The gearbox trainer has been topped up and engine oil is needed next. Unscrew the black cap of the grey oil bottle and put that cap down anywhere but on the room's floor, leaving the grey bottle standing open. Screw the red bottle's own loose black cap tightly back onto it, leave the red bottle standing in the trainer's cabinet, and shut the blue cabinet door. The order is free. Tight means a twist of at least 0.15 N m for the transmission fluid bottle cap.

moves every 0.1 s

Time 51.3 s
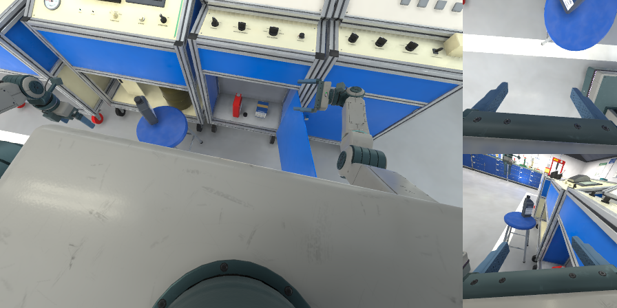C569 R570664381406523526517465592110e590623286 L339668348500600500598500478110e341567270 E512569

R501499499 L501498498
L504499504501506501500
L511502514503514504500
R500498499 L519506528505525506500
L528510539505533507460
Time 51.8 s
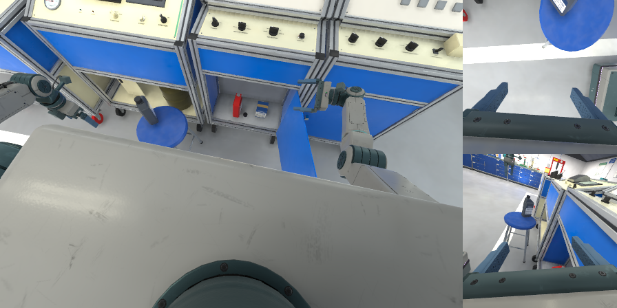C569 R570664381406523526517465592110e590623287 L343669354496600503592505461110e343576268 E512569

L534512549505539507460
L538514555504541507460
L541516558502543506500
L544517560500543505500
L544519559498544503465
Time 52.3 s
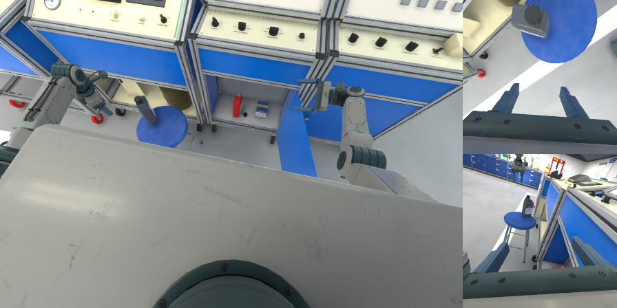C569 R570664381406523526517465592110e590623286 L358676376493599510554512417060e362609278 E512569

L544520558496543501500
L540519553494541499500
L536518546493537498500
L530514537493532498500
L524512528494526498500
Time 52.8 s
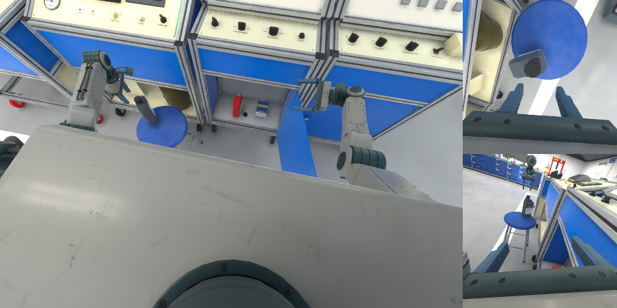C569 R569664381406523526517465592110e589624286 L373684396499600503504503400056e387619303 E512569

L516507518496518499500
L509503509
hold
hold
L500498498500500500500
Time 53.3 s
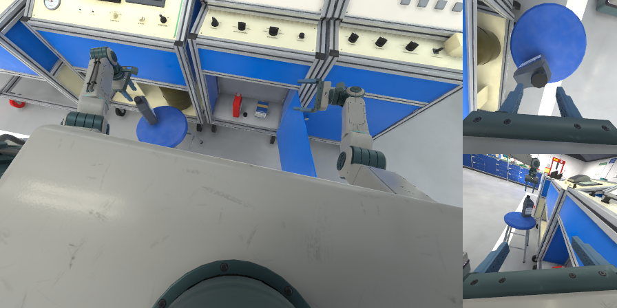C569 R569664381406523526517465592110e589624286 L376686400500600500492500400056e394617312 E512569

hold
R501499499 L501501499500500500494
L502513500500499500500
L504524501500498500500
L504530501
L503527501
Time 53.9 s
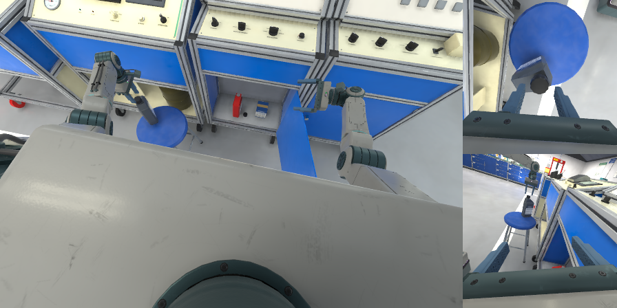C569 R569664381406523526517465592110e590624286 L377693400501600500493500400050e397617314 E512569

L501518499
hold
hold
L500499498500500500460
L500498499500500500460
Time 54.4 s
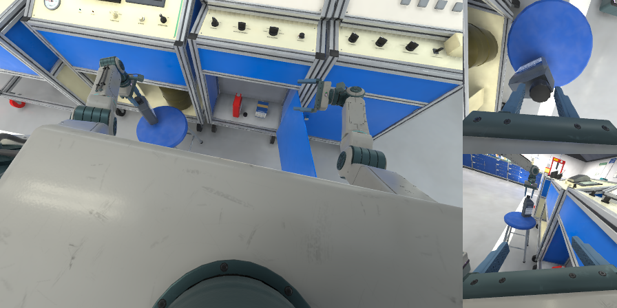C569 R569664381406523526517465592110e589624286 L377698400500600500494500400050e399616316 E512569

L501498499500500500460
L501498499500500501460
L501498499500500501490
L501498499500500500490
L500498499500500500490
hold
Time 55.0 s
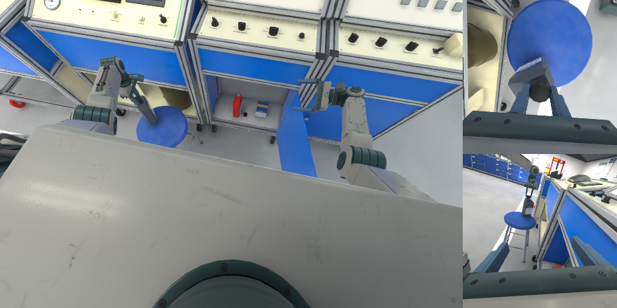C569 R570664381406523526517465592110e589624286 L377698400500600500494500400034e399616317 E512569

hold
L501498499
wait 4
L501497498
L501496498
hold
hold
hold
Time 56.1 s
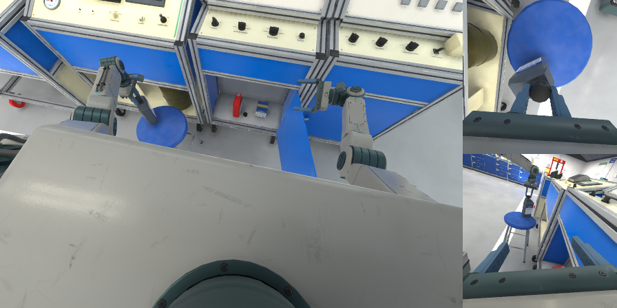C569 R570664381406523526517465592110e590624286 L377698400500600500494500400034e399616316 E512569

L503489498
L507481498500499500500
L518473498501498500500
L533468499501496500500
L553466497501495500500
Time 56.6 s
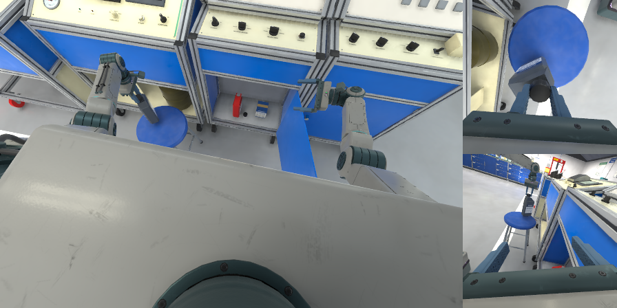C569 R570664380406523526516465592110e590624285 L382692399500600499496499400034e399619311 E512569

L568468496501493500500
L577471496501492500500
R498499499500501500476 L581474496501492500500
R486504500497504500500 L583476496501492500500
R471510502494509499500 L584477497501492500500
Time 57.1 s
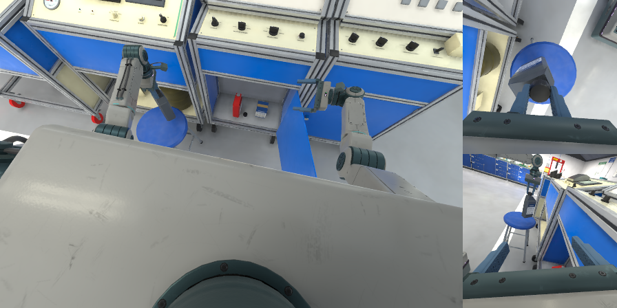C569 R568664381406523527518466592108e589625285 L411682398500600499506499400034e409628307 E512569

R454516504490513498500 L584478496501492500500
R442520506488517497500 L584478496500492500500
R434522508486518498500 L584479497500491500500
R432523509485518498500 L584479497501491500500
R432522509485517498500 L584480498501491500500
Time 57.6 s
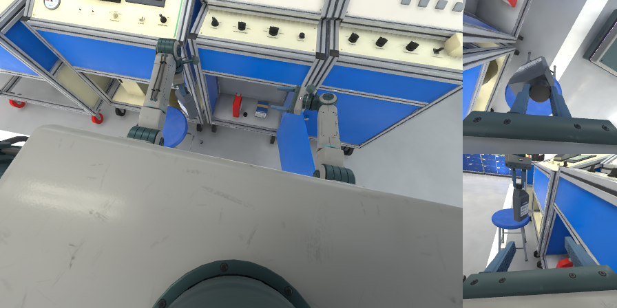C569 R545673384415532541537481591086e571636275 L445675397500600499519499402034e432633308 E512569

R434522508485515498500 L584480497501491500500
R439520507487514498500 L584480498501491500500
R446518506488512498500 L584480498501490500500
R456515504491509499500 L581481497501490500500
R466511503493507499500 L576481497501490500500
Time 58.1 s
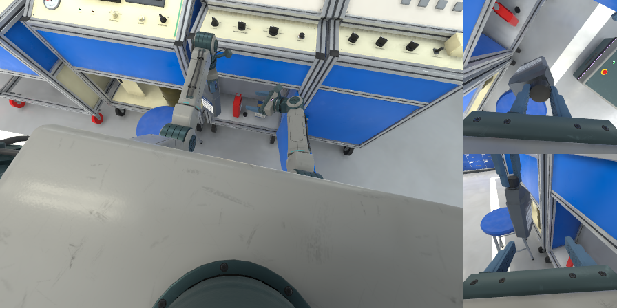C569 R521682388424543549553497585086e552638273 L479670396500600499532500405034e458630309 E512569

R479507501 L567482498501491500500
L557483498501492500500
R496500499499501500500 L546486498501493500500
L536488499501495500500
L522491499
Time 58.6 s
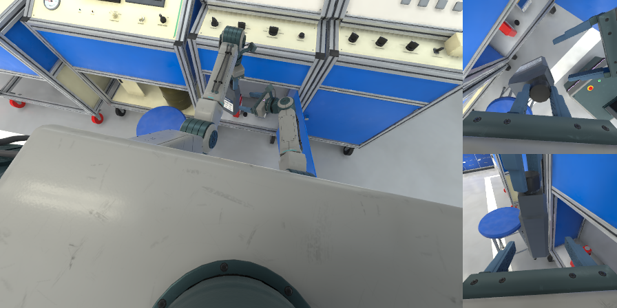C569 R515685389426545550556500583086e547637273 L502665396500600500543500409034e474624310 E512569

L511492499500498500500
hold
hold
L500495498501500501500
hold
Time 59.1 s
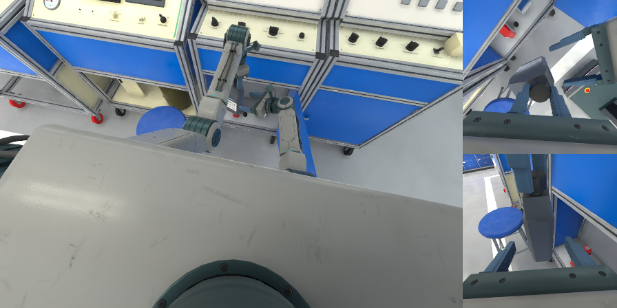C569 R515685389426545550556500583086e547637273 L505664396500600499544499410034e476623311 E512569

hold
hold
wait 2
R500496497 L499495498
hold
hold
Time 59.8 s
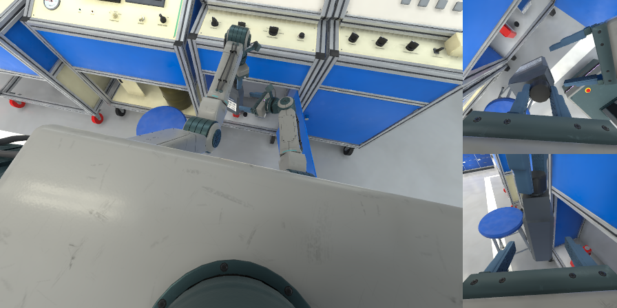C569 R515684389426545550556500583086e547638273 L505665396500600500544500410034e476623310 E512569

L499495499
hold
hold
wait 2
R494504502500499500500 L504496495500498501500
R488510506 L509497492500496501500
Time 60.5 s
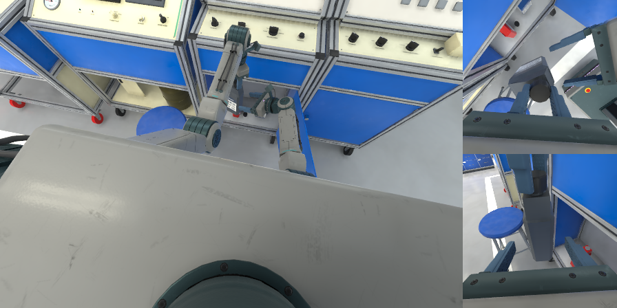C569 R515685389426545550556500583086e547637273 L505665395500600500545500411034e476623311 E512569

R482516510 L512498490500495500500
R481518512500499499500 L512499491501495500500
R482517511 L509498493501496500500
R485513509500500499460 L506497495
R490508505500500500460
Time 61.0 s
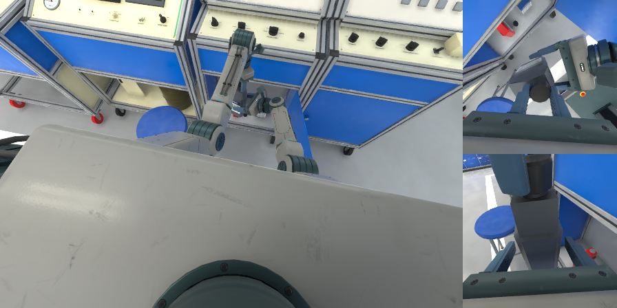C569 R507693394426545549555500583086e546632282 L509666393500600500550500413034e479624308 E512569

R495503502500500500460 L501495497
hold
hold
R500497498500500500460
R500497498500500500490 L500495499
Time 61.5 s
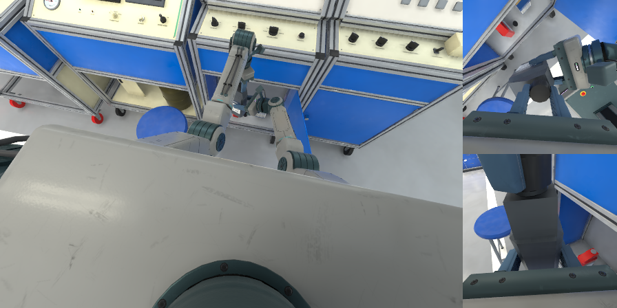C569 R507693395425545548555500584056e547630285 L510666392500600500549500413034e479624308 E512569

R500497498500501500490
R500497499501501500490 L500495499501498500500
L500495499501492500500
L500495499501484501500
L500495499501472501500
L500495499501461500500
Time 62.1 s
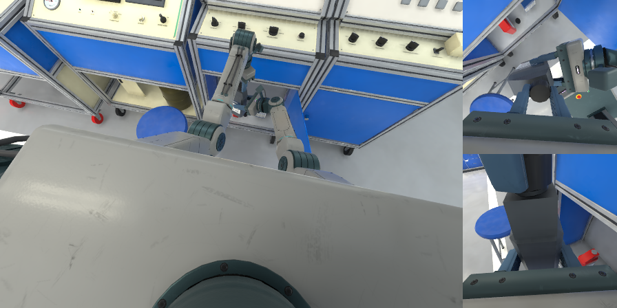C569 R507693395425545548554501584056e547629286 L510666392500600500560500420034e479624308 E512569

L500495499501448500500
L499495499501440500500
L499495499501440501500
L499495499501448501500
L499495499501465501500
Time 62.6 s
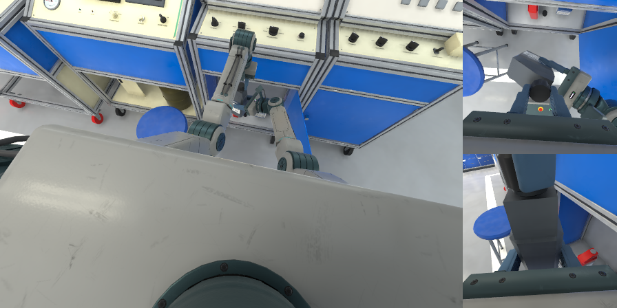C569 R507693395426545549555500583056e547630285 L510666392500600500599500484034e479624308 E512569

hold
hold
hold
hold
hold
R500497498500500500530
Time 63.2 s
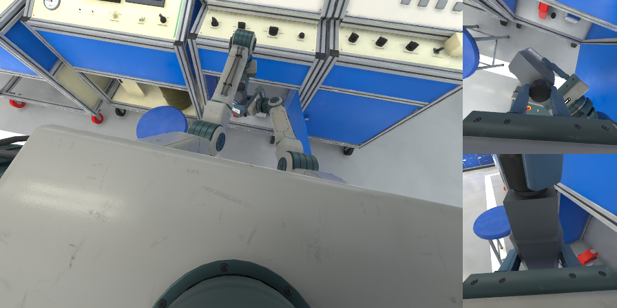C569 R507693395426546549555500583056e546630285 L510666392500600500600500500034e479624308 E512569

hold
hold
hold
L501495498
hold
R508493493
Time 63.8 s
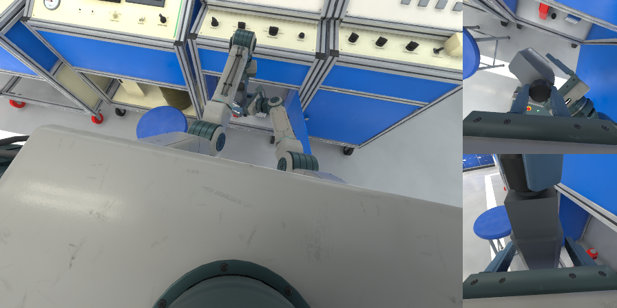C569 R507693395426546549555500583086e546630285 L510666392500600500600500500034e479624308 E512569

R523485483
R535479475 L495495501
R539476472501500500500 L488495505
R531480477 L475496508501501500500
R518487485 L461499509501502500500
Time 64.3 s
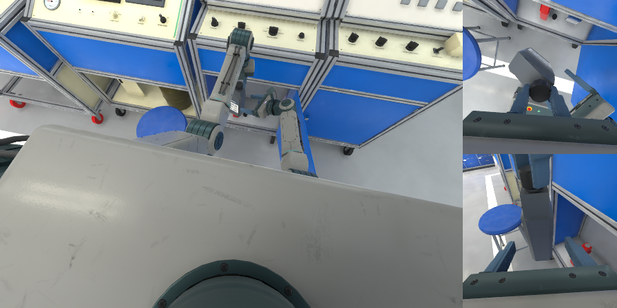C569 R518687387426546549555500583086e549638272 L506666394500600500600500500034e476624309 E512569

L445503508501504501500
L432506506500506501500
L424507504500508501500
L420507502501508501500
L419507501501509501500
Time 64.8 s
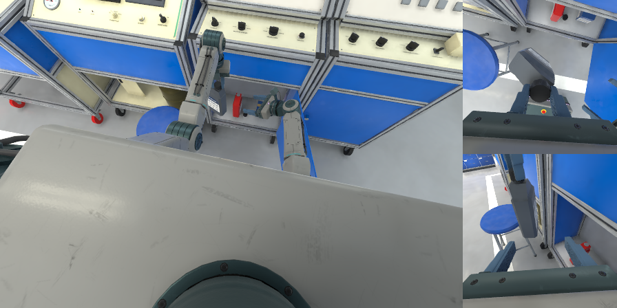C569 R520686385426545549555500583086e550639270 L480670397500600500600500491034e458629310 E512569

L419508500501509501500
L419508501500509501500
L418508501501509501500
R501498499 L418508501501509502500
L418508500501509502500
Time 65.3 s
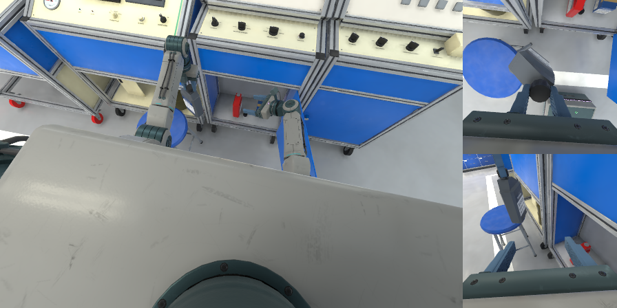C569 R520686385426545549555500583086e550639270 L447675398500600500598500478034e433632309 E512569

L419508500501510501500
L420509500501510501500
L420511499501511501500
L420511499501511501500
L420512499501511501500
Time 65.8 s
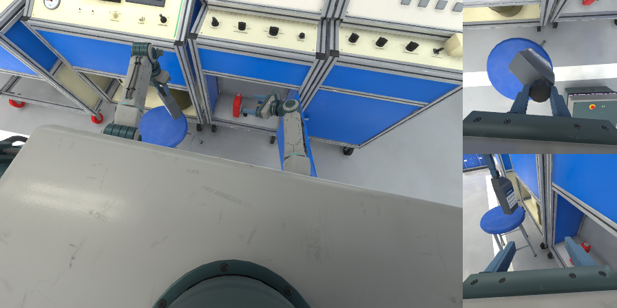C569 R521686386426545549555500583086e551639270 L414682399500600500593500464034e411628308 E512569

L421512499501512501500
L425513499501512501500
L432512499501512501500
L444514499501510501500
L459516498501507501500
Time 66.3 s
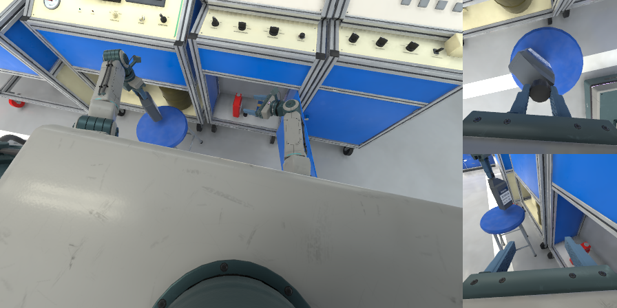C569 R521686386426546549555500583086e551639270 L384690400500600500586500449034e399620311 E512569

L475516499501505501500
R501498498 L488516498
L496511499
hold
hold
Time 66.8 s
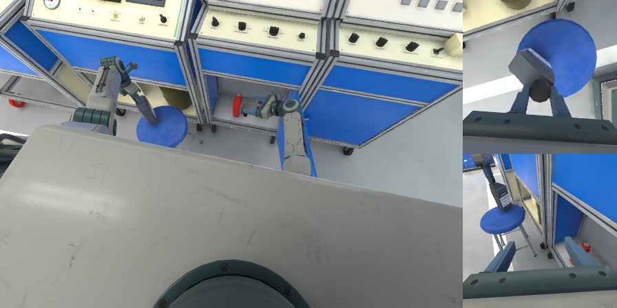C569 R521686385426545549555500583086e551639270 L377697400500600500583500445034e399617315 E512569

hold
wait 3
R501498499
R502498499
hold
hold
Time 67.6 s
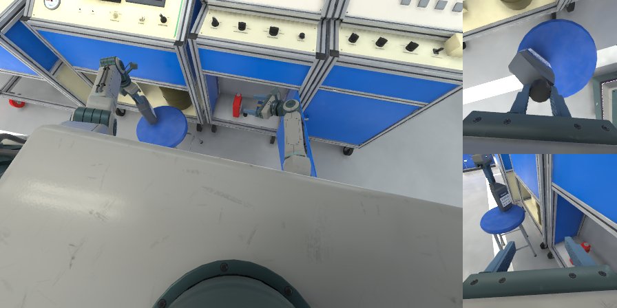C569 R521686386426545549555500583086e551639271 L377697400499600500583500445034e399617315 E512569

hold
L501497499500494500500
L501497499500487500500
L501497499501476501500
L500497499501466501500
L500497499501453500500
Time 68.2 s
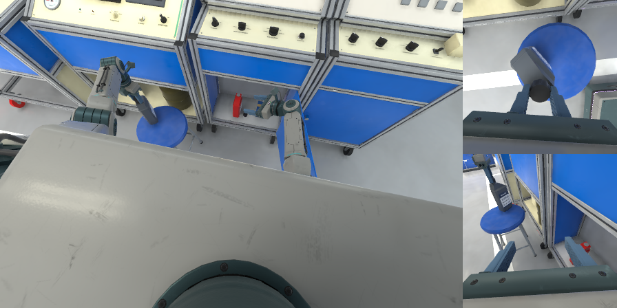C569 R521686386426545549555500583086e551639271 L377697400499600500594501465034e399617315 E512569

L500496499501443500500
L500496499501435501500
L500496499501431501500
L500496499501429501500
L500496499501428501500
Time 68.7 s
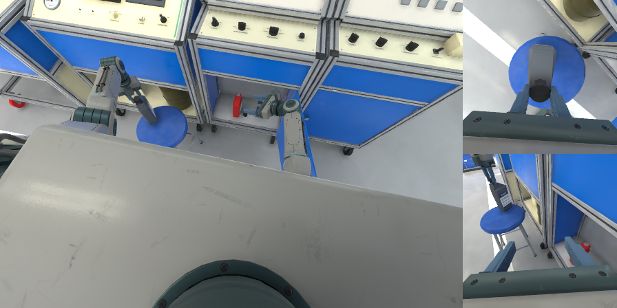C569 R521686386426545549555500583086e551639271 L377697400500600500586500551034e399617315 E512569

L500496498501428501500
L500496498501428501500
L500496498501428501500
L500496499501428501500
L500496499501428501500
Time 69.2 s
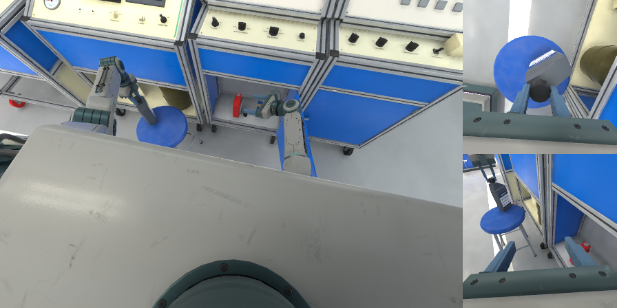C569 R521686386426545549555500583086e551639271 L377697400500600500502500600034e399617315 E512569

L501496499501428501500
L501496499501428501500
L501496499501429501500
L501496499501429500500
L501496499501430500500
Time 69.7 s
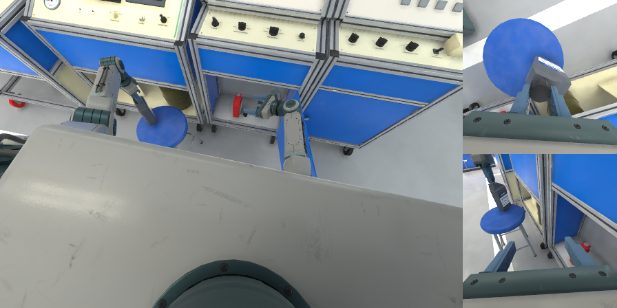C569 R521686386426545549555500583086e551639271 L377697400499600500416500554034e399617315 E512569

L501495499501439500500
L501496499500451500518
L501496499500469500500
hold
hold
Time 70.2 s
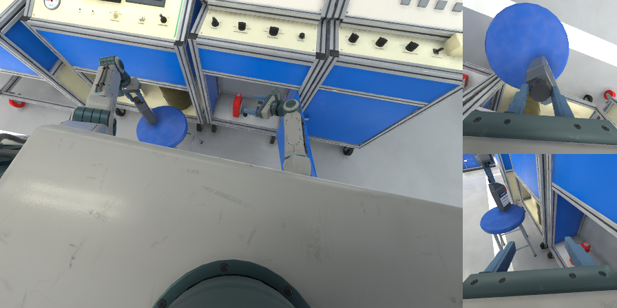C569 R521686386426545549555500583086e551639271 L377696400500600500400500493050e399616315 E512569

hold
R500499500
L501498498500503500500
L501498498500515500500
L501498498500528500500
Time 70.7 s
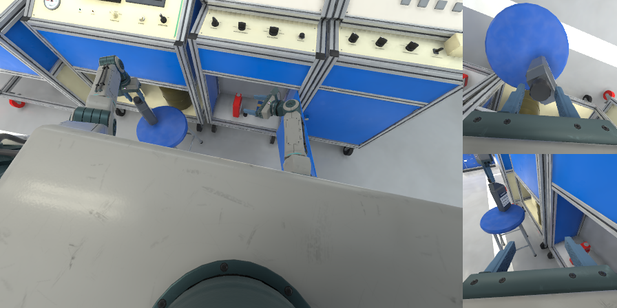C569 R521686386426545549555500583086e551639271 L377696400500600500400500497052e399616315 E512569

L500498499500539500500
L500498499500541500460
L501497499500531500460
L501498499500517500460
hold
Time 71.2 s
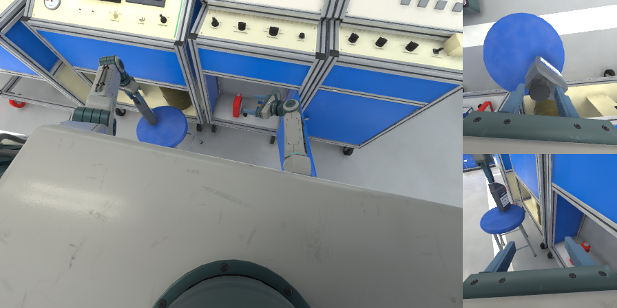C569 R521686386426545549555500583086e551639271 L377696400500600500409500542046e399616315 E512569

L501498499500502500460
L500497499501500500490
L500498499500499500490
L500499499500490500490
L501501499500480500500
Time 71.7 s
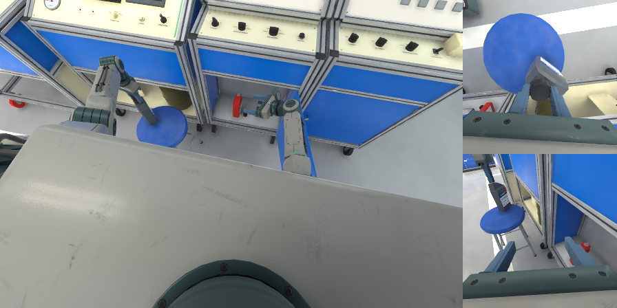C569 R521686386426545549555500583086e551639271 L377696400500600500409500541034e399616316 E512569

L501501499500466500500
L501501498500458500500
L501497498500466500500
L501493498
L501489498500492500500
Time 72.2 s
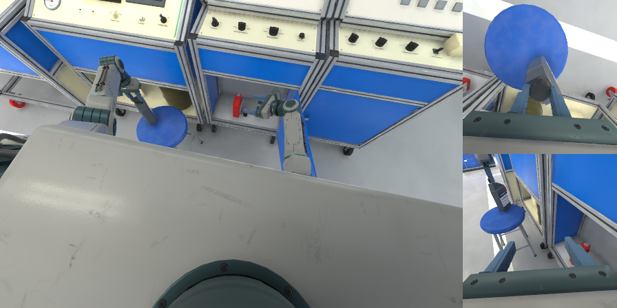C569 R521686386426545549555500583086e551639271 L377696400500600499400500498034e399616315 E512569

L501486498
L501488498
hold
hold
hold
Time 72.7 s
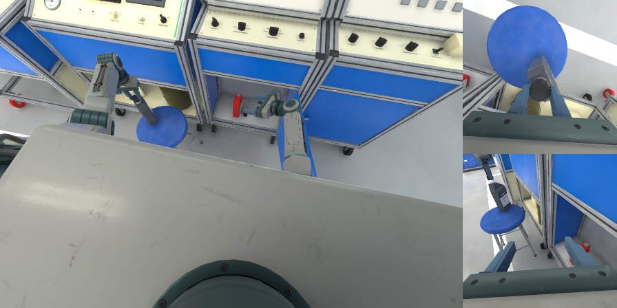C569 R521686386426545549555500583086e551639271 L377693400500600499400500496034e397617314 E512569

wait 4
L501498499
hold
hold
L506491491501507500500
L511486482501515500500
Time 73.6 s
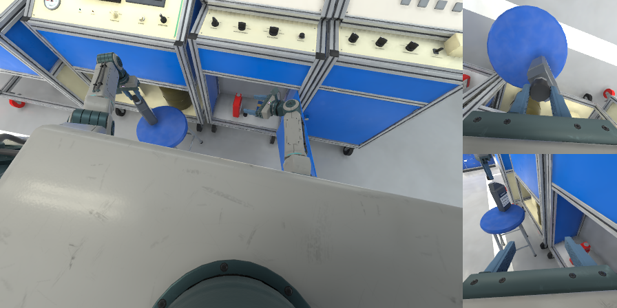C569 R521686386426545549555500583086e551639271 L377692400500600500400500497034e397617313 E512569

L516488472500526500500
L520496467500533500500
L523509466500537499500
L523522467500539499500
L523533470500540499500
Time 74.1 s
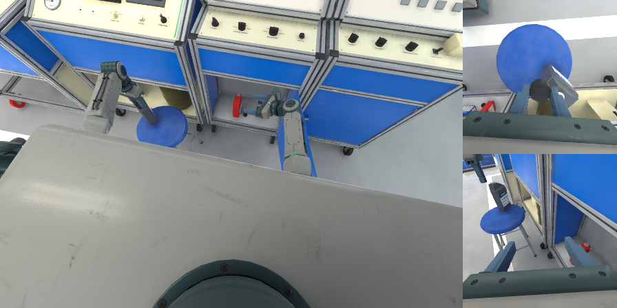C569 R521686386426545549555500583086e551639271 L385693388500600500409500540034e392626298 E512569

L522542472500540500500
L521549475500540500500
L521555477500539500500
L519560479500539500500
L518563480501539500500
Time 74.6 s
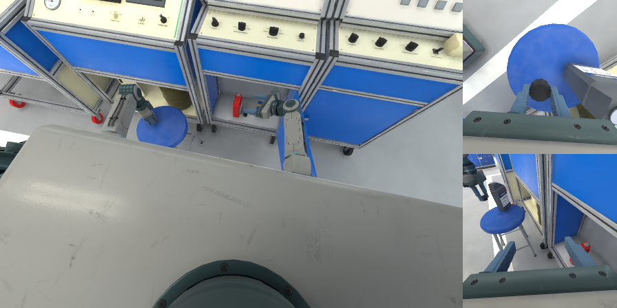C569 R521686386426545549555500583086e551639271 L393714378500600500445500583034e399633291 E512569

L517564482501538500500
L516562484501535500500
L513556487501529501500
L510549490500523501500
L506538494500515500500
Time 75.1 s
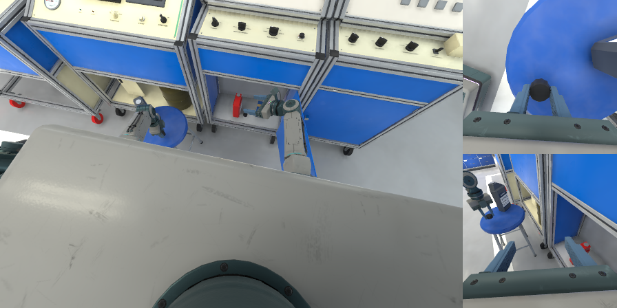C569 R521686386426545549555500583086e551639271 L399739372500600500488500599034e411635296 E512569

L503527496500508500520
L502515497
hold
hold
hold
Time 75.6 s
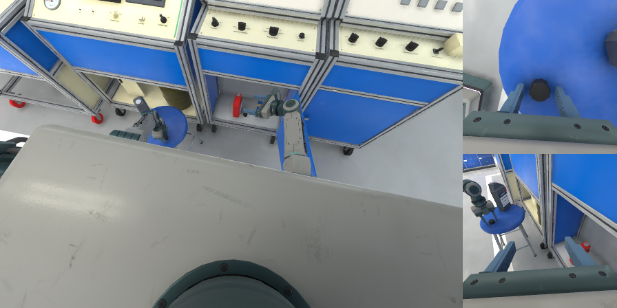C569 R521686386426545549555500583086e551639271 L400747371501600500495500600054e415632305 E512569

hold
hold
hold
R511490498499504496500 L501485501502501501500
R521482496498508491500 L502472502503501501500
R530475495497511488500 L502461503505501502500
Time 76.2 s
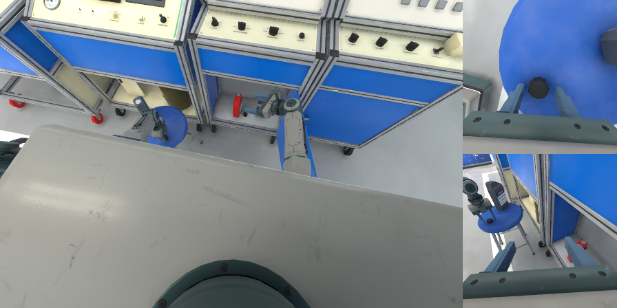C569 R523684385429549551558499581086e550640268 L400744371500600501496499600054e413634298 E512569

R538469493497513485500 L504451508511503503500
R546463493497516482500 L508443515518505506500
R555457491497518480500 L512434521523508508500
R561451488497520480500 L516425525526509509500
R566447486498520481460 L519419527526511509538
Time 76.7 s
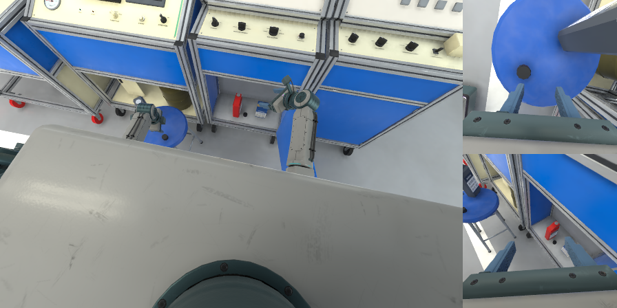C569 R542669383456566561572486567086e549643261 L403721378493597525504475597054e404640278 E512569

R567445483499520482460 L521416528525512509500
R568445482500518485460 L522416528523512509500
R568446480500516487500 L523416527520513509500
R568447478500514490500 L524416526517513509500
R567448475500513493460 L525417525515513509500
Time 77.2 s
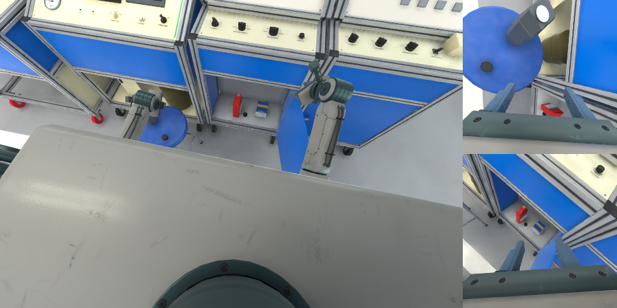C569 R570647375487572568582470548045e558645258 L411688389489583555525449582092e400640270 E512569

R567450474500511496460 L526417524512514509500
R567451472500509499460 L528418523510514509500
R567453471500507502464 L528418523508514509500
R566455469499506504500 L529419522507514509500
R565456468499504507500 L529419522505514508500
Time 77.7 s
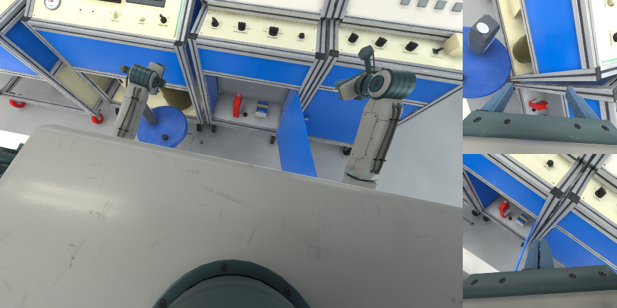C569 R597628364496572569588469537002e590641253 L422655399491573568546443568092e402639278 E512569

R564458466498502510500 L529420521503515508500
R563460465498501512500 L529421521502515509500
R561464465498500514500 L529421521501515509500
R555468468498499515500 L530422521500515509500
R547472471498499514500 L529422521500515509500
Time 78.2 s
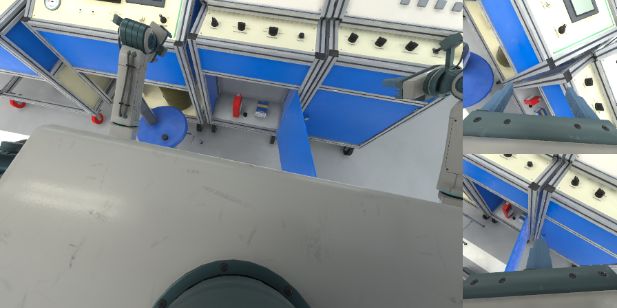C569 R622612351486573567592485536000e633616234 L434623408497570571566448554092e410634298 E512569

R535479478498499511500 L528422521499515509500
R520486487499499507500 L528423522499515509500
R508493494 L528423522498515509500
L527423522498515510500
L527424522498515510500
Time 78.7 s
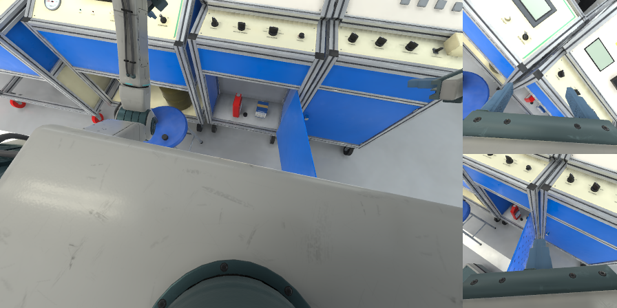C569 R631607345477572566593495537000e644601225 L446591417503572570583459539092e426620323 E512569

L525426521498514510500
L522432519499513510500
L518441516499511509500
L514456512499508507500
L507473507
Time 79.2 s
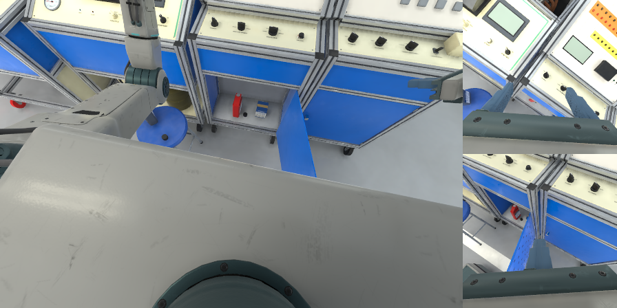C569 R631607345477572566593495537000e644601224 L455565425505574567593472524092e440600340 E512569

hold
hold
hold
hold
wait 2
L498500499
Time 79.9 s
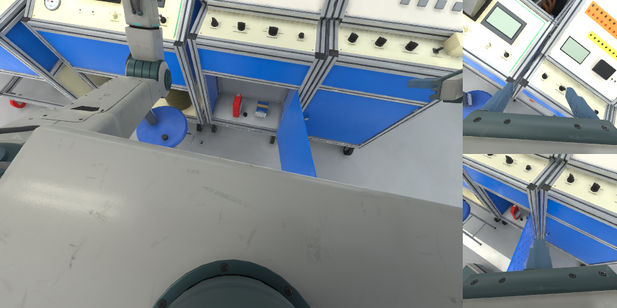C569 R631607345477572566593495537000e644601224 L456562426505574567594473523092e442597342 E512569

R498498499 L497500500
R497498498 L497500500
hold
hold
hold
hold
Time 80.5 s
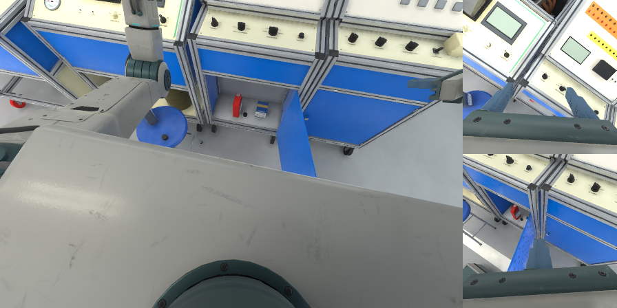C569 R630607345477572566593495537000e644601224 L456563426505574567594473523092e442598342 E512569

E498488
E493462
E486429
E481401
E478388
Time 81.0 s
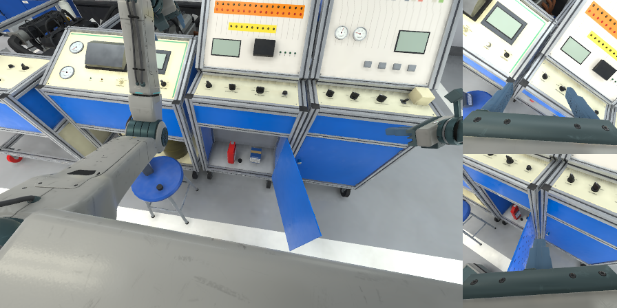C552 R624613347474572564590495542000e645606228 L445568419501574567592473528092e436603334 E509551

E479393
E484418
hold
hold
hold
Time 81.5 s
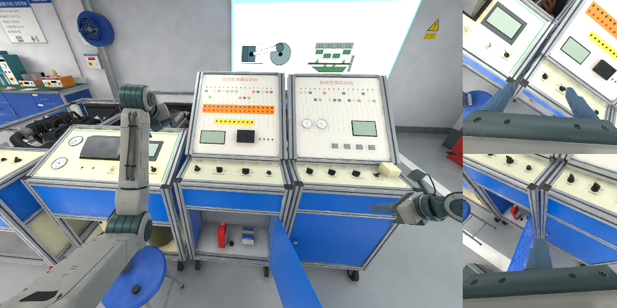C532 R616620352470572562588495548000e644613234 L433575413497574567590473534092e429610327 E505532

hold
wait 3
R499499499 L499500498
R499501499 L499502498
R499505499e497510504 L499505499e500507500
R499509499e498514503 L498509499e500511500
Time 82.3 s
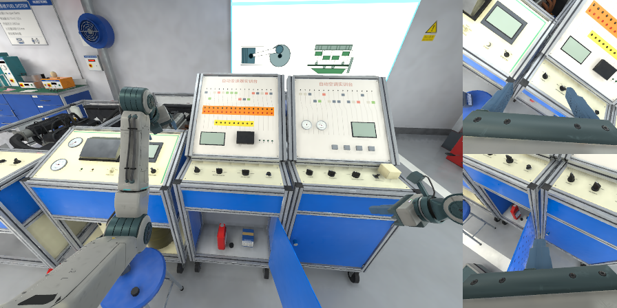C532 R616620353470572562588495548000e644613234 L433576413497574567590473534092e429610327 E505531

R499513499e498519504 L498514499e500515501
R499517499e498522503 L499518499e500519500
R499521499e498526503 L499522499e500523500
R499526499e497529502 L499526499e500527499
R499530499e497531501 L499530499e499530498
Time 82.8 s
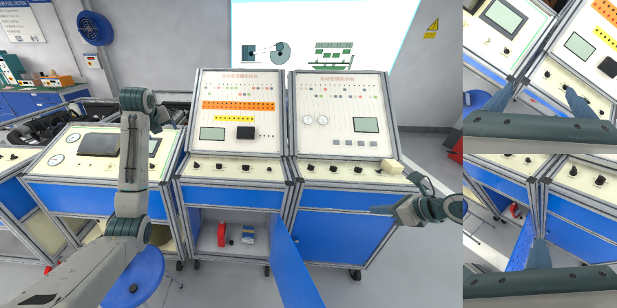C532 R616621353470572562588495548000e644613235 L433576413497574567590473534092e429610326 E505531

R500529499e497531501 L499530499e499530498
R499528499e497531502 L499529499e500529499
R499526499e498530502 L499526499e500527500
R499525498e498530503 L498525499e500527500
R499526498e498531502 L499527499e500528500
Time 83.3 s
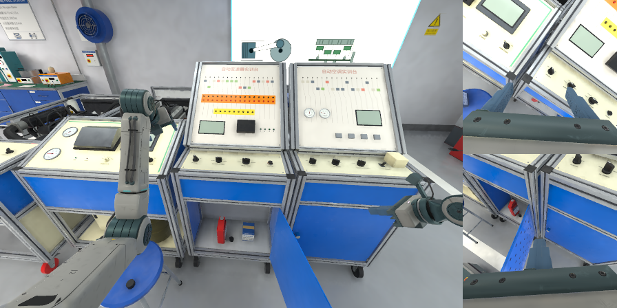C532 R616622353470572562588495548000e644613234 L433577413497574567590473534092e429611326 E505531

R499527498e498531502 L499527499e500529500
R499527499e498532503 L499528499e500529500
R499527499e498532503 L499528499e500529500
R499526499e498531503 L499527499e500528500
R499525499e498530503 L499525499e500527500
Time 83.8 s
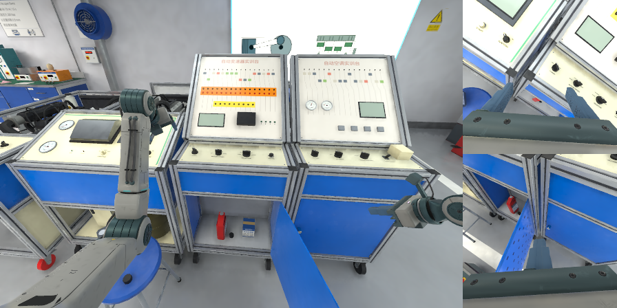C532 R616622353470572562588495548000e644613234 L433577413497574567590473534092e429611326 E505531

R499526499e498530502 L499526499e500527500
R499526499e498530503 L499526499e500527500
R500526499e498530503 L499526499e500527500
R500524499e498529503 L499525499e500527500
R499524499e498529503 L499525499e500526500
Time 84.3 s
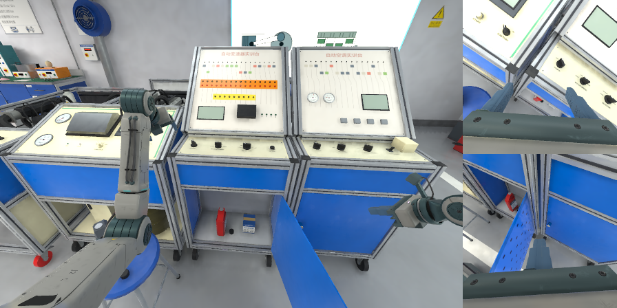C532 R616622353470572562588495548000e644613234 L433577413497574567590473534092e429611326 E505531

R499524499e498529502 L499525499e500526500
R499524499e498529502 L499525499e500526500
R499524499e498529502 L499525499e500526500
R499524499e498529502 L499525499e500526500
R499526499e498529502 L499526499e499527499
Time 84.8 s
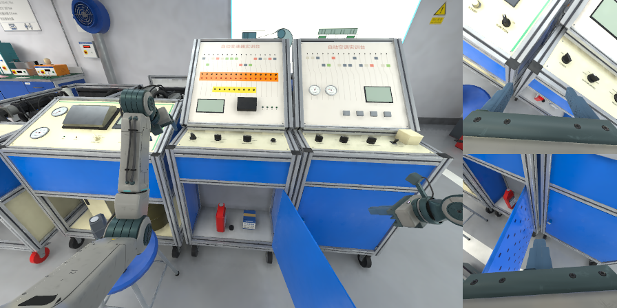C532 R616622353470572562588495548000e644613234 L433577413497574567590473534092e429611326 E505531

R499524499e498528502 L499524499e499526500
R500523499e499528502 L499523499e499525500
R500524499e499528502 L499524499e500526500
R499525499e498529502 L499526499e500527500
R499525499e498529502 L499526499e500527500
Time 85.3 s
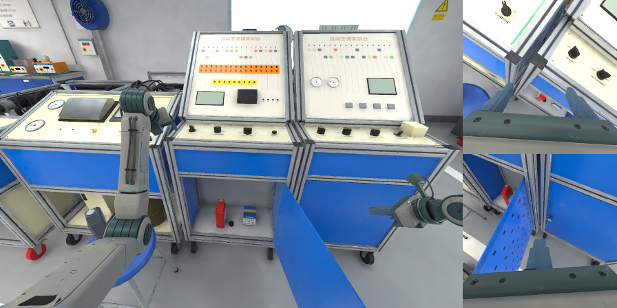C532 R616622353470572562588495548000e644613235 L433577413497574567590473534092e429611326 E505531

R499525499e498529502 L499525499e500527500
R499524499e499529502 L499525499e500527500
R499525499e498530502 L499526499e499527500
R499525499e499529502 L499525499e500527500
R500525499e498529502 L499525499e500527500
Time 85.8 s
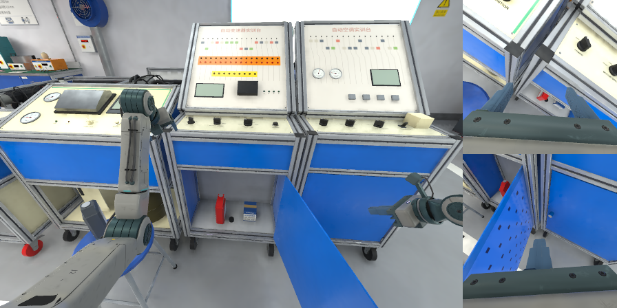C532 R616622353470572562588495548000e644613235 L433577413497574567590473534092e429611326 E505531

R500525499e498529502 L499526499e500527500
R500525499e498529502 L499526499e500527500
R499525499e498529502 L499526499e500527500
R499525499e498529502 L499525499e500527500
R499523499e499528503 L499523499e500525501
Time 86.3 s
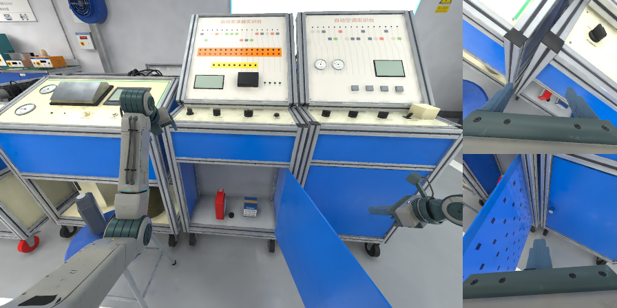C532 R616622353470572562588495548000e644613235 L433577413497574567590473534092e429611326 E505531

R499520499e500527503 L499520499e500523502
R500515499e500523504 L499516499e500519503
R500511499e499517503 L499511499e500514502
R500506499 L499506499
hold
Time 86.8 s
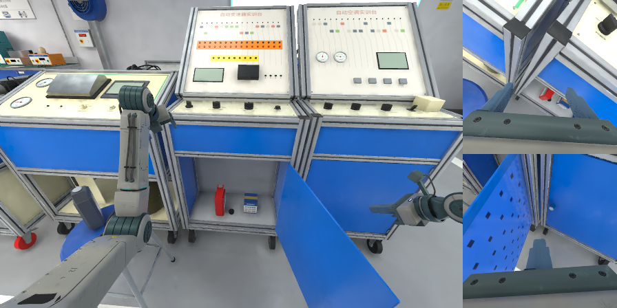C532 R616620353470572562588495548000e644613235 L433575413497574567590473534092e429610327 E505531

L499501499
hold
hold
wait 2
R499499499 L499500499
R499501499e498506503 L499502499e500504500
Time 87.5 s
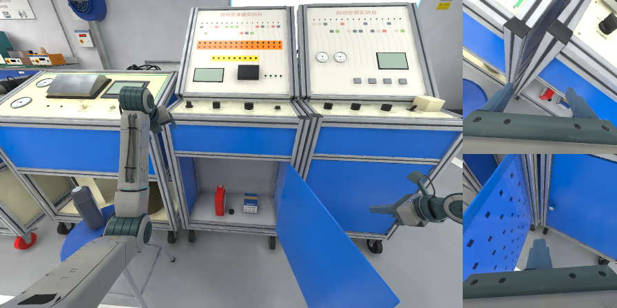C532 R616620353470572562588495548000e644614235 L433576413497574567590473534092e429610327 E505531

R499505499e498510503 L499506500e500507500
R499510500e498514503 L499510500e500512500
R499514500e498518502 L499514500e500516500
R500518499e498522502 L499518499e500520500
R500522499e499526502 L499523499e500525500
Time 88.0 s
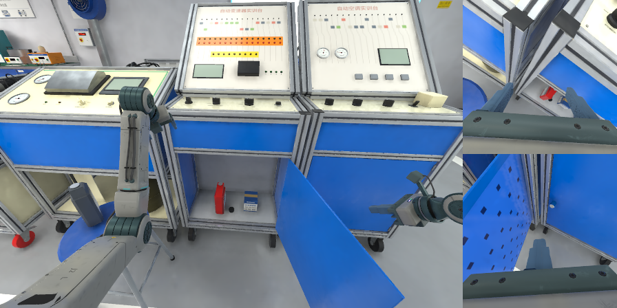C532 R616620353470572562588495548000e644613235 L433576413497574567590473534092e429609327 E505531

R500526499e499529502 L499527499e500528499
R499530499e497532501 L500530499e500531498
R499532499e497533500 L500533499e500532497
R499531499e497532500 L499532499e500532498
R500528499e498531501 L499529500e499530499
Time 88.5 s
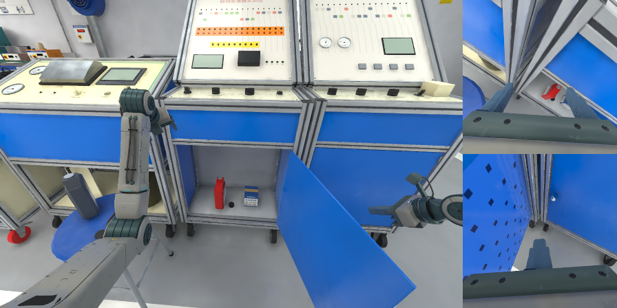C532 R616622353470572562588495548000e644613235 L433577413497574567590473534092e429610326 E505531

R500528499e498531502 L499528500e499529499
R500527499e498531502 L499527499e500529500
R499527499e498531502 L499527499e500529500
R499527500e498531502 L499528499e500529500
R499526500e498530502 L499526499e500528500
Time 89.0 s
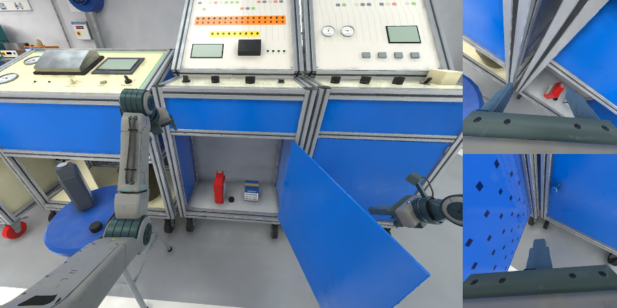C532 R616622353470572562588495548000e644613235 L433577413497574567590473534092e429610326 E505531

R500525500e498529502 L500525499e500527500
R500524499e499528502 L500524499e500526500
R499525499e499529501 L500526500e500528500
R499525499e499529502 L499527500e500528500
R499527499e498530501 L499528500e499529499
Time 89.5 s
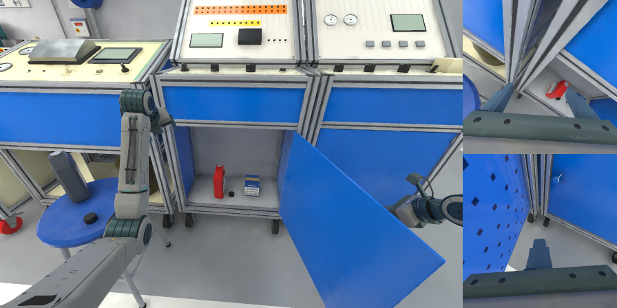C532 R616622353470572562588495548000e644613235 L433577413497574567590473534092e429610326 E505531

R500526499e498529501 L499527499e499528499
R500526499e498529501 L499526499e500528499
R500525499e499529502 L499525499e500527500
R499527500e498530502 L499527499e500529500
R499526500e498530502 L500527500e500528500
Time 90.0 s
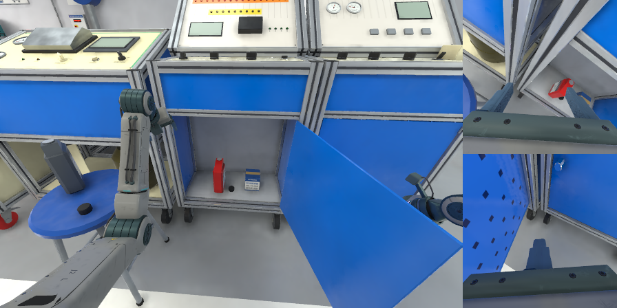C532 R616622353470572562588495548000e644613235 L433577413497574567590473534092e429610326 E505531

R499525500e498529502 L500526500e500528500
R500524499e499528501 L500525500e500527500
R500525499e499528501 L499525499e500528500
R500525499e499528501 L499525499e500527500
R500526499e499529501 L499526499e499528499
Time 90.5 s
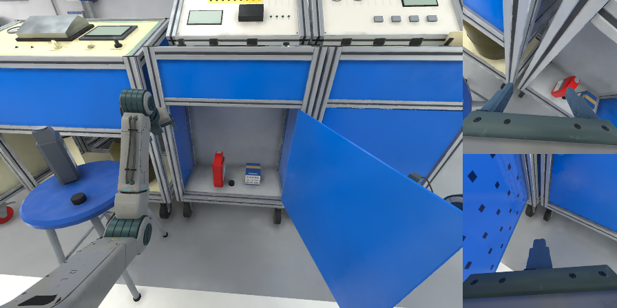C532 R616622353470572562588495548000e644614235 L433577413497574567590473534092e429610326 E505531

R500526500e499529501 L499526499e500528500
R500526500e499530502 L500527500e500528500
R499525500e499530502 L500526500e500528500
R499526499e499530501 L500527500e500528500
R499526499e499530501 L499527499e500529500
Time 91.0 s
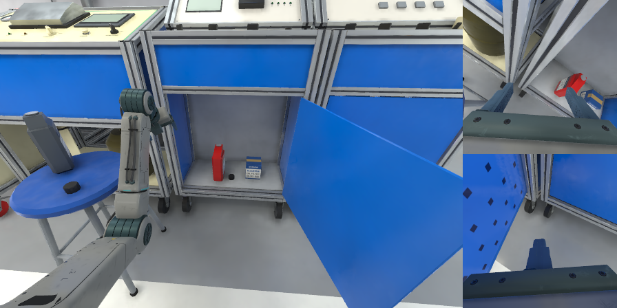C532 R616622353470572562588495548000e644613235 L433577413497574567590473534092e429610327 E505531

R500527499e499530501 L499528499e499530499
R500527500e499530501 L499528499e499529499
R500526500e499529501 L500526500e500528499
R500525500e499529501 L500525500e500527500
R500525499e499529501 L500525500e500527500
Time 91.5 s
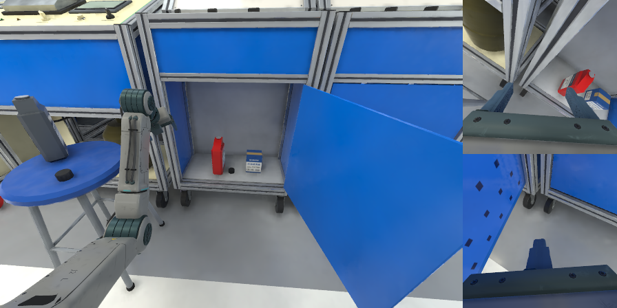C532 R616622353470572562588495548000e644614235 L433577413497574567590473534092e429610327 E505531

R500523499e500528502 L499523499e500526501
R499519499e500526503 L499520499e500523502
R499515500e500521503 L499515499e500519502
R500510500e499515502 L500511500e500513501
R500506500e499509501 L500506500
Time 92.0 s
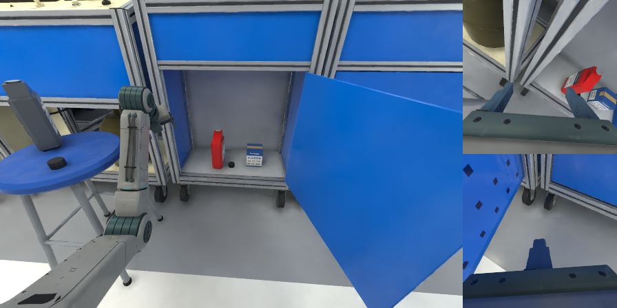C532 R616620353470572562588495548000e644614236 L433575413497574567590473534092e429610327 E505531

hold
hold
hold
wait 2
L512506509501504502500
L527512520501508504500
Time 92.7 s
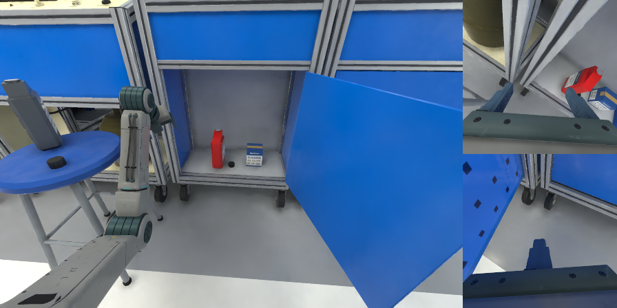C532 R616620353470572563588495548000e644614236 L434576414497574567591473533092e430610327 E505531

L543520532502513507500
L553524539502515509500
L559527543503517510500
L561528544503517510500
L561528545504517510500
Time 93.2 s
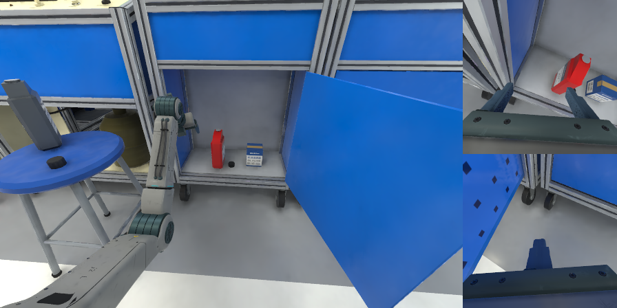C532 R616620353470572562588495548000e644614236 L455586429503572569598484513092e446610328 E505531

L560527544504517510500
L556524540504515510500
L549521535504513509500
L540517528504511507500
L530513521503509505500
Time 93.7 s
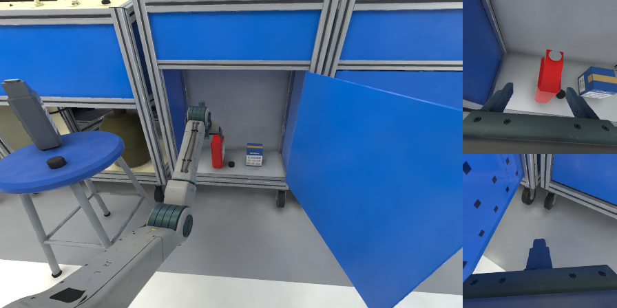C532 R616620353470572562588495548000e644614236 L477596445507570571600497492092e459603329 E505531

L518507513
L509502506
hold
hold
hold
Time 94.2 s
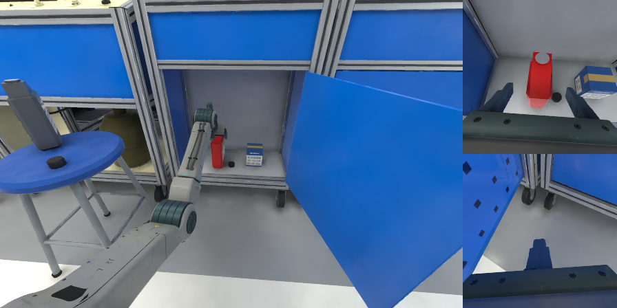C532 R616620353470572562588495548000e644614236 L482598448509569572599500487092e461601329 E505531

hold
hold
hold
L499498501
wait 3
L500504504
L501510508500501500500
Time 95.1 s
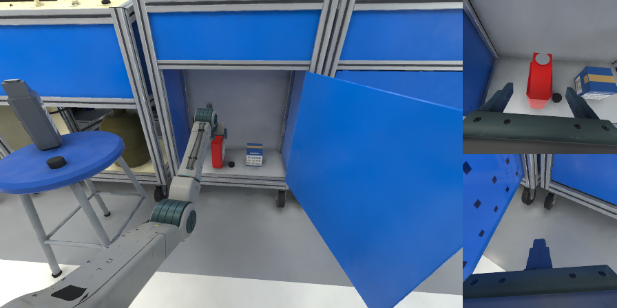C532 R616620353470572562588495548000e644614236 L481598448509569572599500487092e461601330 E505531

L502519515
L502525521
L502529525
L503531526
L503528524
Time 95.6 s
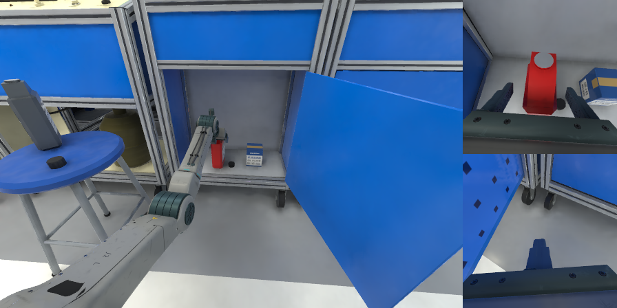C532 R616620353470572562588495548000e644614236 L483609457510569572599500487092e460595332 E505531

L502523520
L501514512
hold
hold
L499499500500500500460
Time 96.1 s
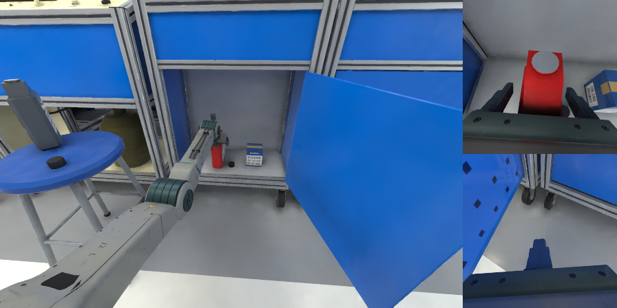C532 R616620353470572562588495548000e644614236 L483615462510569572599500486092e459587335 E505531

L499499500500500500460
L499499500500500500460
L500499499
hold
L500498499500500499460
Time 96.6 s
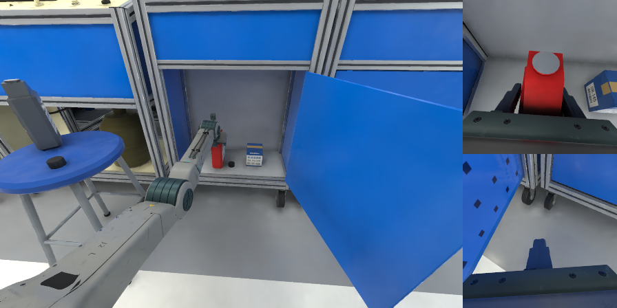C532 R616620353470572562588495548000e644614236 L483615462510569572599500486056e459586335 E505531

L499499499500500500460
L499499499500500499490
L499499499500500500490
L499499499500500500490
hold
R500498499
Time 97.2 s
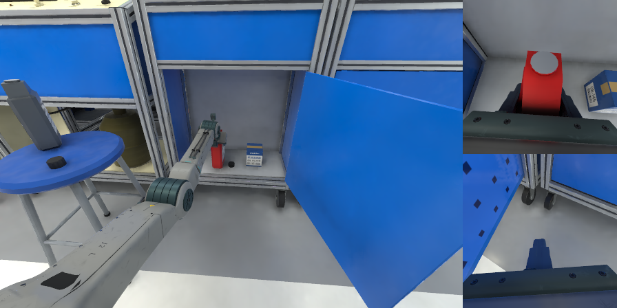C532 R616620353470572562588495548000e644614236 L483615462510569572599500486056e459586335 E505531

hold
hold
hold
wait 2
L489489495500505499500
L478482489500511499500
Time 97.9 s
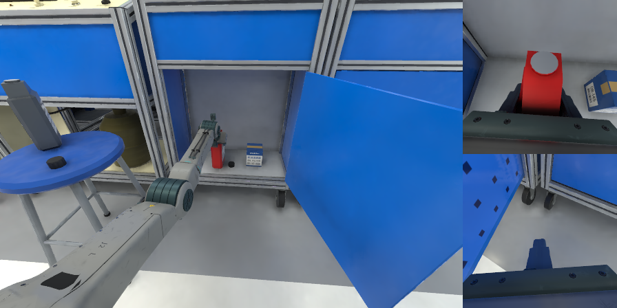C532 R616620353470572562588495548000e644614235 L483615462510569571599500485056e459587335 E505531

L466483483500519500500
L462487480502524500500
L467496481503522500500
R500498500 L476505486502516500500
L488503492502509500500
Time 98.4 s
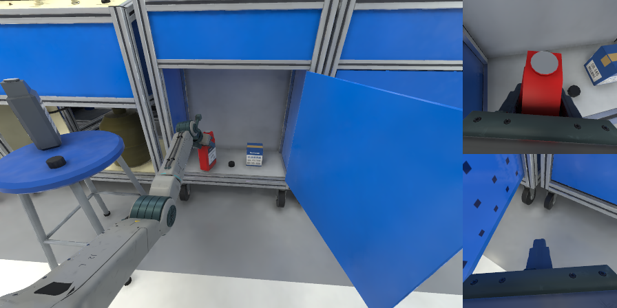C532 R616620353470572562588495548000e644614235 L470615455529569566591499460056e446600332 E505531

R499498500
hold
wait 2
R500498499 L499496499500500500500
hold
hold
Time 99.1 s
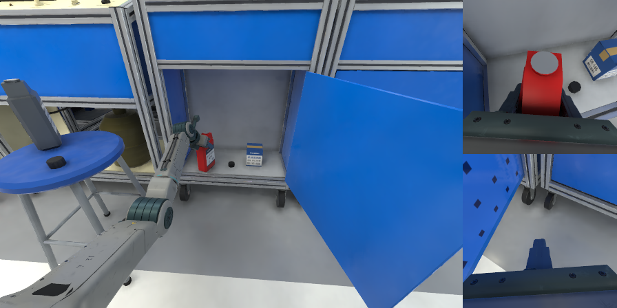C532 R616620353470572562588495548000e644614235 L469615454532569565590500457056e444601332 E505531

hold
R500498500
L499496499
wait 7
L500498499500500500534
hold
hold
hold
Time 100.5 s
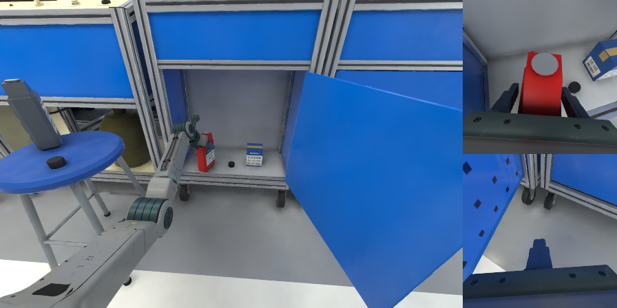C532 R616620353470572563588495548000e644614236 L469615455531569565590500457083e444601332 E505531

hold
hold
L500499499
L499489497501500500500
L497477495501500500468
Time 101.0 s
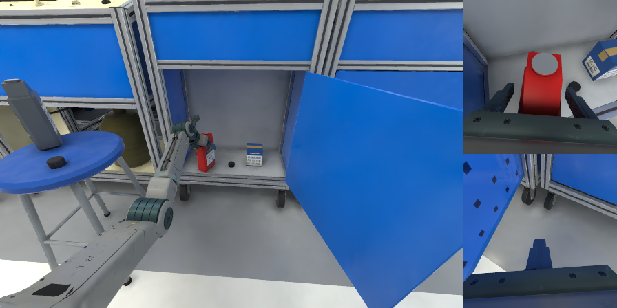C532 R616620353470572562588495548000e644614235 L469614454531569565590500457090e444601332 E505531

L496463493
L495453493502500501500
L500449500504500504500
L507448508507499507500
L520453512507497510500
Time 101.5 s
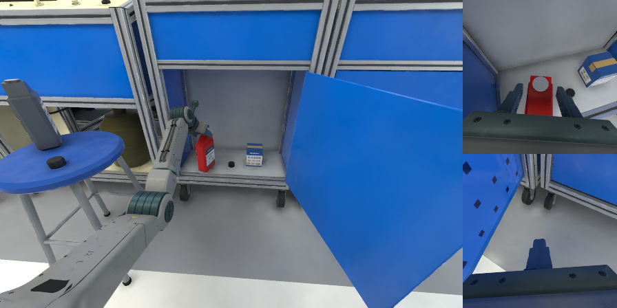C532 R616620353470572562588495548000e644614236 L469595454528567569590507457058e445597334 E505531

L530461510507495512500
L540475504505494511500
L545490498504494509500
L546507494502494505500
L544522492500494502500
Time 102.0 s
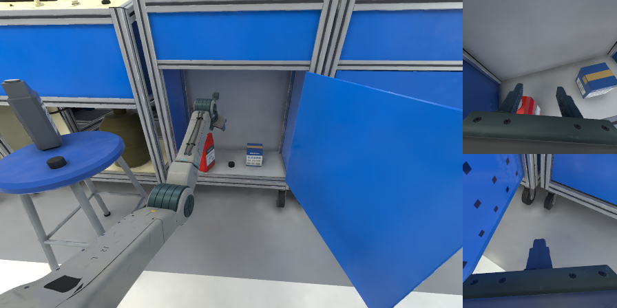C532 R616620353470572562588495548000e644614236 L486590455514565574592520465058e460590334 E505531

L538534493499494499500
L533541495499495497500
L526548497499496495500
L521550499500497494500
L515553501500498493500
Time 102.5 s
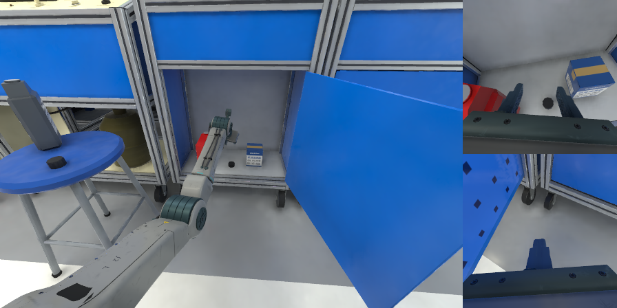C532 R616620353470572562588495548000e644614236 L498608453512566574594515471058e468597329 E505531

L511553503500498492500
L507553505499499491500
L504551507499499491500
L501545507500500491500
L500538506500500493500
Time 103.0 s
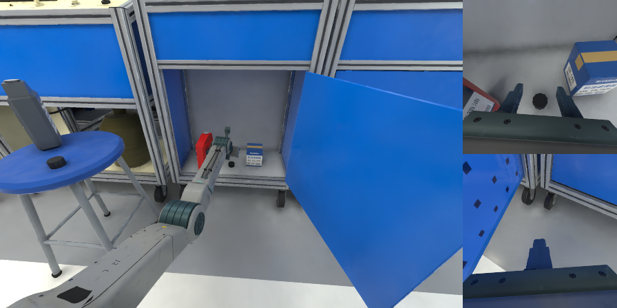C532 R616620353470572562588495548000e644614236 L500629456519565574596504472058e467600328 E505531

L500525503500500495500
L500512501
hold
hold
hold
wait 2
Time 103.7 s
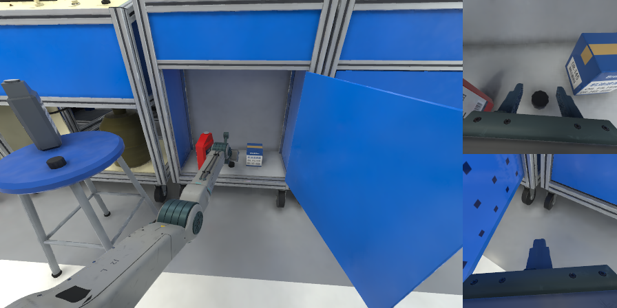C532 R616620353470572562588495548000e644614236 L501635456521564574596501472058e465600328 E505531

hold
L500498500
hold
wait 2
L501508499500500499494
L502518499500499499500
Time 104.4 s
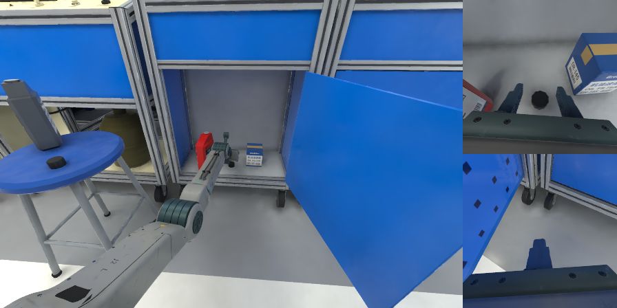C532 R616620353470572562588495548000e644614236 L501635457521564574596500472058e465600329 E505531

L501525499
L501523499
L500515499
hold
hold
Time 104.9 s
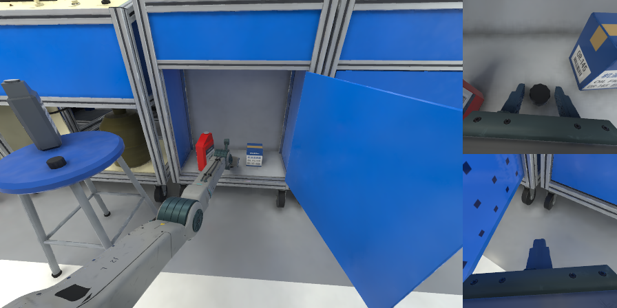C532 R616620353470572562588495548000e644614236 L501643456521564574596500473052e465599329 E505531

L500499499500500500460
L500498499500500500460
L500498499500500500465
hold
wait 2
L498481498
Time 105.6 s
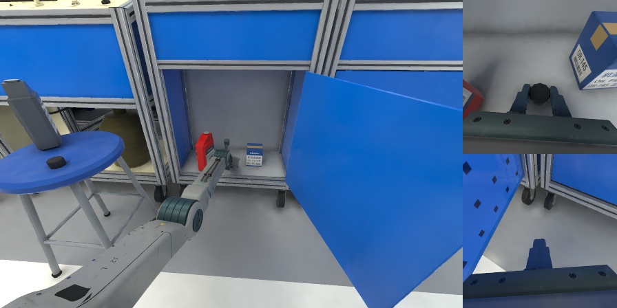C532 R616620353470572562588495548000e644614236 L501643456521564574596500473034e465599329 E505531

L497462497500499500500
L495442496501498500500
L492431495
L488427495
L485425496500502500500
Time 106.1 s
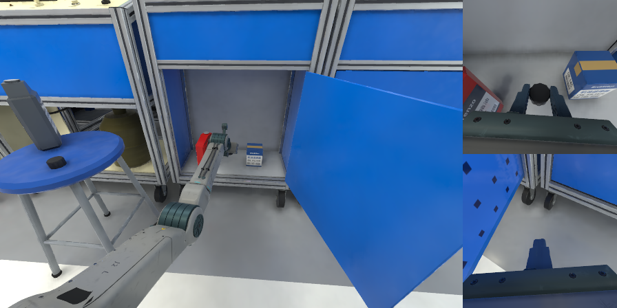C532 R616620353470572562588495548000e644614236 L498620455519564575597500475034e466602328 E505531

L480426498500504500500
L475428500500507500500
L466433502500510500500
L459440504500513500500
L453454505500515500500
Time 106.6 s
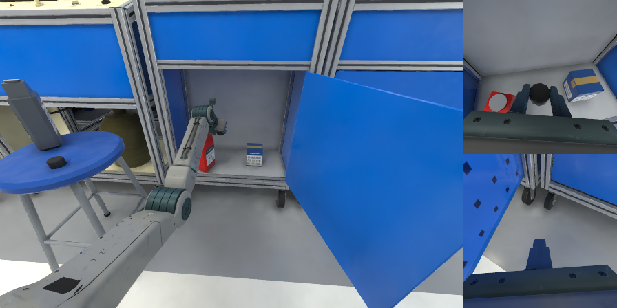C532 R616620353470572562588495548000e644614236 L486593456528564572593500463034e458593333 E505531

L451468506500515499500
L455482506500513499500
L462491505500511499500
L476496503
hold
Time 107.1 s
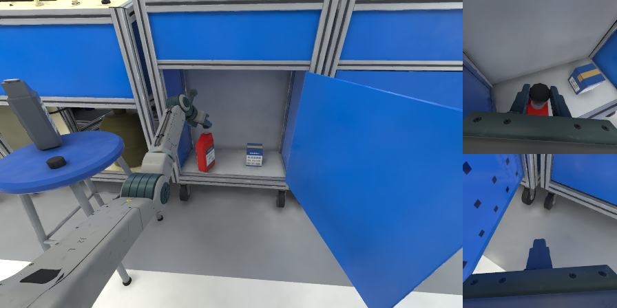C532 R616620353470572562588495548000e644614236 L471587458540564566586499449034e444584338 E505531

hold
hold
hold
hold
L498499499500490500500
L498500499500480500500
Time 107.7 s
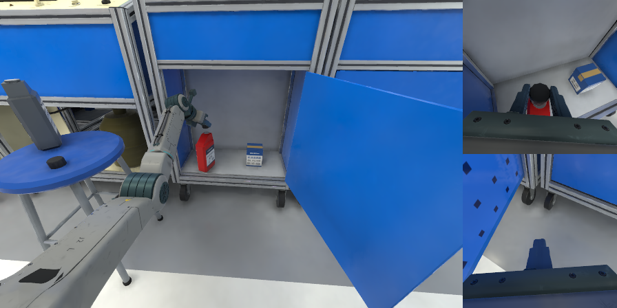C532 R616620353470572562588495548000e644614236 L470587458538564566587500450034e443584338 E505531

L498501499500470500500
L498500499501464500500
L497500499501461500500
L497500499501460501500
L496500499500461501500
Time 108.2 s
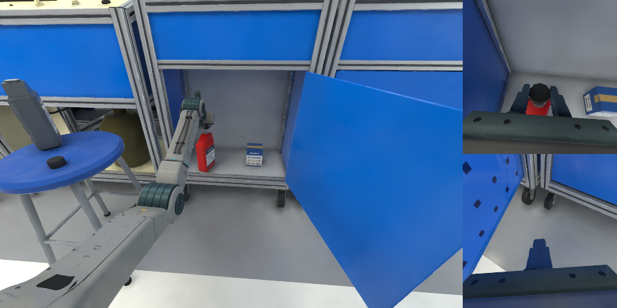C532 R616620353470572562588495548000e644614236 L469588458503564577600499496034e454590335 E505531

L496499498500463500500
L497499498501467500500
L498499498501473500500
L499499498500483501500
L499498498500491500500
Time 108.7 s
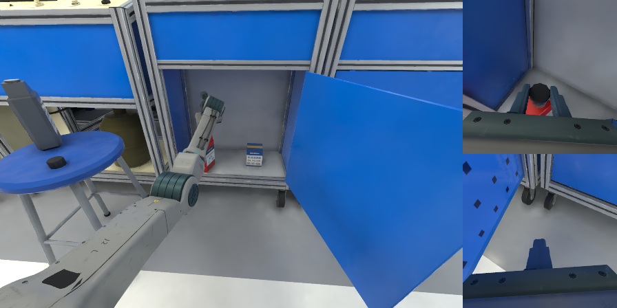C532 R616620353470572562588495548000e644614236 L468588458470564571592500539034e464581335 E505531

hold
L500499499
hold
hold
L501505500
L502511500
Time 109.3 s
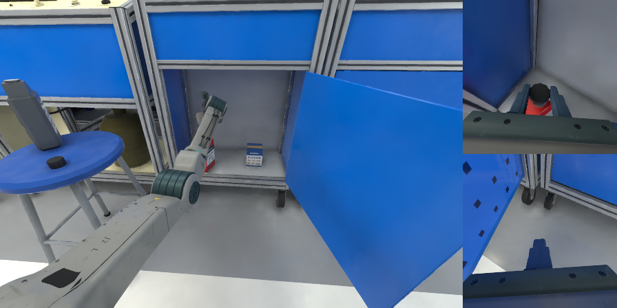C532 R616620353470572562588495548000e644614236 L468588457468564570591500541034e464580335 E505531

L502514500
L501512500
hold
L499503499
L499501500500500500500
hold
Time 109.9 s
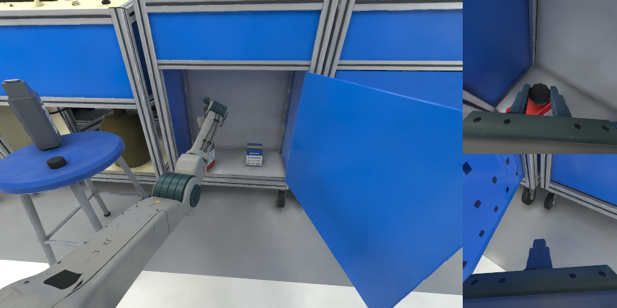C532 R616620353470572563588495548000e644614236 L469593458468564570591500541034e464582335 E505531

hold
hold
L500503500500511500500
L501503500500522500500
L501503500500536500500
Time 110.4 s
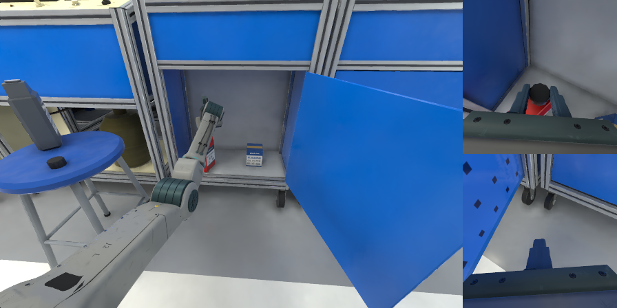C532 R616620353470572563588495548000e644614236 L469593458478564574596500528034e463586334 E505531

L502504500500544500500
L502503500500550500500
L502503499500551500500
L502502499500551500500
L502500498500547500518
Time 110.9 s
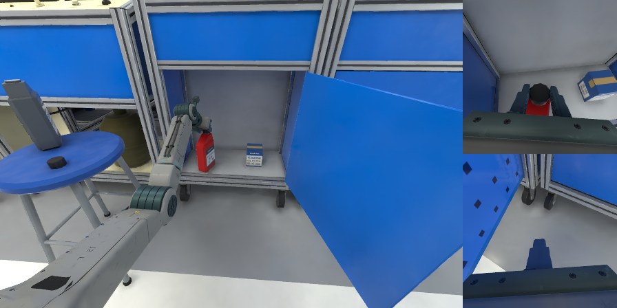C532 R616620353470572563588495548000e644614236 L470593458530564571592500461034e448593335 E505531

L501500498500533500500
L500499499500518500500
hold
hold
L500498499
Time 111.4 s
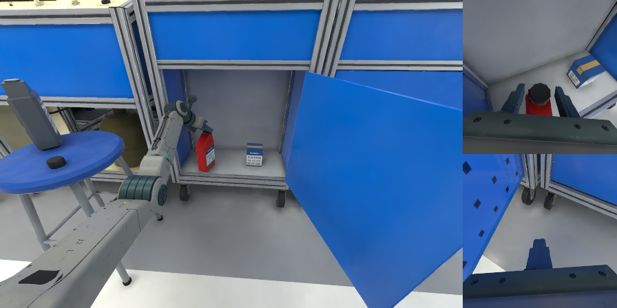C532 R616620353470572562588495548000e644614236 L471593457545564562581500442052e442586337 E505531

L500498499500498500500
L499498500500489500500
L499498500500478500500
L498499501500466500500
L497498501501456500500
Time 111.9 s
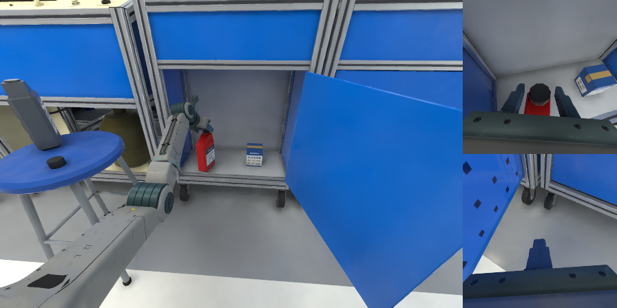C532 R616620353470572562588495548000e644614236 L470593458527565571594500465052e446591336 E505531

L496499500501448500500
L496498499501444500500
L496497499501448500500
L497496498501456501500
L498496498501471501500
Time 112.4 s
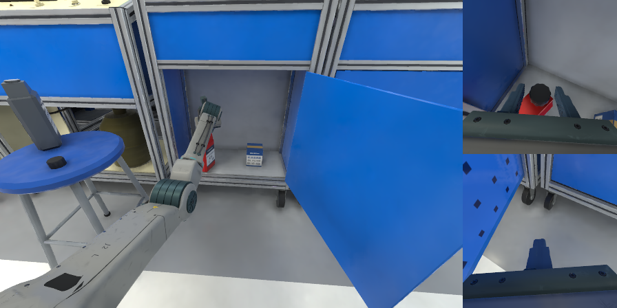C532 R616620353470572562588495548000e644614236 L469593458475564572594500533052e462587334 E505531

L499497498501484501500
hold
hold
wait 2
L499499499500500500460
L499499499500500500460
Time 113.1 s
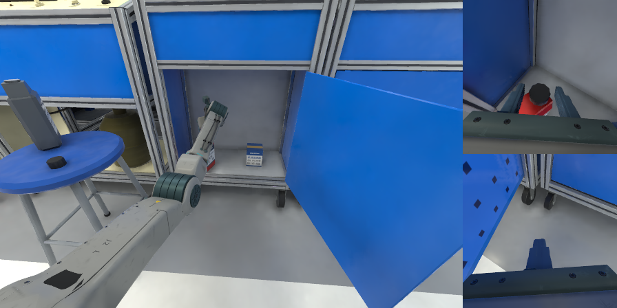C532 R616620353470572562588495548000e644614236 L469593458468563570591500541052e465582335 E505531

L499499499500500500460
hold
L499498500500500500465
hold
L500500500500506500500
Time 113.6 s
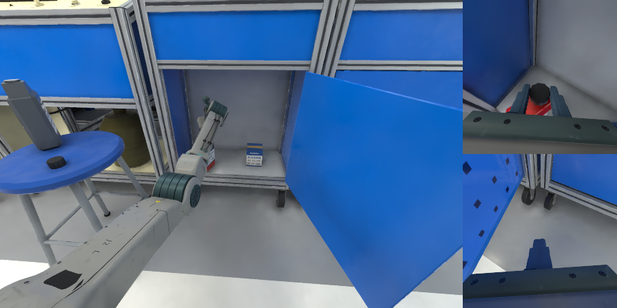C532 R616620353470572562588495548000e644614236 L469593458468564570591500541034e465582335 E505531

L501502500500516499500
L501503500500529500500
L502503500500540500500
L503503500500547500500
L503503500500551500500
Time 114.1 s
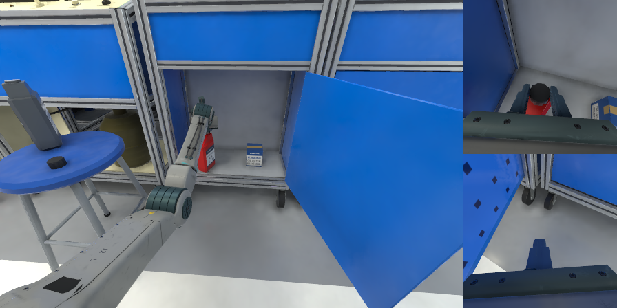C532 R616620353470572563588495548000e644614236 L470593458497564577600500503034e456593334 E505531

L503502499500551500500
L503501499500550499500
L502499498500540499518
L501499498500525499500
L500499499500512500500
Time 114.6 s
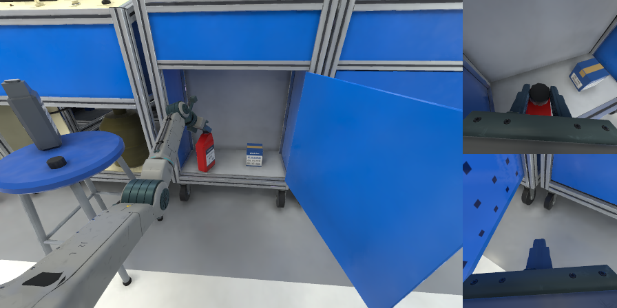C532 R616620353470572562588495548000e644614236 L471593458543563565583500445034e442588337 E505531

L500499499
hold
hold
L499498500500494500500
L499498500500484500500
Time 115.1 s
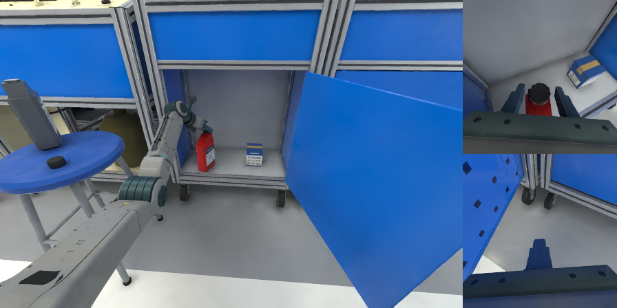C532 R616620353470572562588495548000e644614236 L471593457544564563582500443052e442587337 E505531

L499498500500472500500
L498498501500461500500
L496498501500452500500
L496498500500445500500
L496498499501445500500
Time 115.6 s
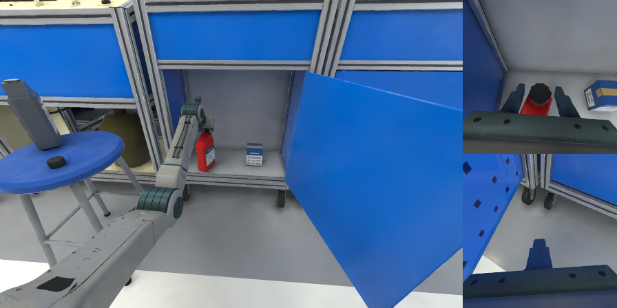C532 R616620353470572562588495548000e644614236 L470594458506565576600500493052e454593334 E505531

L496497498501450501500
L497496498501463501500
L498496498501478501500
hold
hold
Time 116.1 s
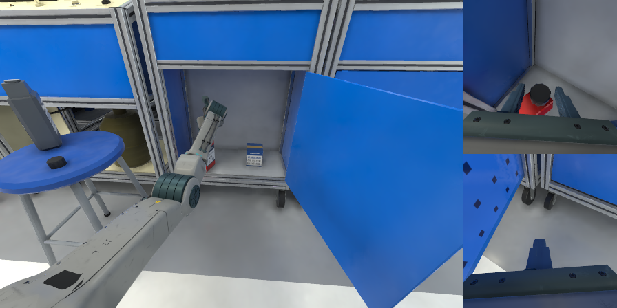C532 R616620353470572562588495548000e644614236 L469593458469564570591500540052e464582335 E505531

hold
hold
L500499499500500500460
L500499499500500500460
L500499499500500500460
L499498500
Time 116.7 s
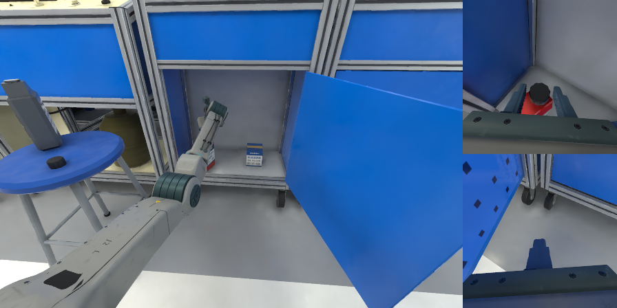C532 R616620353470572562588495548000e644614236 L469593458468564570591500541036e465582335 E505531

L499498500500500500460
L499498500500500500490
L499499500500502500490
L500501500500510500490
L501503500500522500500
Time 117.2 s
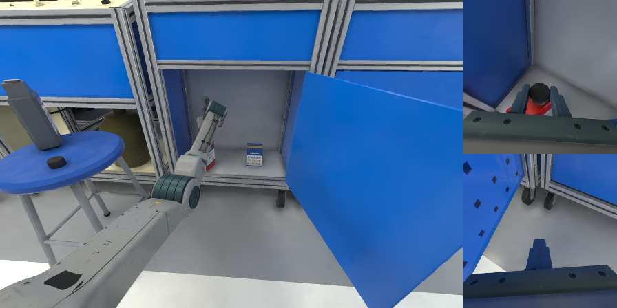C532 R616620353470572562588495548000e644614236 L469593458472564572593500536034e464583335 E505531

L502503500500535500500
L502503500500544500500
L503503500500549500500
L503503500500551500500
L503501499500551500500
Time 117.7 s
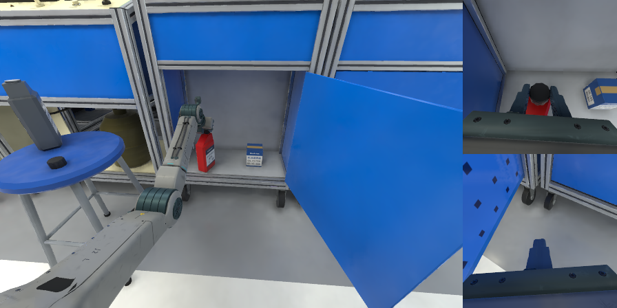C532 R616620353470572563588495548000e644614236 L470593458519564574597501475034e451594334 E505531

L503500499500547499518
L502499498500533499500
hold
L501499499500507500500
L500499499
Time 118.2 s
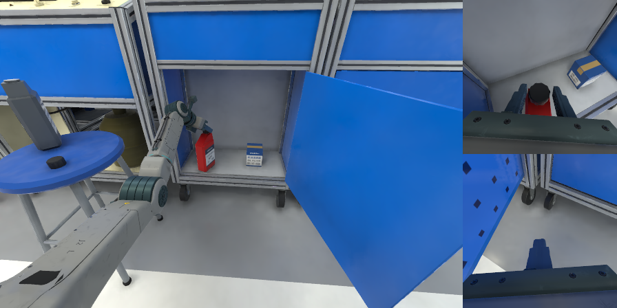C532 R616620353470572562588495548000e644614236 L471594458544564563582500442052e442586337 E505531

hold
L499498499500499500500
L499498500500490500500
L499498500500478500500
L498498501500465500500
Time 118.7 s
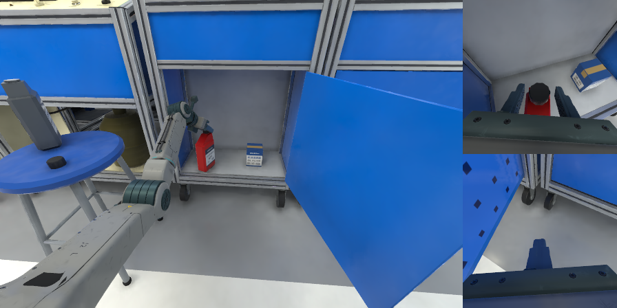C532 R616620353470572562588495548000e644614236 L471593458535564568589500454052e444589336 E505531

L497498500501456500500
L496498500501448500500
L495498499501444500500
L496497499501447500500
L497496498501455500500
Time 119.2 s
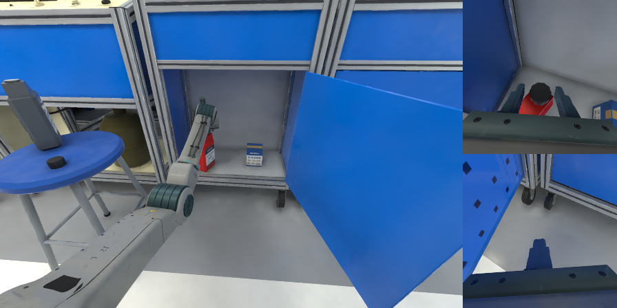C532 R616620353470572562588495548000e644614236 L469594458483565574597500523052e459590334 E505531

L498496498501471501500
L499497498501485501500
L499498499
hold
hold
hold
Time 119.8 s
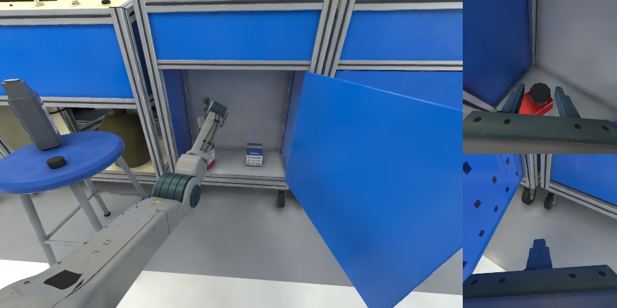C532 R616620353470572562588495548000e644614236 L469593458468564570591500541052e464582335 E505531

L499498499500500500460
L499498499500500500460
L499499499500500500460
L500499499500500500460
L499499499500500499490
L500499500500500499490
L500501500500505499490
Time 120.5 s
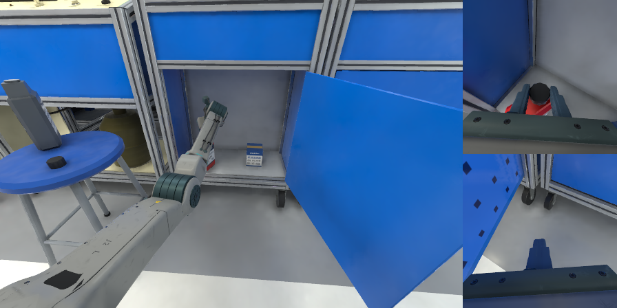C532 R616620353470572562588495548000e644614236 L469593458468564570591500541034e464582335 E505531

L501503500500515500500
L501504500500529500500
L502504500500540499500
L503504500500547499500
L503504500500551500500
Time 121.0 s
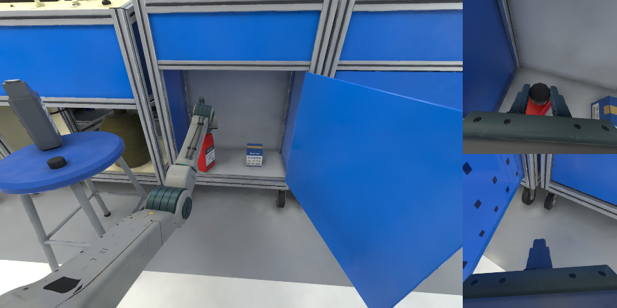C532 R616620353470572563588495548000e644614236 L469593458497564577600500503034e456593334 E505531

L503503499500551500500
L503501499500550500500
L503500498500540499518
L502500498500525499500
hold
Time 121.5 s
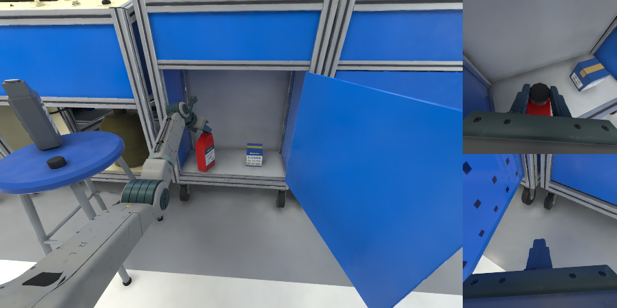C532 R616620353470572562588495548000e644614236 L471594458542564564584500445042e442588337 E505531

hold
hold
L499498500500501500500
L499498500500495500500
L498497500500484500500
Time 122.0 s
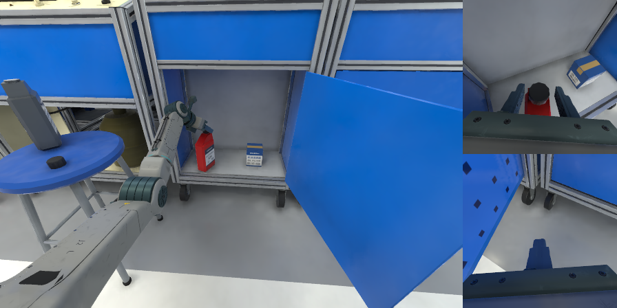C532 R616620353470572562588495548000e644614236 L471594458544564563582500443052e442587337 E505531

L499498500500472500500
L498499501500460500500
L497499501500452500500
L495499500500445500500
L495498499501445500500
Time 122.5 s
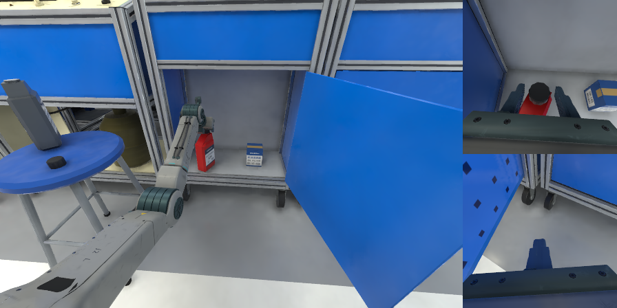C532 R616620353470572562588495548000e644614236 L470594458506565576600500493052e454593334 E505531

L496496498501450501500
L497496498501463501500
L498496498501478501500
hold
L500498499
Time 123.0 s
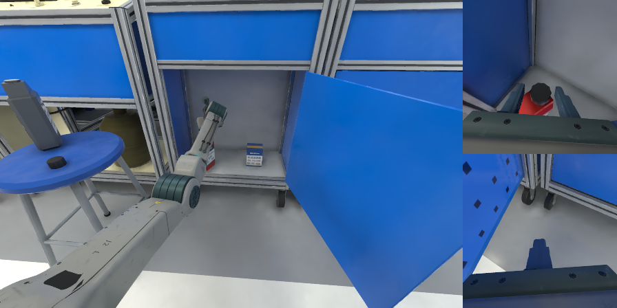C532 R616620353470572562588495548000e644614236 L469593458469564570591500541052e464583335 E505531

hold
hold
L499499499500500500460
L499499499500500500460
L499499499500500500460
hold
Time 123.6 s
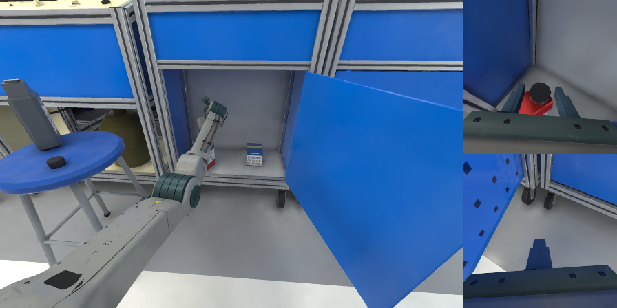C532 R616620353470572562588495548000e644614236 L469593458468564570591500541042e464583335 E505531

L500498500500500500460
L500499500500500500490
L500501500500500500490
L499504500500500500490
L499505500
L499507500
L499508500
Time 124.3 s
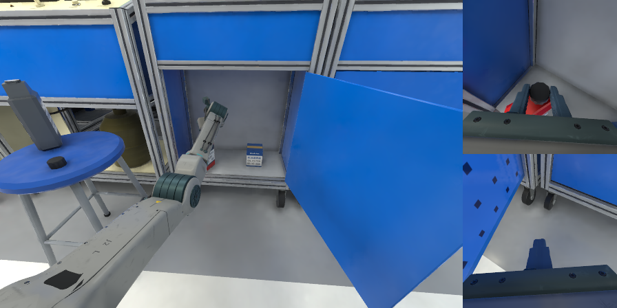C532 R616620353470572563588495548000e644614236 L469594458468563570591500541034e464583335 E505531

L499509500
L499510500
hold
L499510500499501499500
L500511500499507499500
L500511500499514500500
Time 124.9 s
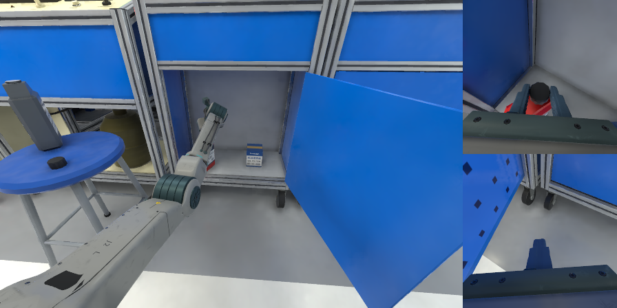C532 R616620353470572563588495548000e644614236 L469594458469563571592500540034e464584335 E505531

L501511500499520500500
L501511500499522500500
L501511500498523500500
L501511500498523500500
L501511500498524500500
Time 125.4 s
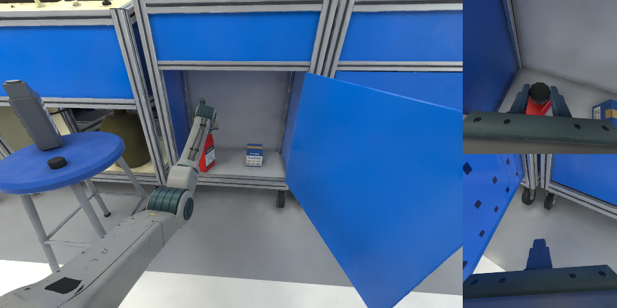C532 R616620353470572563588495548000e644614236 L469594458491562578599500511034e458593334 E505531

L501511500498524500500
L502511500498524500500
L502511500498523500500
L502511500498519500500
L501511500498515500500
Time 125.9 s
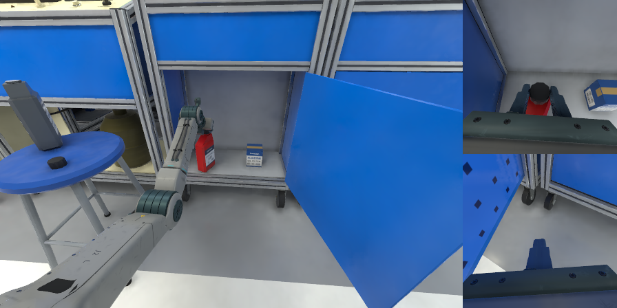C532 R616620353470572563588495548000e644614236 L470594458515563577598501481034e451595334 E505531

L499501500500496500500
hold
hold
L500501500
hold
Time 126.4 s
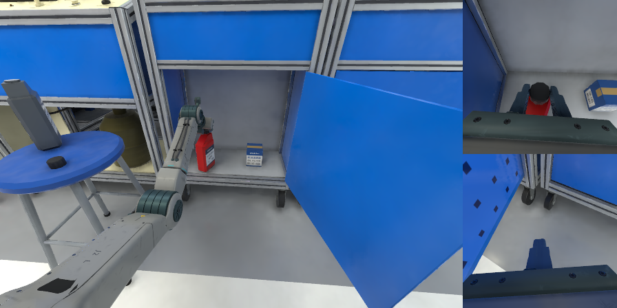C532 R616620353470572562588495548000e644614236 L470594458513562577599501483034e451595334 E505531

L500499500
L499494500
L499491500
hold
hold
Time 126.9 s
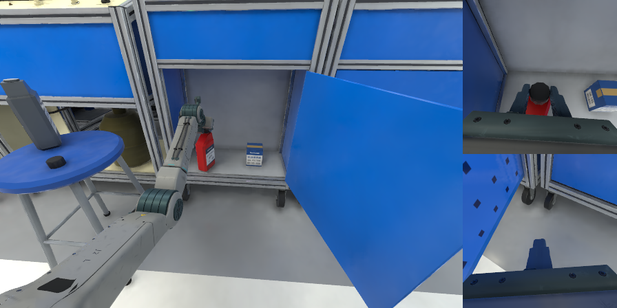C532 R616620353470572562588495548000e644614235 L470593458512563577599500484034e452595333 E505531

hold
hold
hold
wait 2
L500499498
L500504498
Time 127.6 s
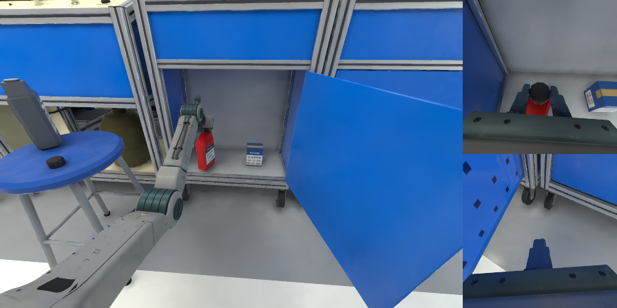C532 R616620353470572562588495548000e644614235 L470593458512563577599500484034e452594334 E505531

L500508498
L499508499
L499510499500502500500
L499513499499504500500
L499514499499506500500
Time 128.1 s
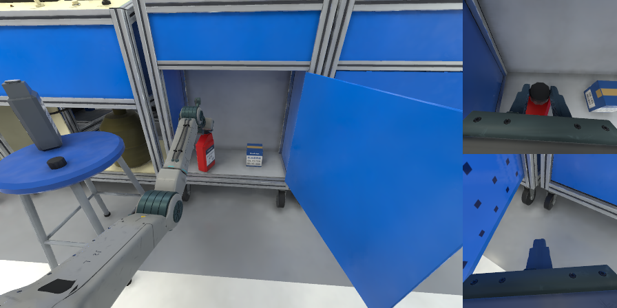C532 R616620353470572563588495548000e644614236 L470594458513561578598500483034e451596334 E505531

L499514499498508500500
L500514499498509500500
L500514499497509501500
L500514498497508501500
L499513499
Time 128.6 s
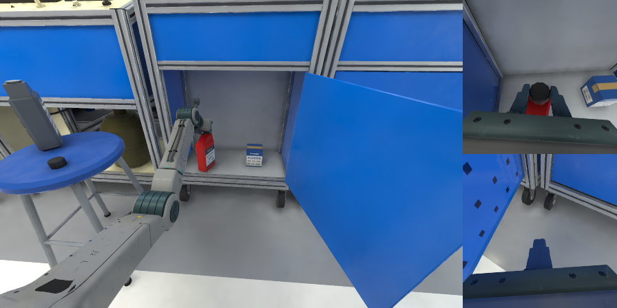C532 R616620353470572563588495548000e644614236 L470594459521561577596501473035e449596334 E505531

hold
L499514499
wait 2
L499510499
R499497500 L499508499497501500522
R494484503501500498500 L499507499
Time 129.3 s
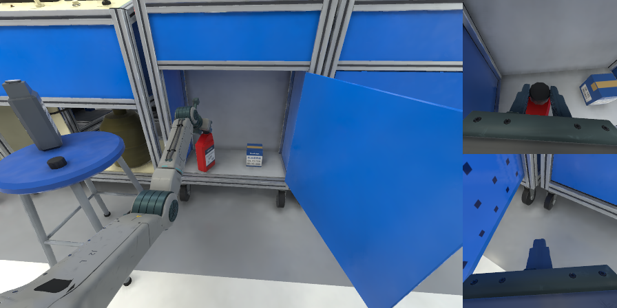C532 R616620353470572563588495548000e644614236 L470594458523561576596500471034e448596334 E505531

R488468506502499496500 L499505498
R482450509503498495500 L496491494497500502500
R478436511504497495500 L493469487498499503500
R475428512506495496500 L486458473497497505500
R473425513507493498500 L478455459496495506500
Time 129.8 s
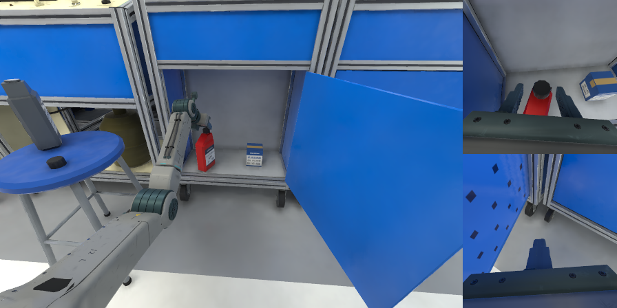C532 R608598357471570565585487551000e640615250 L467586453519565574596503473056e448595334 E505531

R473423513508490501500 L472454448497494507500
R472422513509488504500 L470455442498493506500
R472422512509486507500 L469458439501492504500
R472421511509484510500 L469460437503492502500
R472420509508482512500 L467463436505493500500
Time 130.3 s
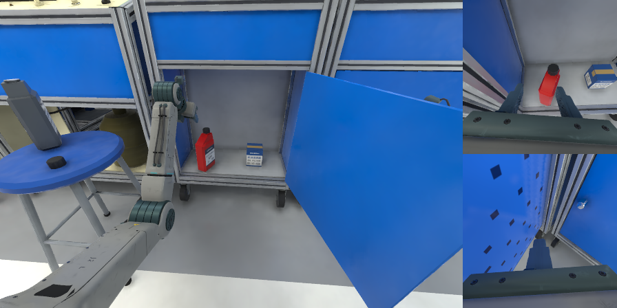C532 R597567363454559566575487564000e633609274 L455569429507565576598509483056e446602331 E505531

R471420508508481515500 L466464435507493498500
R470420507507479518500 L465466436509494496500
R470423506507478520500 L464468436510495494500
R470431503505479519500 L461470437510497492500
R471444500504482517500 L458472439510498491500
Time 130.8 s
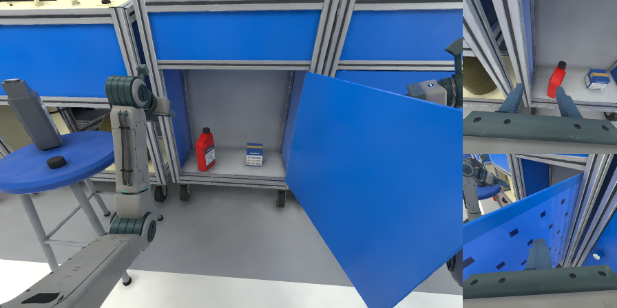C532 R585536365424538552555497583000e625596294 L440555403506554584600503491056e432610328 E505531

R471462498502488512500 L453474442509500490500
R471478497502493507500 L450475445508501490500
R471489496502495503500 L448477452505503490500
R470495496502494500500 L449479459502505491500
R468498497502492498500 L454482469500506492500
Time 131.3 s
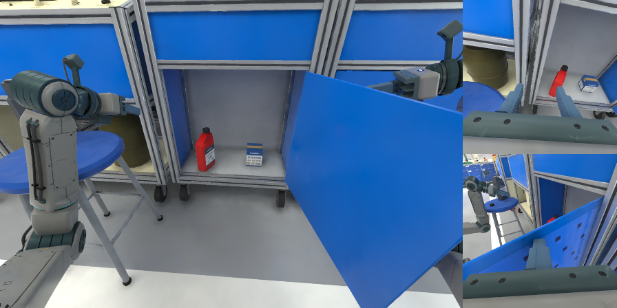C532 R574529365416531544545498589000e618593302 L419546384515545588599491488056e391607317 E505531

R465498499502491497500 L461486476498506494500
R464499501502490497500 L474491485498504496500
R464499503501491498500
R464498504500491498500
R464498506499492499500
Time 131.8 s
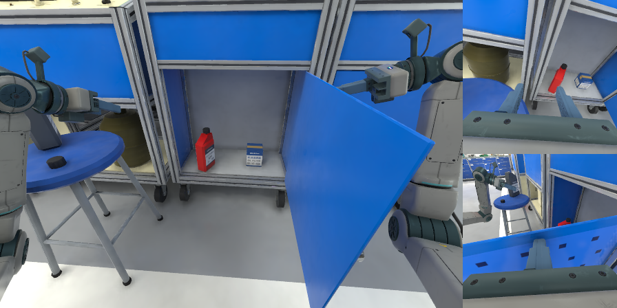C532 R559528366412533533533496594000e605593311 L411543379520546587598487484056e370599305 E505531

R464498508498493499500
R465497509497495500500
R466497511496497500500
R467496513495498501500
R467497515494500501500
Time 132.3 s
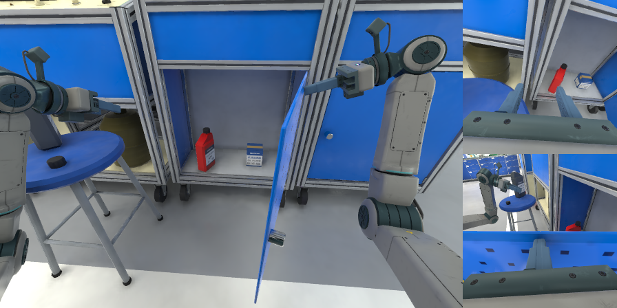C532 R545528371410535525527501596000e591590318 L411543379520546587598487484056e370599305 E505531

R468498517493501501500
R470499520493503501500
R471501522493504502500
R473502524494506502500
R475502526494508501500
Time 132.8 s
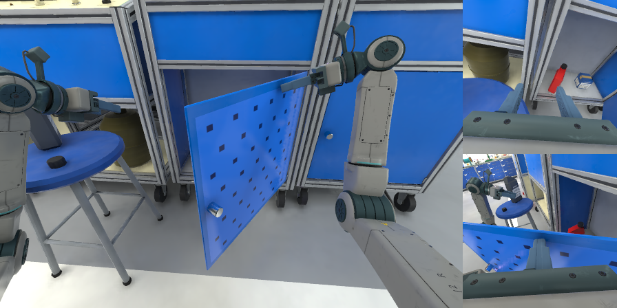C532 R533528380410536526532511594000e578588322 L411543379520546587598487484056e370599305 E505531

R477502528495509500500
R478502529496510499500
R480501531497511497500
R482500532497511496500
R484498533498512495500 L500498499
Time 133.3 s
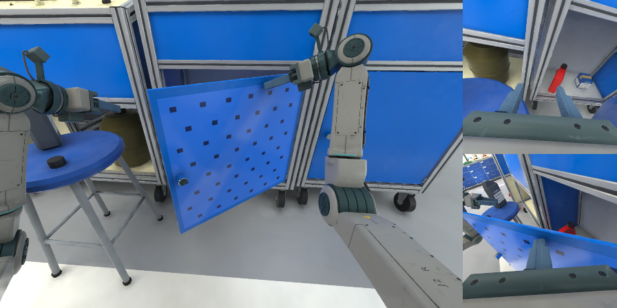C532 R524529392416540536545515588000e567584325 L411543379520546587598487484056e370599305 E505531

R485497534499512495500
R487497535500513495500
R488497535501513496500
R490498535502513497500
R492498533502513498500
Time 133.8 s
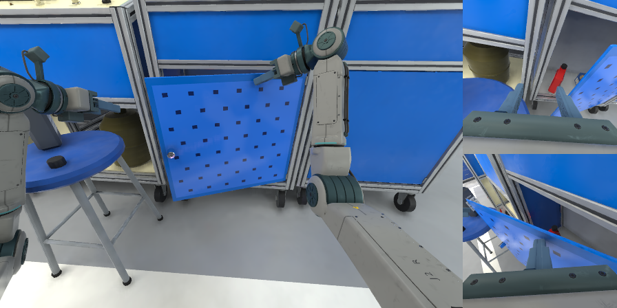C532 R519529407426545550561512579000e559578327 L411543379520546587598487484056e370598305 E505531

R495498531503512500500
R496499528504511501500
R498499525504510501500
R498499521504508501500
R499499517504507501500
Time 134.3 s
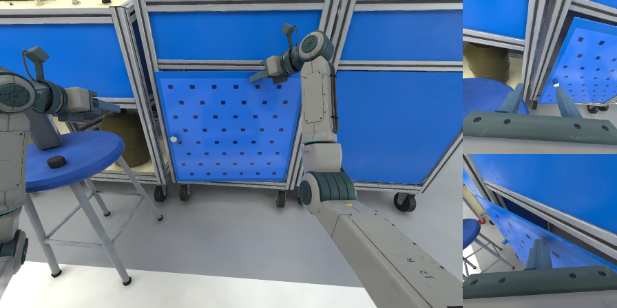C532 R517529418434542562571509570000e554576327 L411543379520546587598486484056e370598305 E505531

R500499513503505501500
R501500508
hold
R501498501501501500500
hold
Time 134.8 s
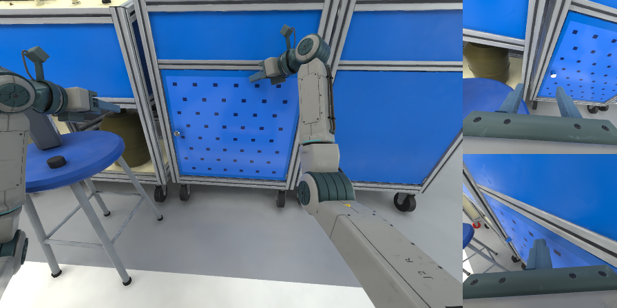C532 R517529421436540565574508567000e553576327 L411543379520545587598486484056e370598305 E505531

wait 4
R501499499
hold
hold
R496505484
R490511467500500500540
R484518452500500501540
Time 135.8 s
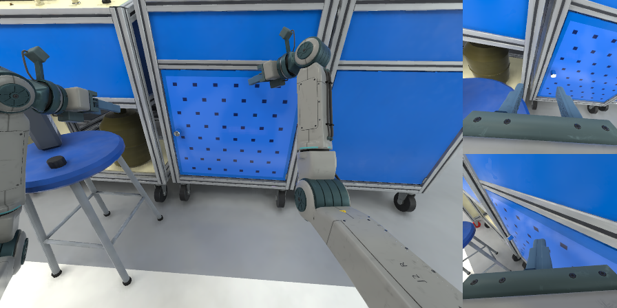C532 R516532415436540566574507567000e552580326 L411543379520546587598486484056e370598304 E505531

R481520446500500501540
R483519448500500500540
R485516456499500500540
R491510471499500500540
R495505485499499500528
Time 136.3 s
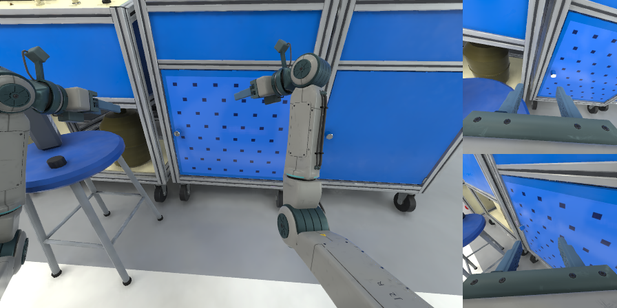C532 R509539398437540566574508566069e542596320 L411543379520545587598486484056e370598305 E505531

R498501494500499500500
hold
hold
hold
hold
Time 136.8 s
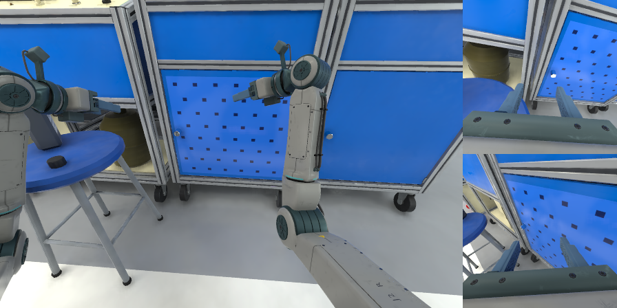C532 R509539397436540566574508567069e541597320 L411543379520545587598486484056e370598305 E505531

hold
hold
hold
hold
hold
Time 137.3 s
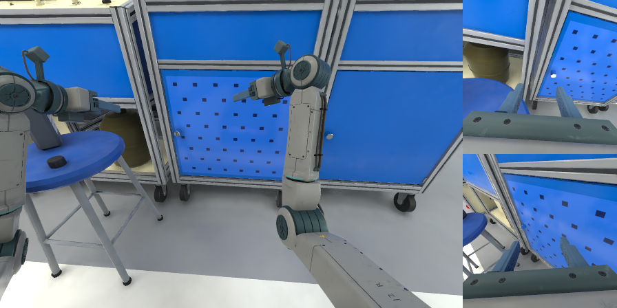C532 R509539397436540566574508567069e541597320 L411543379520545587598486484056e370598305 E505531

done
